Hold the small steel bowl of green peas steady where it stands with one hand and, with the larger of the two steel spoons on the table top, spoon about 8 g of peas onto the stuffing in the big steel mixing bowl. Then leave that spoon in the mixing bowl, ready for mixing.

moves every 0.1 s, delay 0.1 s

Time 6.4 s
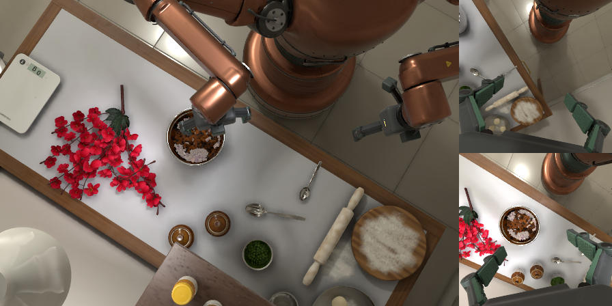C583 R492814310500600500597500522138e448760387 L598796303500600500598500522138e674746347

hold
R500502500 L500503500e502508495
R500509499e504504500 L501510499e504523486
R501518498e507509501 L501520498501500500500e507539477
R501527498501500500500e509513502 L501528497e507547473
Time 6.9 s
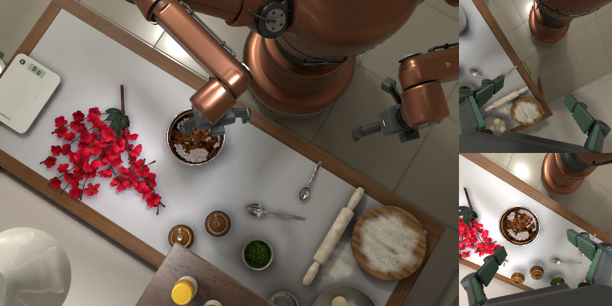C583 R492816309500600500597500522138e449760387 L598798303500600500598500522138e674748345

R501530499e510516503 L501530498e507547475
R500529500e510518504 L500529500e506543478
R500526501e509519504 L500526501e504540480
R500523500e508520504 L500525500e503536482
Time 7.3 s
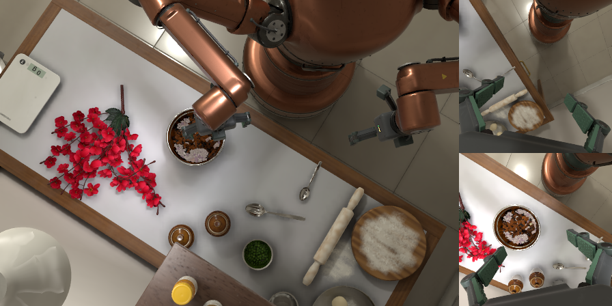C583 R492827309500600501597500522138e452765388 L598808302500600501598500522138e677765336

R500523500e509520504 L500523500e503534483
R500523501e509521504 L500522501e502533484
R500522502e509522505 L500521502e502534483
R500518502e510522506 L500518503500500500500e500532484
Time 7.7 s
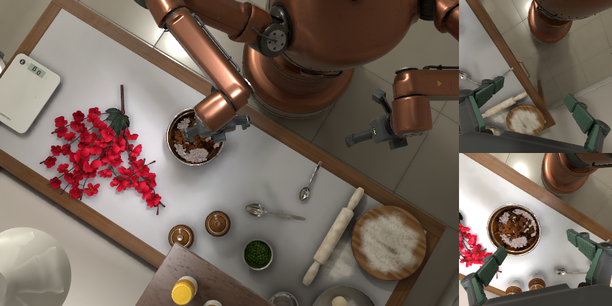C583 R492836309500600501597500522138e455773389 L598817302500600501598500522138e678778330

R500510503499500500500e508517507 L499510503e499524487
Re505509505 L499503503e498513493
Le499505497
L500499502
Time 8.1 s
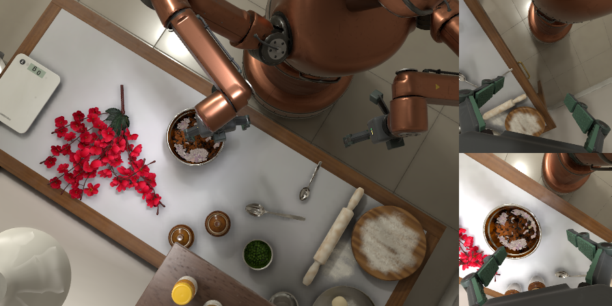C583 R492839309500600499597500522138e458779392 L598820302500600500598500522138e678787325

L501501500500500500500
hold
L501500500500500500481
R500500500500502500500 L499501499501499500500
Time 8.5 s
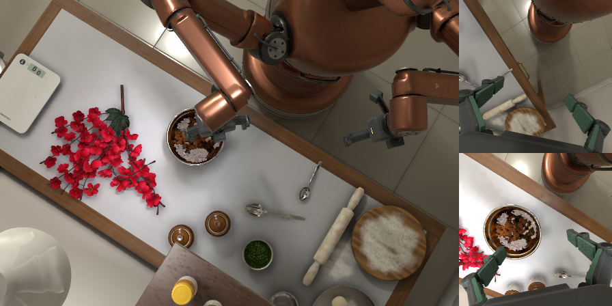C583 R492839310500600500597500522138e458779392 L598820303500600500598500522138e678787325

R500500498501504500496e496503494 L496503496502497501463e497496501
R501500495501509500500e492506488 L490505490505494502500e492493501
R502499492502514500495e489509481 L484507485507490503460e487490501
R503499488502521500500e488510475 L476510477511486505466e479497494
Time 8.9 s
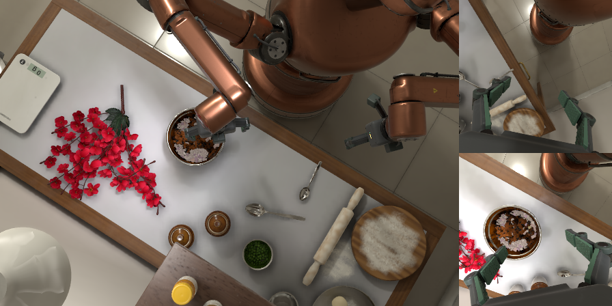C583 R492839309500600501599500516133e457780390 L596821300498600504596500527111e677786325

R503499484503526500500e486513468 L470513471514481507460e474507487
R504499481503532500500e489510467 L464516464517477509500e469517481
R505499478503536500497e496503469 L459518460518475511465e467523479
R505499478503539499500 L456519457518474514500e470527479
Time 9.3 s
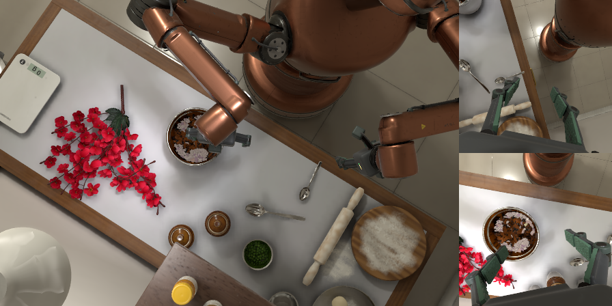C583 R493839303501600504598500481131e453784380 L584826290487597521587501549074e668787321

R506499477503539499497 L456519456517473516470e472529481
R506498477503540498500 L455519456516472517500e479531484
R506498477502540498500e501500478 L455518456515472518480e483532485
R506499477502540497500e498506480 L455519456513472520500e489533487
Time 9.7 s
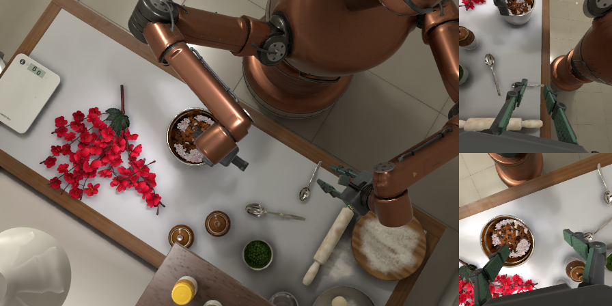C583 R495838294505600507577501437127e454782371 L568833274461586533566501575038e656797314

R506499476501539497496e499504483 L456519455512472521500
R506498475501538496500 L458520458509474520500
R507497473501537496497 L462522462507476519500
R508498467501534494500 L469525468505480516500
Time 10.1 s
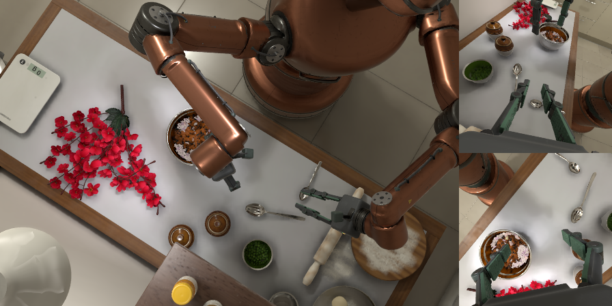C583 R497838285512599506539501408122e454783364 L553841258433569527538500593032e652809310

R509499461501531492500 L476528475504484514500
R511499455500526490500 L483528483502489510500
R512498450499522488500 L490525490501493506500
R513497446498518487495e510503470 L495519496500496503500
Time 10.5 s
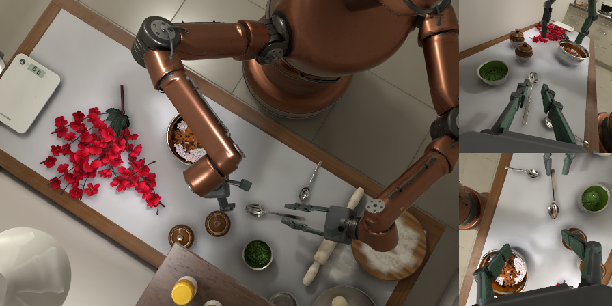C583 R501837271523597501502501400121e456783355 L544851249419556517520500598032e654821308

R513497444497516486500e519492472 L499514499
R513497442497514486497e525488471 L500509500
R515497440496513486500e521497468
R514498439495513486500e515508466
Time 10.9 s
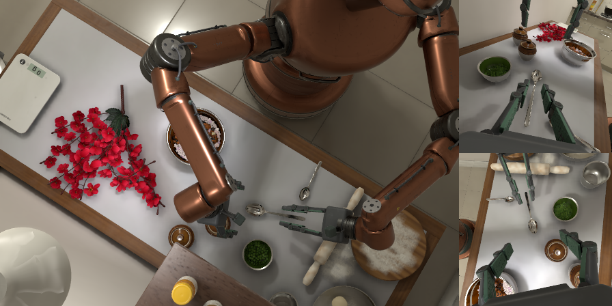C583 R505836251538592494482501402114e462782344 L544856249418555515518500598032e656825307

R513503442495513486500e509515469
R512507449495512488500e505518474
R510514459495509490500e501519480 L500499501
R509520470496507493500e496520485
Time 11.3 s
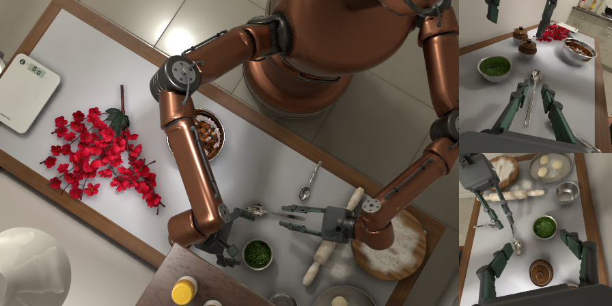C583 R510838231550585484467502406114e468785331 L544856249418555515518500598032e656825307

R507525480497504495500e494518491
R505526489497503497500
R504525496
R503521499
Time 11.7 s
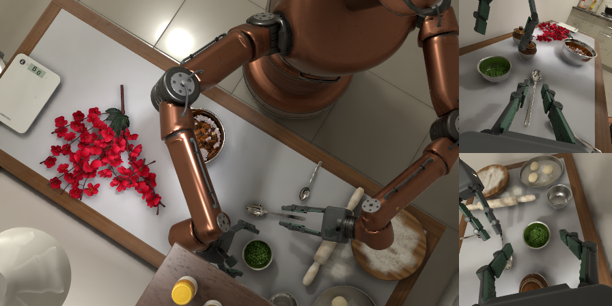C583 R512847224554581479462501407114e467791326 L543856249418555515518500598032e656825307

R502515500
R501510500
hold
hold
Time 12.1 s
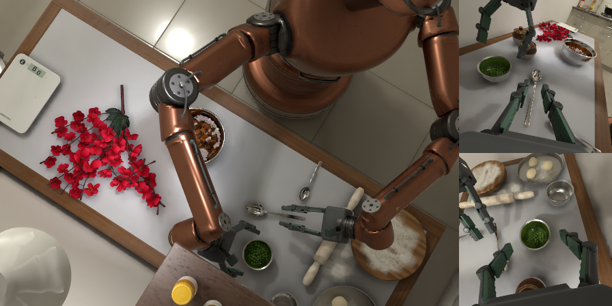C583 R513853223554581478462500408114e466793326 L543856249418555515518500598032e656825307

R500499501
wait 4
R501499501 L500499501
R501498501
hold
L501499501
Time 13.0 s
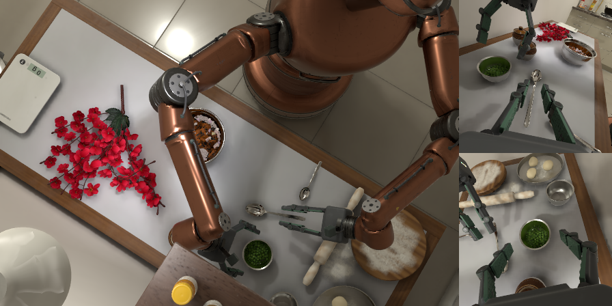C583 R513853224554581478462500408114e466793327 L543856249418555515518500598032e656825307

hold
hold
R503503500 L500503500
R505507499 L500508500500501500500
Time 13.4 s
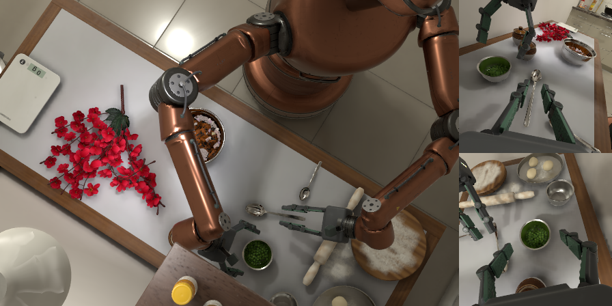C583 R513853224554581478462500408114e466793327 L544856249418555515518500598032e656825307

R510515498e502505494 L500516501e498507499
R513521496500499500494e502508492 L500522501500502501500e498510499
R514524496e503508491 L500523501e498512498
R514522496500500500492e504507490 L501520500
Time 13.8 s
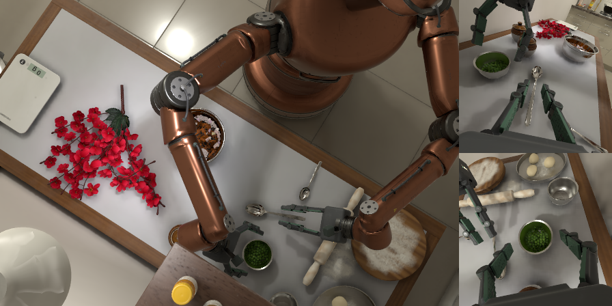C583 R516859222554581478463500407113e466794325 L543862249418554516519500598032e655827307

R512518497e502506494 L501515500500501500500
R510514497 L501510501
R506510498 L500508501
R504507499 L500505501
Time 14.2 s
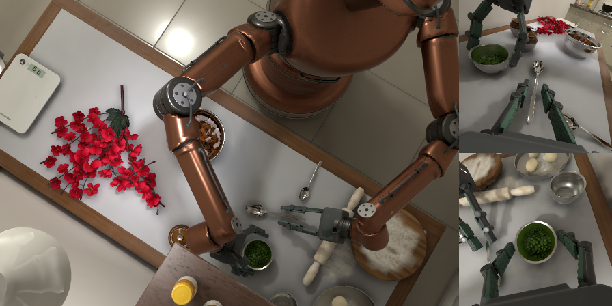C583 R520865221554581478462500407106e468796322 L544867249418554517521500598032e655831307

R503503500
hold
hold
R500499500500500500476 L500499500500500500468
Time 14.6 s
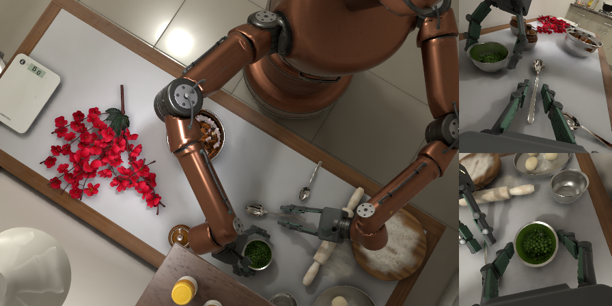C583 R521867221554581478462500407106e468797321 L543868249418554517521500598032e655832307

hold
hold
hold
hold
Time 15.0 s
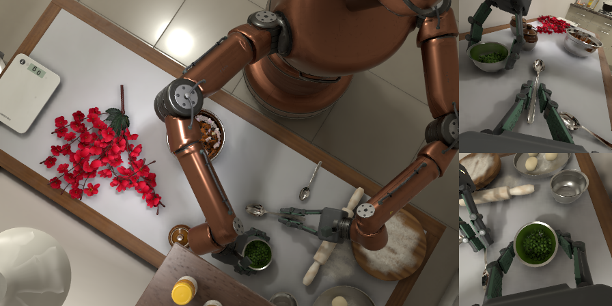C583 R521867221554581478462500407090e468797321 L543868249418554517521500598013e655832307

hold
hold
hold
hold
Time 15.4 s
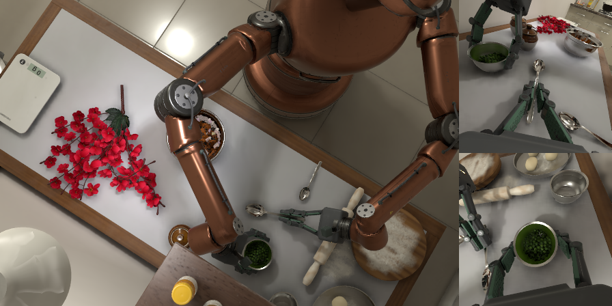C583 R521867221554581478462500407088e468797321 L543868249418554517521500598008e655832307

hold
L500496501
L500492501
L500484501
L501477500
L501468500500499500500
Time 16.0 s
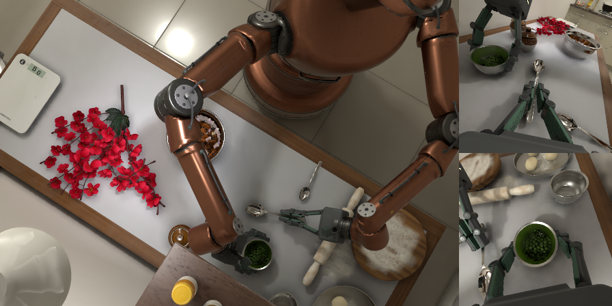C583 R521867221554581478462500407088e468797321 L543865249418554517521500598008e655831307

L502461500
L504458498499496499500e505473503
L508459495500493499500e511471505
L513464491500488499500
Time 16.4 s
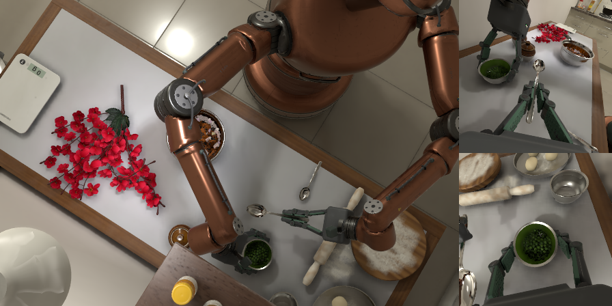C583 R521867221554581478462500407088e468797321 L544852248418555515518500598008e655824307

L518470487500484500500
L523478483500480499500
L525483480500477499500
L523488480499477497500
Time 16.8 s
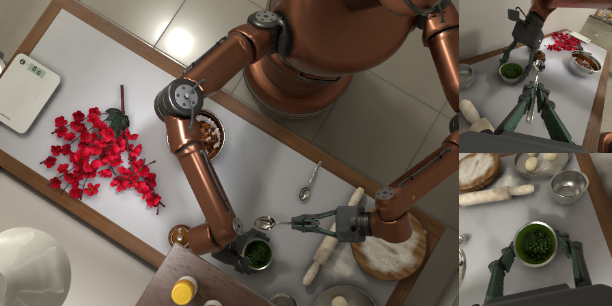C583 R521867221554581478462500407088e468797321 L551842243417556497497500600008e664814310

L518492480497479495500
L510495482496483491500
L503497483495487488500e481462509
L495499485494492484500e467464507
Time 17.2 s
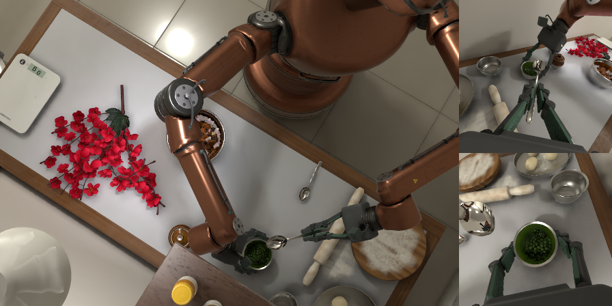C583 R521867221554581478462500407088e468797321 L556839236425561476473504596008e670803315

L488501487494496481500e454471504
L483502490494500480500e449482501
L481503492495502481500
L484504493496502483500
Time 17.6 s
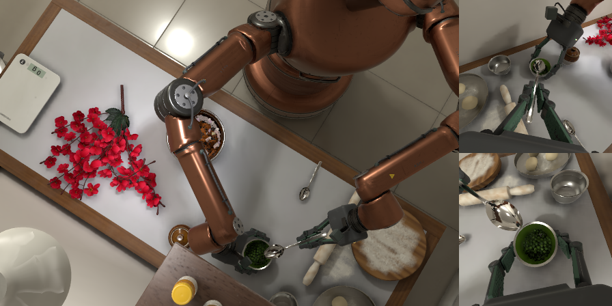C583 R521867221554581478462500407088e468797321 L552839231441575468471517594008e656792316

L486503495497502486500
L490501497498501490500
L494500498499501494500
L498500499499500497500
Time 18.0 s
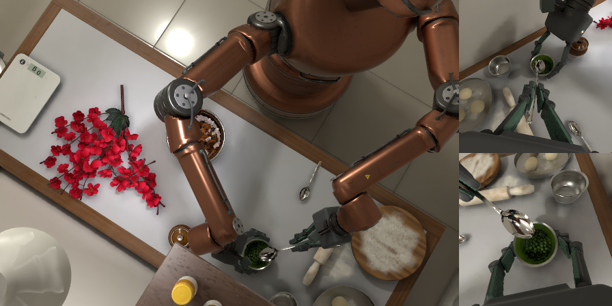C583 R521867221554581478462500407088e468797321 L548841229454582467477524594008e641792316

hold
hold
hold
L498500498498503496500
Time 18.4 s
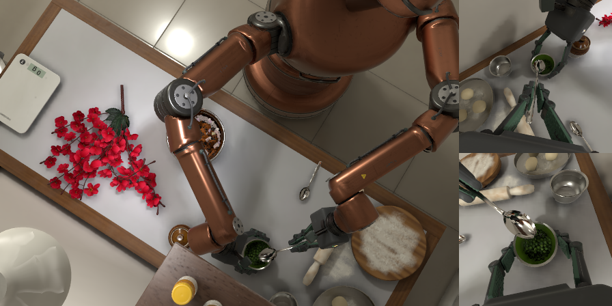C583 R521867221554581478462500407088e468797321 L547841229455583467477525594008e638792317

L494501495495506490500
L488502492491510483500
L484503491488513478500
L482504490486514476500
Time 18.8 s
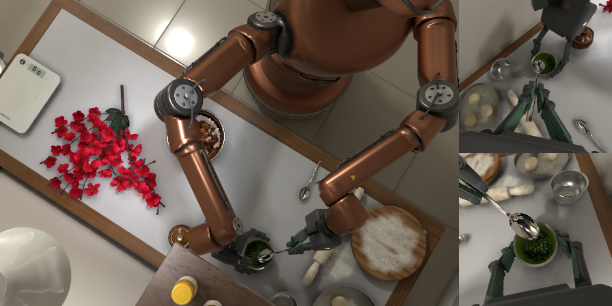C583 R521867221554581478462500407088e468797321 L545842227463586465489534594008e631793317

L482506491486514477500
R500500501 L486508493489511482500
L491509496492507488500
L496510498
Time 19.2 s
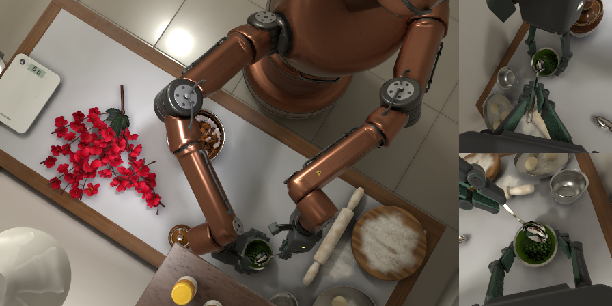C583 R521867221554581478462500407088e468797321 L539844224480588457515546587008e610799321

L498511500498501498500
L498510503499500501500e510495497
L497508506499500502500e514490498
L495504509499500503500
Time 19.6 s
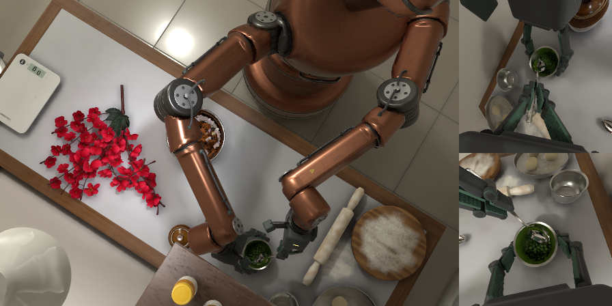C583 R521867221555581478462500407088e468797321 L538848224482587454517549586008e609801321

L494503511499500504500
L494502511499500504500
L496502512500500504500
L498501512502499503500
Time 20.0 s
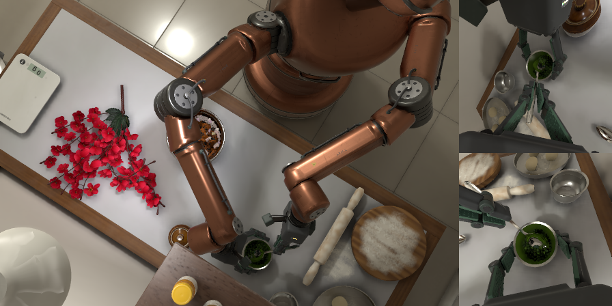C583 R521867221554581478462500407088e468797321 L535850228478585453515551585008e615796320

L500501512504498503500
L502501510508494506500
L504502506511490510500
L506504503516486515500
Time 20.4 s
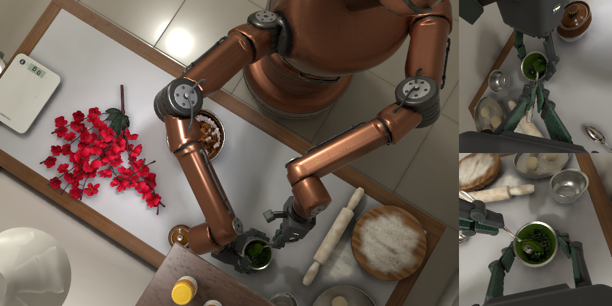C583 R521867221554581478462500407088e468797321 L535850231475587456508547588008e619794320

L506506501518484518500
L506506500520483520500
L506505499520484521500e517513490
L506504499521485521500
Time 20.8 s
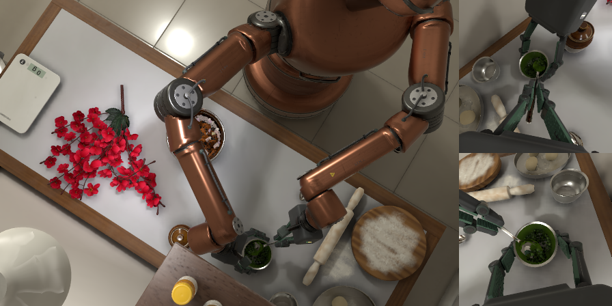C583 R521867221554581478462500407088e468797321 L537852232463588470482525595008e623798317

L506504500522486521500
L505504499523487520500
L505503498523488519500
L505501498519491518500
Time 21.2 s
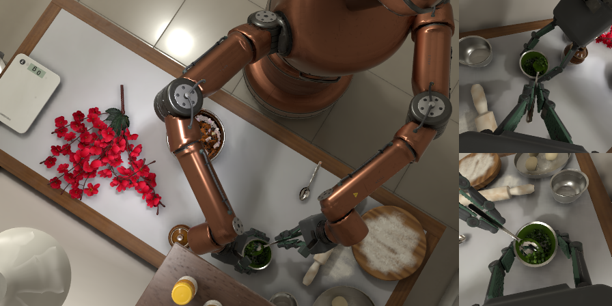C583 R521867221554581478462500407088e468797321 L539854231445582486463491592008e629804313

L506501498514493518500
L508500498507496517500
L510500498500498516500
L510499499489501514500e558506497
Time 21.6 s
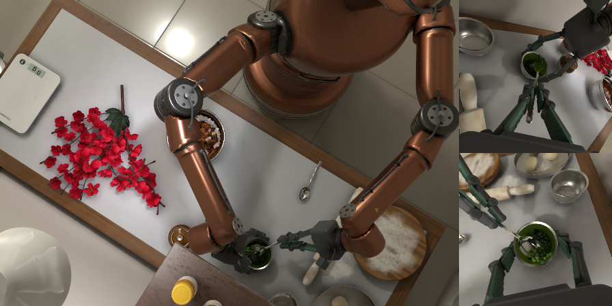C583 R521867221554581478462500407088e468797321 L541855230429570493460468586008e636811310

L510499499479502511500
L510495501474502508500
L509489502474502505500
L510481503480501504500
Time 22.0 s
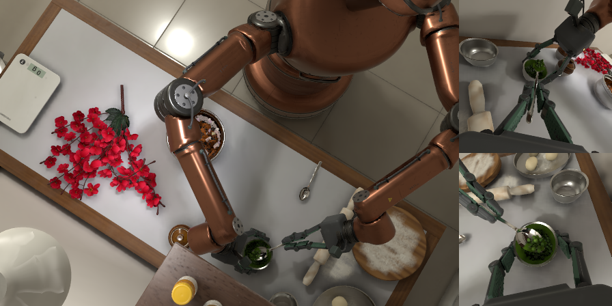C583 R521867221554581478462500407088e468797321 L545854230421557479465485592008e656812309

L511476505486501504500
L512475509492501504500
L512478515496502504500
L506484525499504503500
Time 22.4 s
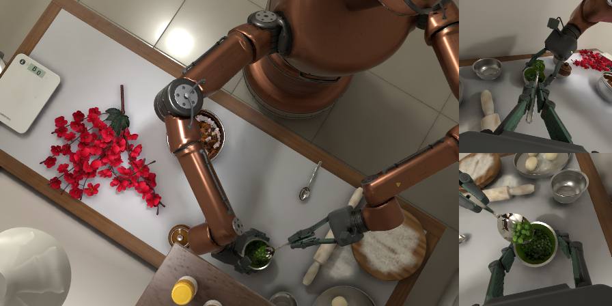C583 R521867221554581478462500407088e468797321 L549846232418549470466500594008e667807313

L500489535500507502500e517490508
L494494545500509500500e514489508
L492495549500509500500e515489509
L492496552500510499500
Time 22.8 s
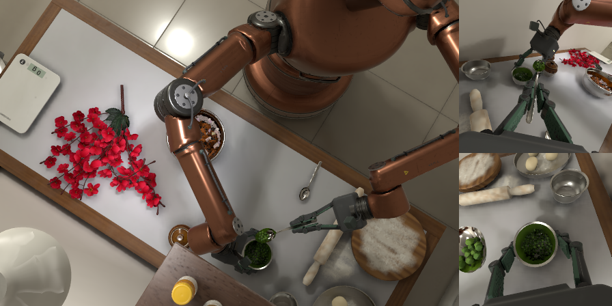C583 R521867221554581478462501407088e468797321 L549842245415547476473500596008e674803316

L492496552501510500500
L492496552501510500500
L491496552501510500500
L488497551500510500500
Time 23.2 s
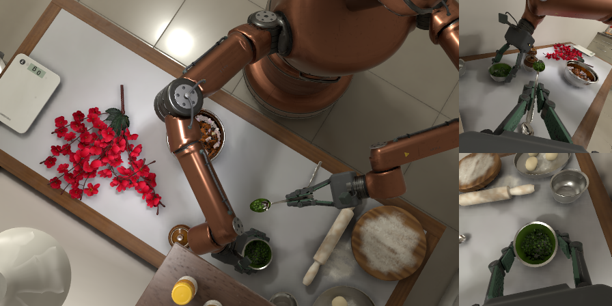C583 R521867221554581478462500407088e468797321 L546841263413547486484500599008e679801319

L482498548500510500500
L472500542500510500500
L461501536500510500500
L454502532500510499500
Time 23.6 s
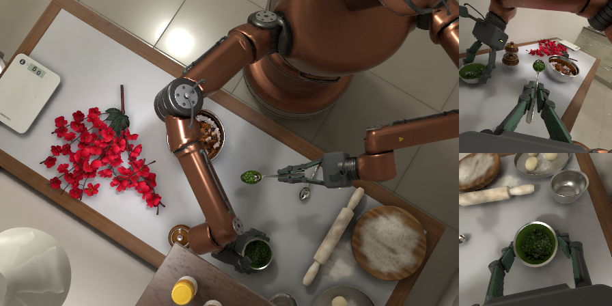C583 R521867221554581478462500407088e468797321 L538840280412548497496500600008e679799319

L452503530500510500500e460501488
L452503530500509500500e459503489
L452503530500509501500e459505490
L455502529500508500500e461508491
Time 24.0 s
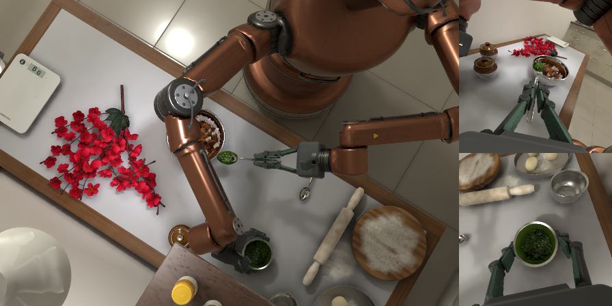C583 R521867221554581478462500407088e468797321 L521842291413548508509500600008e665800315

L459503527500508500500e463508493
L465501523500507500500
L470501519500506501500
L478501514500504501500
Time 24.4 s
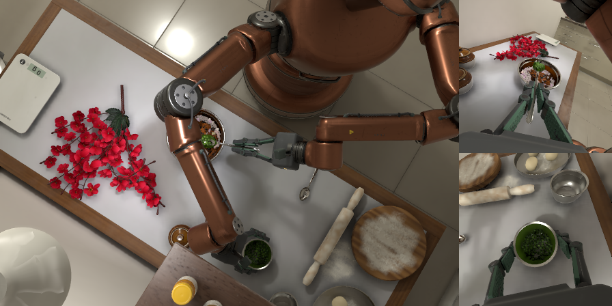C583 R521867221554581478462500407088e468797321 L506843300414549516518499598008e651803312

L486501510
hold
L498500502
hold
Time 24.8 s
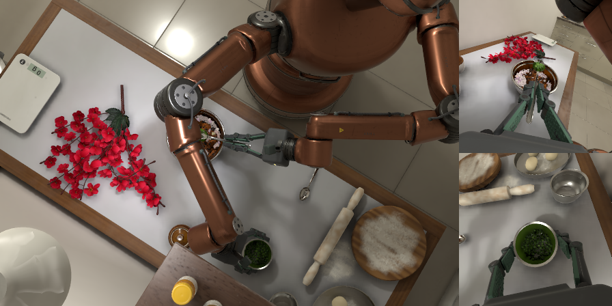C583 R521867221554581478462500407088e468797321 L501843303414548519521500598008e645805311

hold
hold
L498500498496502501500
L496501495491505502500
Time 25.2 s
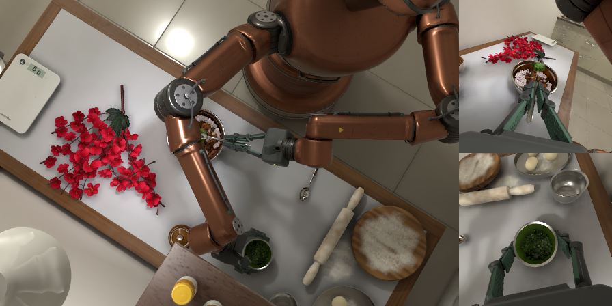C583 R521867221554581478462500407088e468797321 L501843303414548519521500598008e645805311

L492504490483510504500
L489505485476513506500
L488506483471516507500
L488505483469517508500
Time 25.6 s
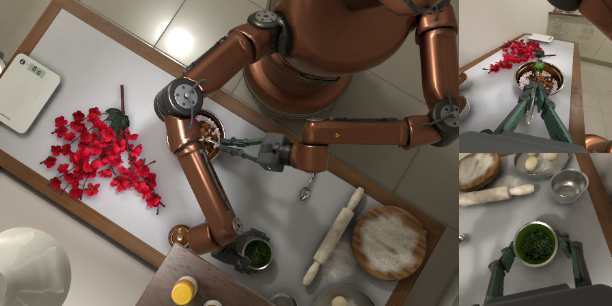C583 R521867221554581478462500407088e468797321 L498845299414548519533522592008e642811309

L490505486468518508500
L491503488468518508500e487523498
Re498503500 L493501490467518508500
L493499492467518508500
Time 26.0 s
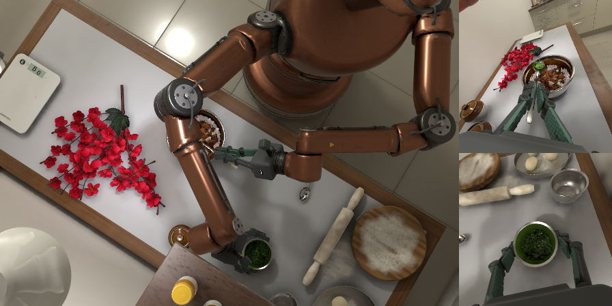C583 R521867221554581478462500407088e468797321 L494846294414548520547558566008e637822308

L493498494467518507500
L493495494468517508500
L493492497468517508500
L493491498468517508500
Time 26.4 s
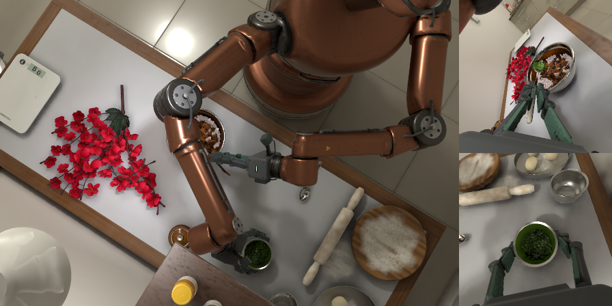C583 R521867221554581478462500407088e468797321 L492845291414548519551582526008e633827308

L493489500468518507500e488502502
L494488501469517507500e489499502
L495490502474514506500
L497492502481510505500
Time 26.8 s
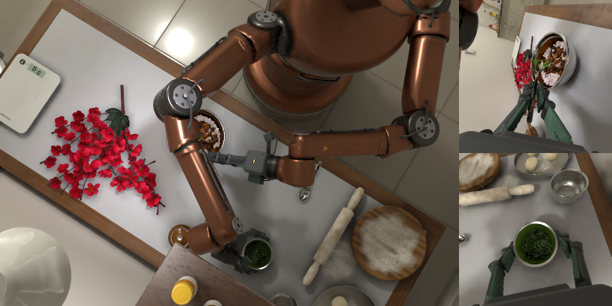C583 R521867221554581478462500407088e468797321 L489842291414548520544588481008e629829308

L498496501489506503500
hold
hold
hold
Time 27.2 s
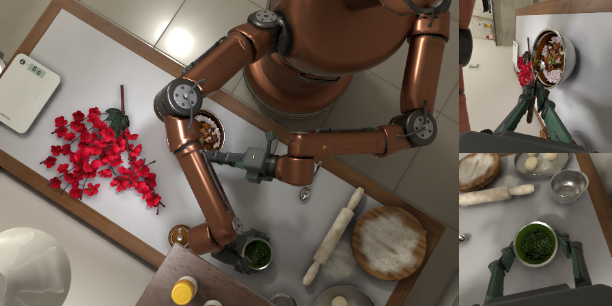C583 R521867221554581478462500407088e468797321 L489840291414547519539585466008e628830309

L502499501502499499500
L504498500506497498500
L506498499512493497500
L509497499518489496500
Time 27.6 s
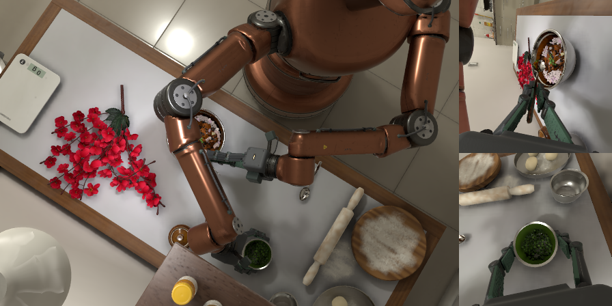C583 R521867221554581478462500407088e468797321 L489840291414548519541586471008e628829309

L513497499525485495500
L516497498530482494500
L518497498534480493500e522486498
L521497498536479493500e524483498
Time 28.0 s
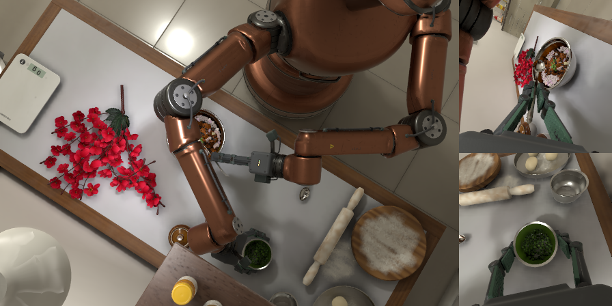C583 R521867221554581478462500407088e468797321 L494839291414547518549587507008e633827308

L526497496535478493500
L532498494534478494500
L539499490532477495500
L545501488532477496500
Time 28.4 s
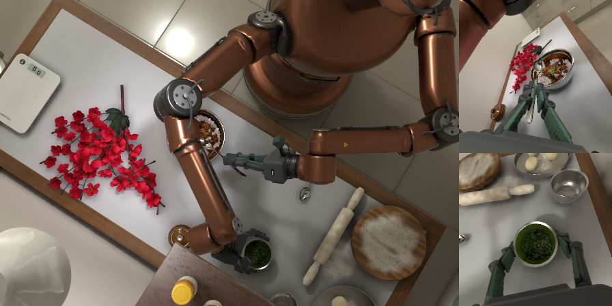C583 R521867221554581478462500407088e468797321 L503839289413547514547569555008e643821307

L551501485530476497500e552478508
L554501485530476497500
L555501484529476498500
L554502483528477498500
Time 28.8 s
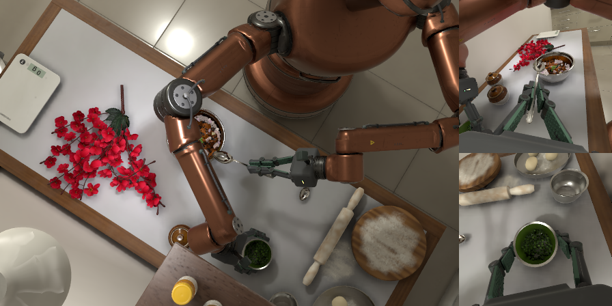C583 R521867221554581478462500407088e468797321 L521839284412547505526540588008e662814310

L551501480526478499500
L547500477523479499500
L540498471518481499500e525477517
L535498465513483498500e514474515
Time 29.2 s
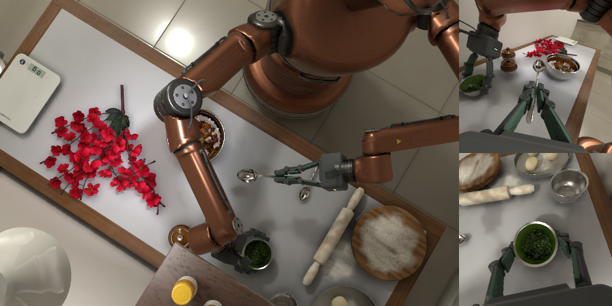C583 R521867221554581478462500407088e468797321 L539840276412547495500510600008e678807316

L529497458508486497500e503477510
L525497453504488496500e497487504
L523497449502489496500
L521496449501489496500
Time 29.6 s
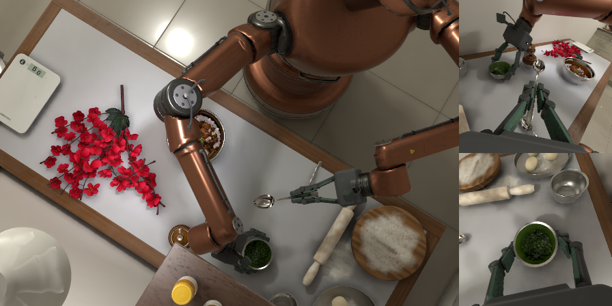C583 R521867221554581478462500407088e468797321 L550839261415551486483500599008e681800320

L519497450500489495500
L516497452499490494500
L510498457497492492500
L504499463496494489500
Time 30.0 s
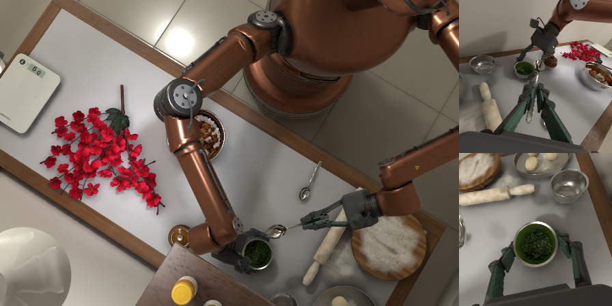C583 R521867221554581478462500407088e468797321 L557838243421556476471501596008e677799318

L495501473495496485500e459480497
L487502480494498481500
L482503486493500479500
L480504490494502478500
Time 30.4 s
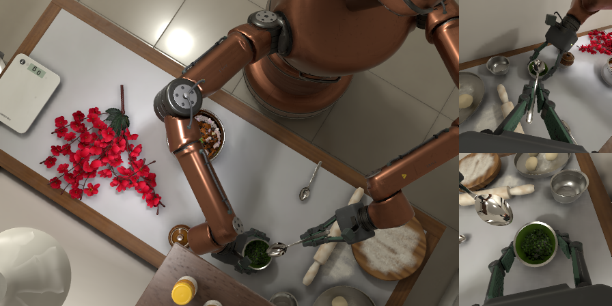C583 R521867221554581478462500407088e468797321 L555839233434569470469512594008e664795317

L481504492495503481500
L483503494496503484500
L488502495497502488500
L492501497498501492500
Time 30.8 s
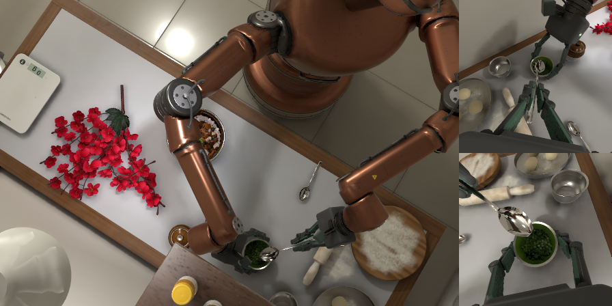C583 R521867221554581478462500407088e468797321 L548840230450580468476523594008e645792316

hold
hold
hold
hold
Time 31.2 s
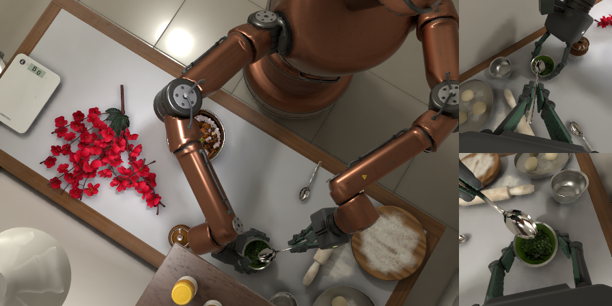C583 R521867221554581478462500407088e468797321 L547840229454582467478526594008e638792316

L499500499497503496500
L497500497493506492500
L493501495489511485500
L491502493485514481500
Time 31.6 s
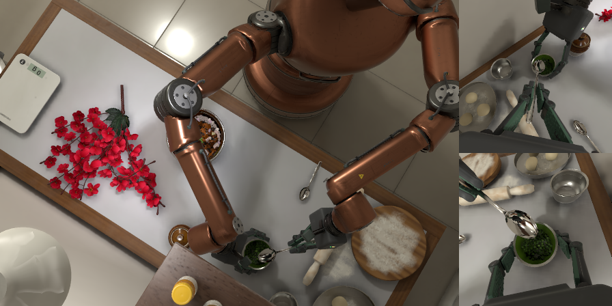C583 R521867221554581478462500407088e468797321 L546841228457583465484531594008e636792317

L489503493483516479500
L489503493482517478500
L488504495482517478500e474497509
L488505496483516479500e475497508
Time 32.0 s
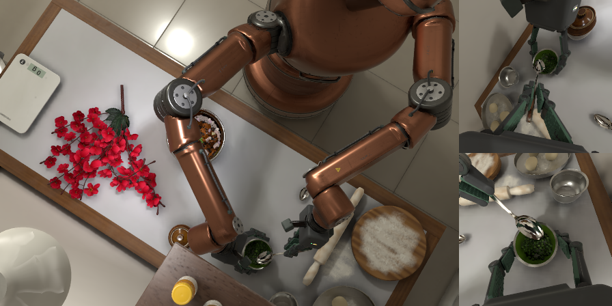C583 R521867221554581478462500407088e468797321 L542842226472585455513550586008e626793318

L490506498487512484500
L493509500492508490500
L497511500496504495500
L499512501
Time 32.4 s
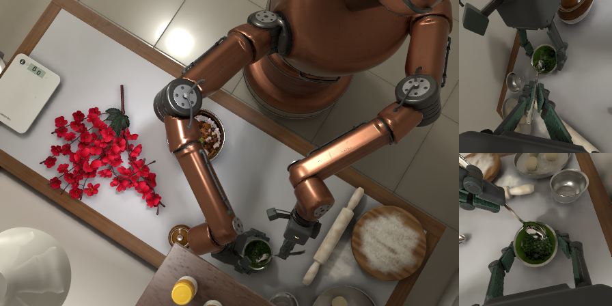C583 R521867221554581478462500407088e468797321 L539845225480582446535557574008e619792321

L500511503499500500500
L499508505
L497504509
L495501511500500501500
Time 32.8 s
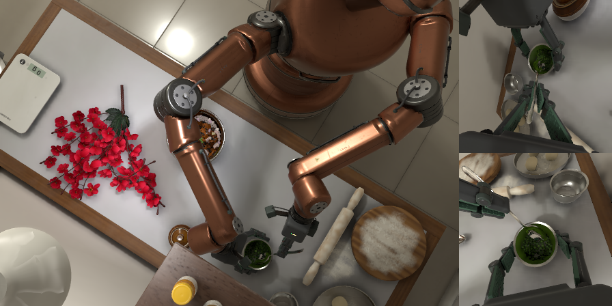C583 R521867221554581478462500407088e468797321 L538849226481581445536558573008e620793320

L494500512
L495500512
L495501512501499501500
L496501511503497503500e501494504
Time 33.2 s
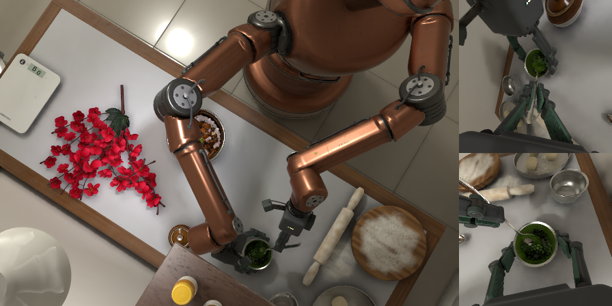C583 R521867221554581478462500407088e468797321 L536849230480581445535558573008e621791321

L497502508508492508500
L499503504513487512500
L501504501517483516500
L503505500518481518500
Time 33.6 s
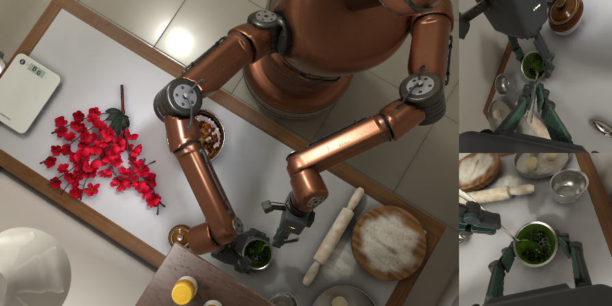C583 R521867221554581478462500407088e468797321 L535850232477584451521553582008e621790321

L505505500518481519500
L506505500519482519500
L506504499519483520500
L506504499520484520500
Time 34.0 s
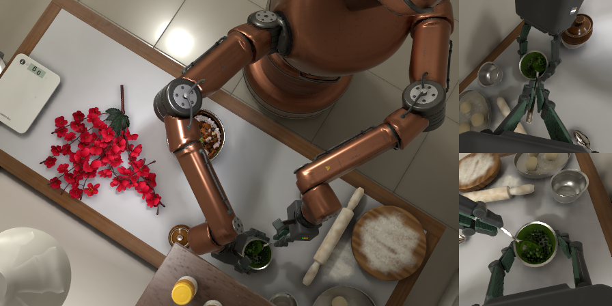C583 R521867221554581478462500407088e468797321 L537852232467588465490533594008e623795318

L506504500521485521500e518515490
L506504500521486521500
L506503499522487520500
L505503499523488519500
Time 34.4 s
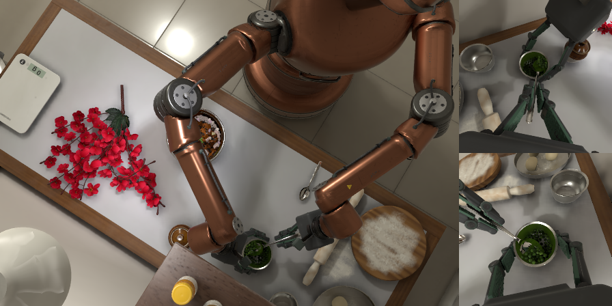C583 R521867221554581478462500407088e468797321 L539853232450584480467503594008e629801314

L505502498521490519500
L505501498517492519500
L507500497509495518500
L509500497502497517500
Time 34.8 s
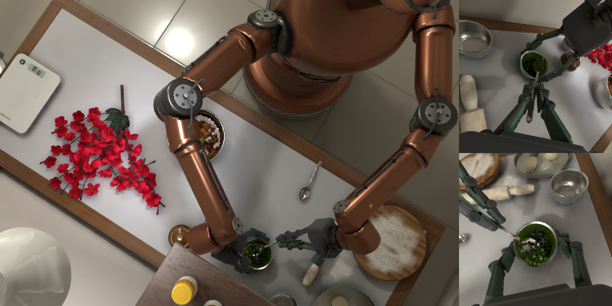C583 R521867221554581478462500407088e468797321 L540854231433574492459472587008e634809311

L510500499491500514500e554507496
L511500499482502512500e558502501
L510496500475502508500e553495504
L508491501474502506500e543492506
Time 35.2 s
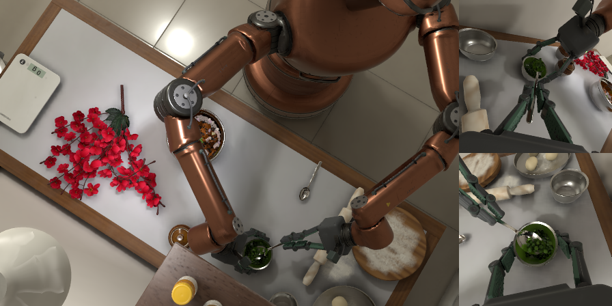C583 R521867221554581478462500407088e468797321 L544855230422560484463476590008e651813309

L506488502478502503500
L504489502484501501500
L502492501
hold
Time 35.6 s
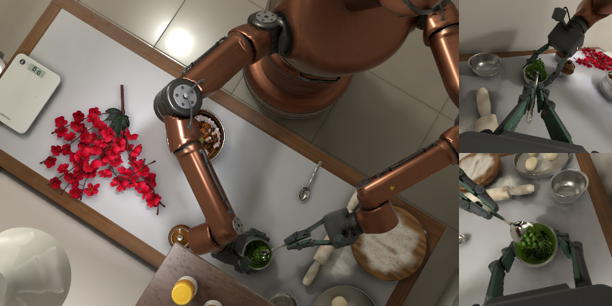C583 R521867221554581478462500407088e468797321 L546851230419551471465499594008e663809311

L501499500499500501500
hold
hold
hold
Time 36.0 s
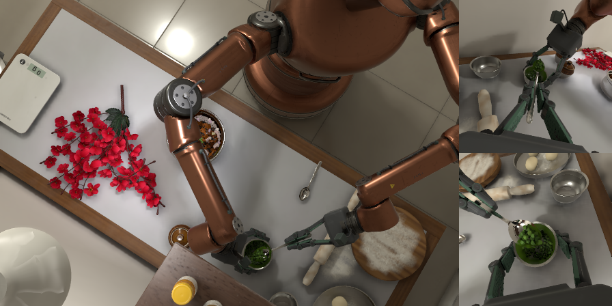C583 R521867221554581478462500407088e468797321 L546851230419550470465500594008e664808312

hold
hold
hold
hold
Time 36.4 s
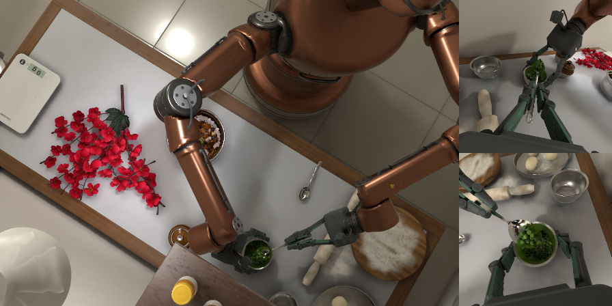C583 R521867221554581478462500407088e468797321 L546851230419550470465500594008e665808312

hold
L502496501
L505492502499500501500
L509485504499500503500
L511481508498501504500
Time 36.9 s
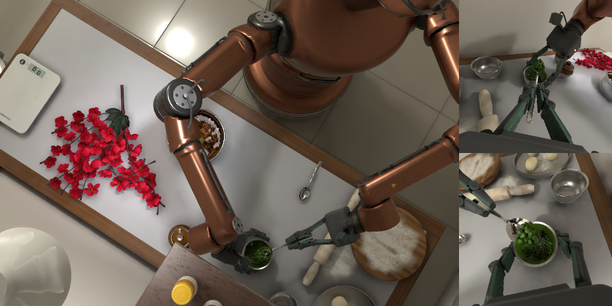C583 R521867221554581478462500407088e468797321 L547849231419549470465500594008e665808312

L509481516499503504500
L504485526499505503500
L499490536500506502500
L495494543500508501500
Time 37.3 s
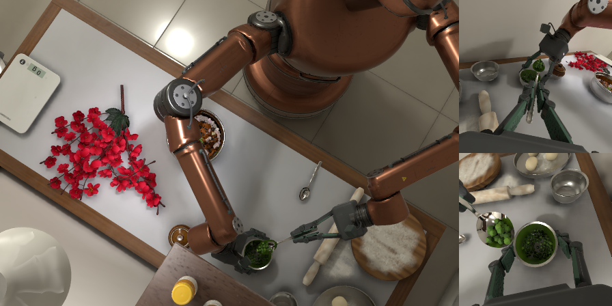C583 R521867221554581478462500407088e468797321 L549843237416545472468500595008e672806314

L493496548500509500500
L492496549500510500500e512493507
L492496550500510500500e512491508
L492496551500510500500e510492507
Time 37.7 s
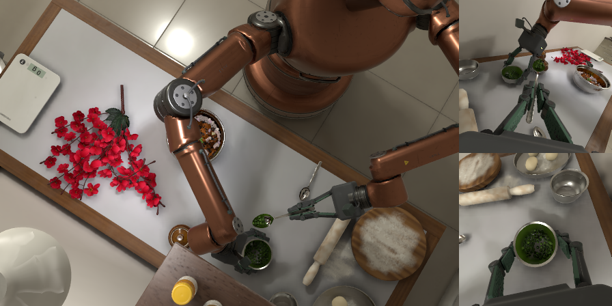C583 R521867221554581478462500407088e468797321 L547842254413545480478500598008e678803317

L491497551501510499500e509496505
L490497549501510499500
L482498546501510500500
L474499542500509500500
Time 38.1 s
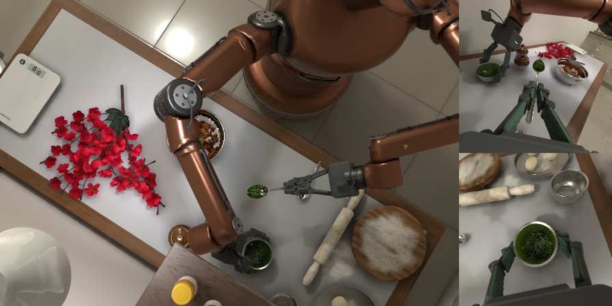C583 R521867221554581478462500407088e468797321 L544841272412546491490500599008e681800319

L464501536500509500500
L458502532500509500500
L455503530500510500500
L454503530500509500500
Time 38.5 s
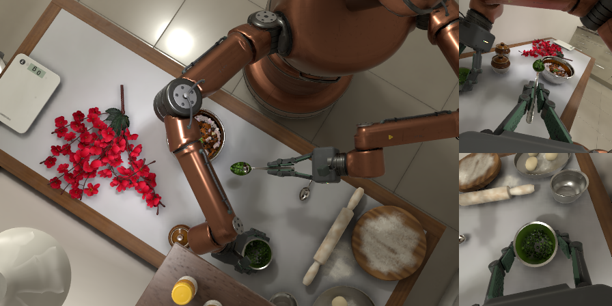C583 R521867221554581478462500407088e468797321 L531841284411546501501500600008e674800317

L454503530500509500500
L455502528500508500500
L458503526500508500500
L463502523500507501500
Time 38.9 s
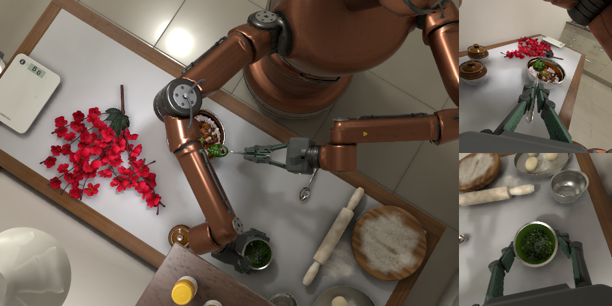C583 R521867221554581478462500407088e468797321 L514843295412547511513500599008e660803313

L469502520500506501500
L475501516500504501500
L483500512500503500500
L489500507500502500500
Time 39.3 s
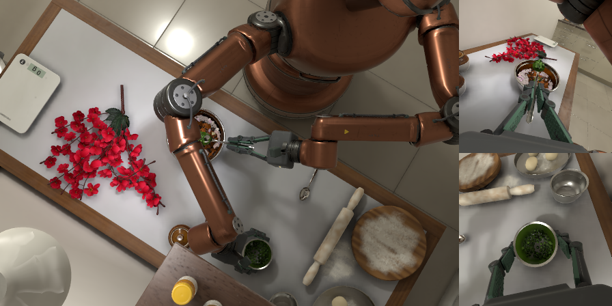C583 R521867221554581478462500407088e468797321 L503843302413546518520500598008e649806310

L496500503
hold
hold
hold
hold
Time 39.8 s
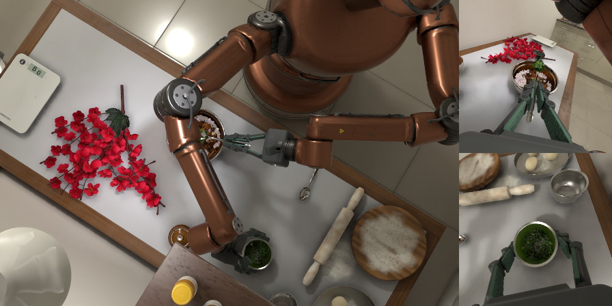C583 R521867221554581478462500407088e468797321 L501844303414547519521499598008e646807310

L498500498496502501500
L496501495491505502500e496505499
L492503490483509504500e491516496
L490503486476513506500e489523495
L488505484471516507500e486530494
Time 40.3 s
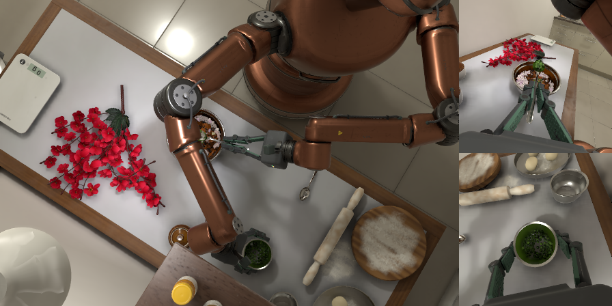C583 R521867221554581478462500407088e468797321 L500844301414547519526509596008e644809310

L488504483468517508500e485530495
L489504486468517507500e485530496
L492503487467517507500e486526497
L493502490467518508500e486522498
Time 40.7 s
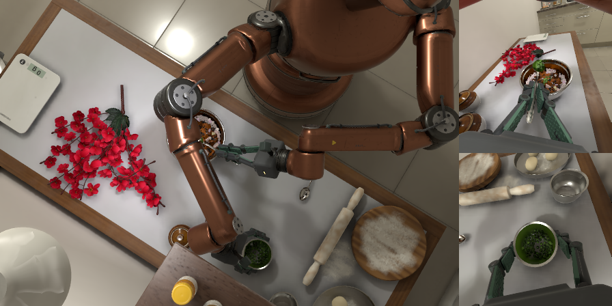C583 R521867221554581478462500407088e468797321 L496846295414547520542546578008e639820308

L493500491467518508500
L493497494468518508500
L493494495468517507500
L493492497467517507500
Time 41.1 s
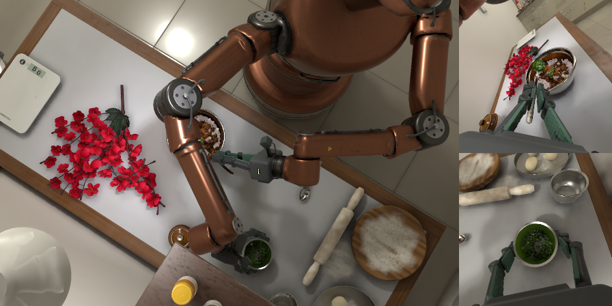C583 R521867221554581478462500407088e468797321 L493846292414547520551575542008e634827308

L493490498467518508500
L493489500468518508500
L494489500470517507500
L495490502474514506500
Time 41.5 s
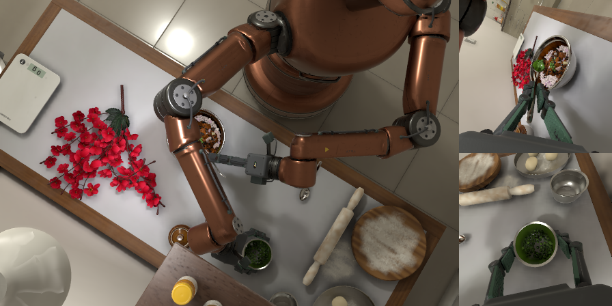C583 R521867221554581478462500407088e468797321 L490843291414547520547588497008e630830308

L497492502480510505500e494497500
L498495502489506503500
L499498501495503501500
hold
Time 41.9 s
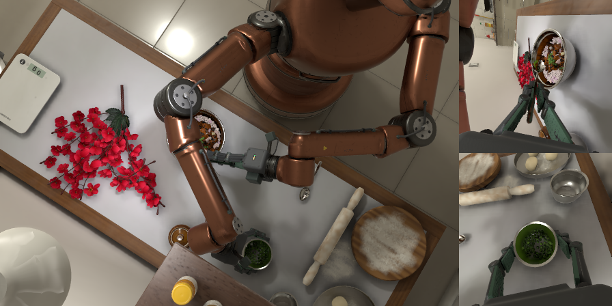C583 R521867221554581478462500407088e468797321 L489840291414547520539586467008e627830309

L501499501500500500500
L502500501504497499500
L503501501510494498500
L504503501520489496500
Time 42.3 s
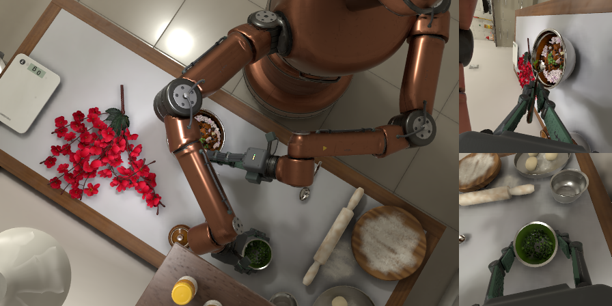C583 R521867221554581478462500407088e468797321 L489840291414548520540586467008e627830309

L506505501528485494500
L508506501534482493500
L509507501536480492500e513491498
L509507504537480491500e513487499
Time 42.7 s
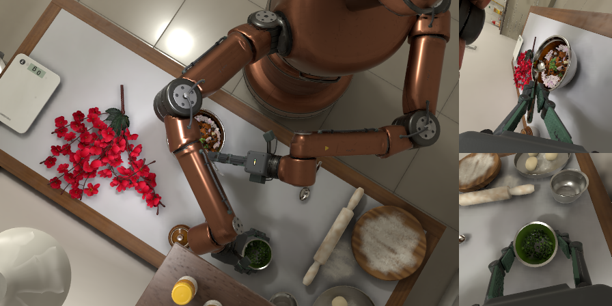C583 R521867221554581478462500407088e468797321 L491842291414547520548588501008e630829308

L508506505536479489500
L506504509534479487500
L504503512532478484500
L502501516530478481500
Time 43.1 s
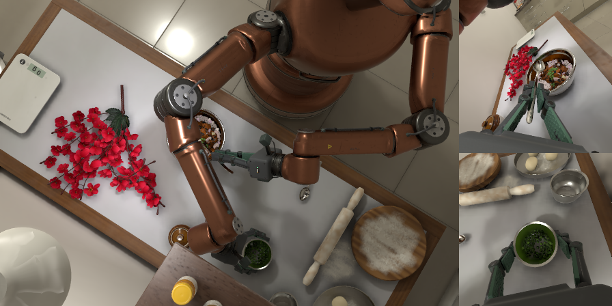C583 R521867221554581478462500407088e468797321 L493845293415549519551569551008e634823308

L502501518528477480500
L502500518527476479500
L502501518525475479500e483452518
L499501517522477480500e476456520
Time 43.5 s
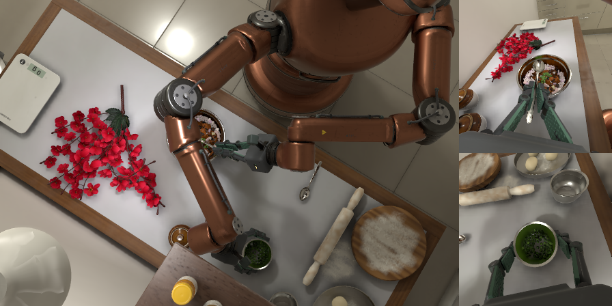C583 R521867221554581478462500407088e468797321 L494845299423562516544533584008e631808311

L496503515517479482500
L492505511510485484500
L490507507505491486500
L490509505501497490500
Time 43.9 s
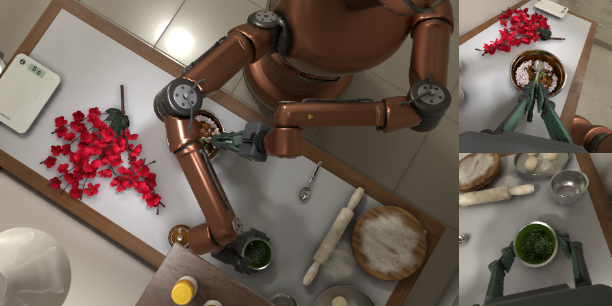C583 R521867221554581478462501407088e468797321 L493846304435575513524504597008e622794318

L492509503500499494500
L496507501
L499504500
L500503500499500500500
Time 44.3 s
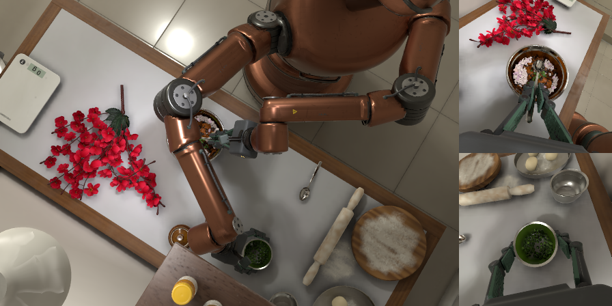C583 R521867221554581478462500407088e468797321 L490849305443581512521500598008e614794322

hold
hold
hold
hold
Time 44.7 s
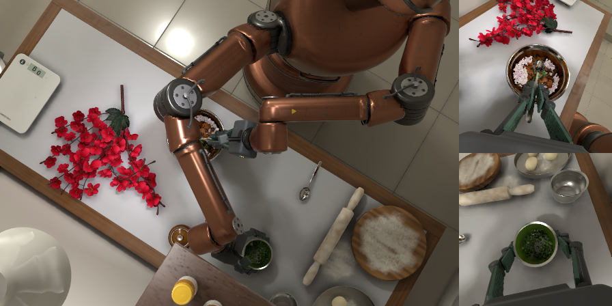C583 R521867221554581478462500407088e468797321 L489850305443581512521501598008e614794322

hold
hold
hold
hold
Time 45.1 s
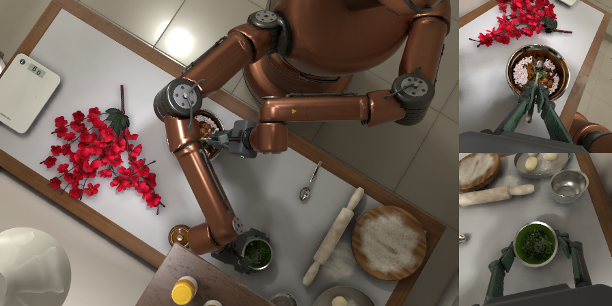C583 R521867221554581478462500407088e468797321 L490850305443581512521501598008e614794322

hold
hold
hold
hold
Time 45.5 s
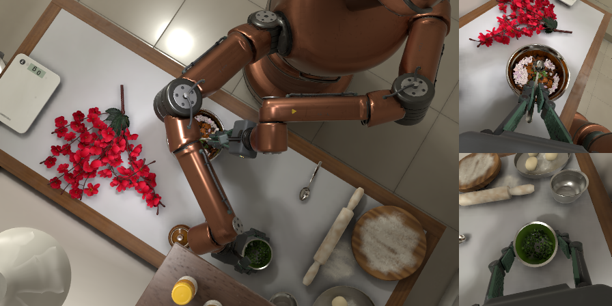C583 R521867221554581478462500407088e468797321 L490850305443581512521501598008e614794322

hold
hold
hold
R501499500500500500526 L500499501500500500516
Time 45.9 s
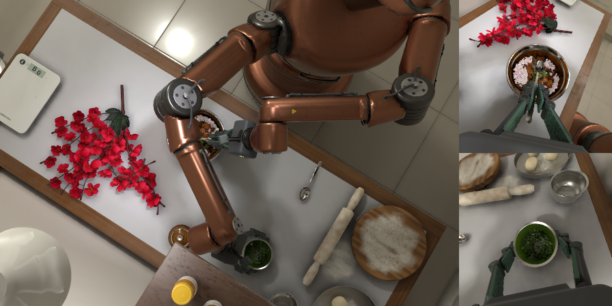C583 R521867221554581478462500407088e468797321 L490850305443581512521501598008e614794322

hold
R501499500
hold
hold
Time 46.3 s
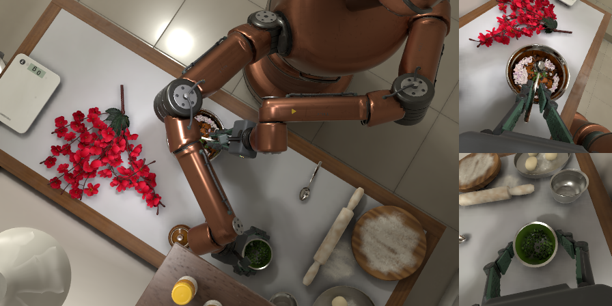C583 R521867221554581478462501407104e468797321 L489850305443581512521501598020e614794322

hold
R499498501 L501499500
R497494502 L502496500
R494488503 L503490500
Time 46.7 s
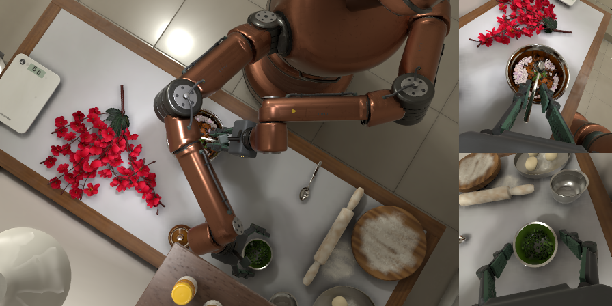C583 R521867221554581478462501407114e468797321 L489850305443581512521501598024e613794322

R489479505 L504483500501500500500
R485471507 L506476500
R483466508 L508471499
R485463507 L511466499
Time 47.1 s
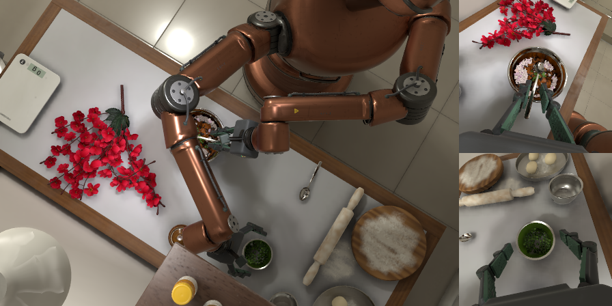C583 R517861222555581478462500407114e466796324 L491845305443581512521500598024e614793322

R490460505 L515462497e509482506
R494460503 L516459497e509481507
R498467502 L517460497e509483506
R500478501 L515464498
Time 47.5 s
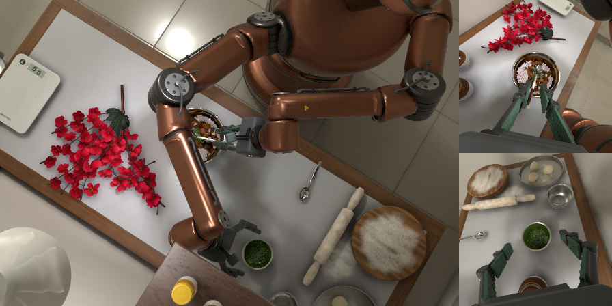C583 R513847224555581478462500407114e464795327 L495832304443581512521500598024e618787324

R500490500 L512472498
L507482499
L503491500
R501499501
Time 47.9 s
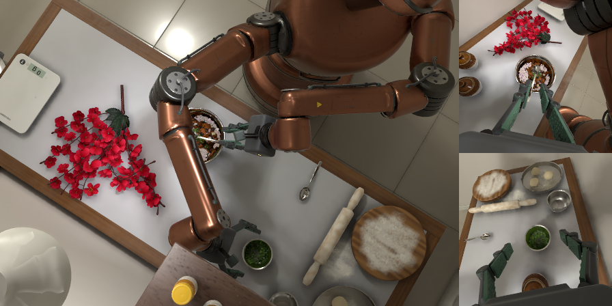C583 R513841224554581478462500407114e465793327 L500822303443581512521500598024e620783325

R501499501499500500500
hold
hold
hold
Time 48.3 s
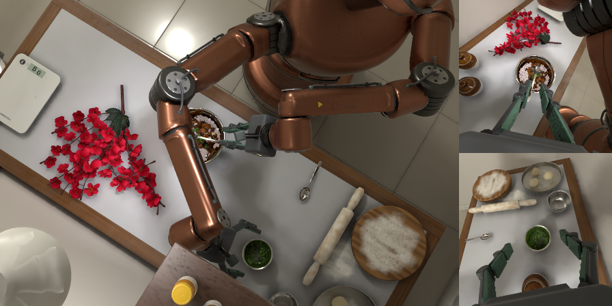C583 R513841224554581478462500407114e465793327 L500821303443581512521500598024e620783325

hold
L501500501
hold
hold
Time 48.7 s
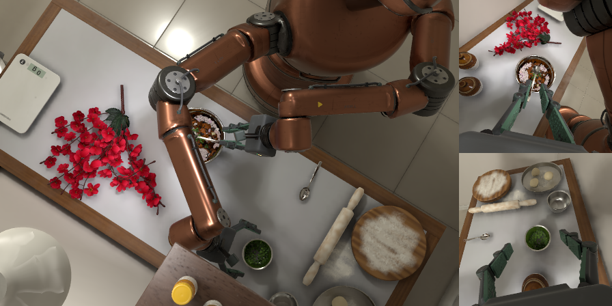C583 R513841224554581478462500407114e465793327 L500821303443581512521500598024e620783325

hold
hold
hold
hold
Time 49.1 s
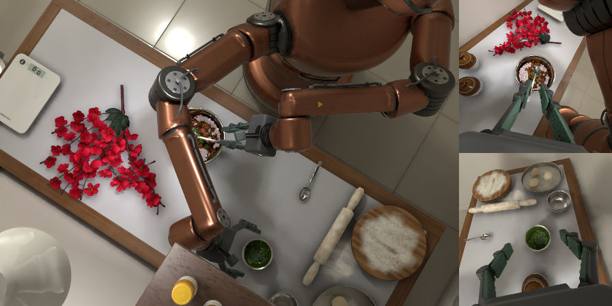C583 R513841224554581478462500407114e465793327 L500821303443581512521500598024e620783325

hold
hold
hold
hold
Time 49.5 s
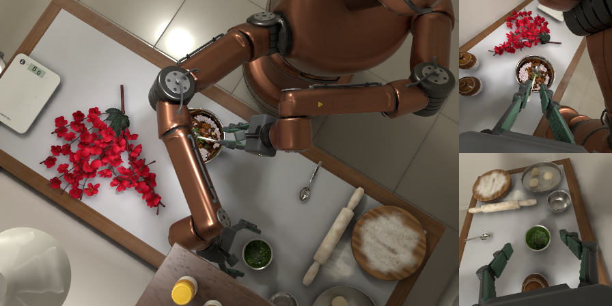C583 R513841224554581478462500407114e465793327 L500821303443581512521500598024e620783325

hold
hold
hold
hold
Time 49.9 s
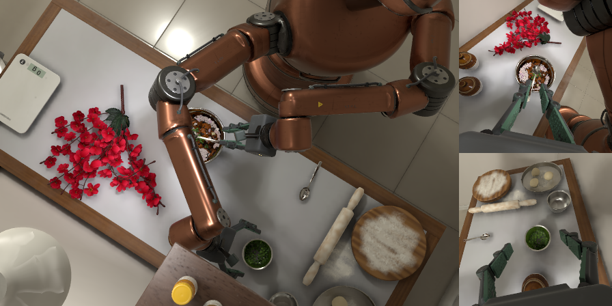C583 R513841224554581478462500407114e465793327 L500821303443581512521500598024e620783325

hold
hold
hold
hold
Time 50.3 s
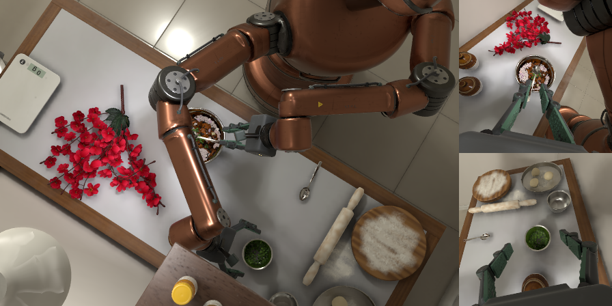C583 R513841224554581478462500407114e465793327 L500821303443581512521500598024e620783325

done
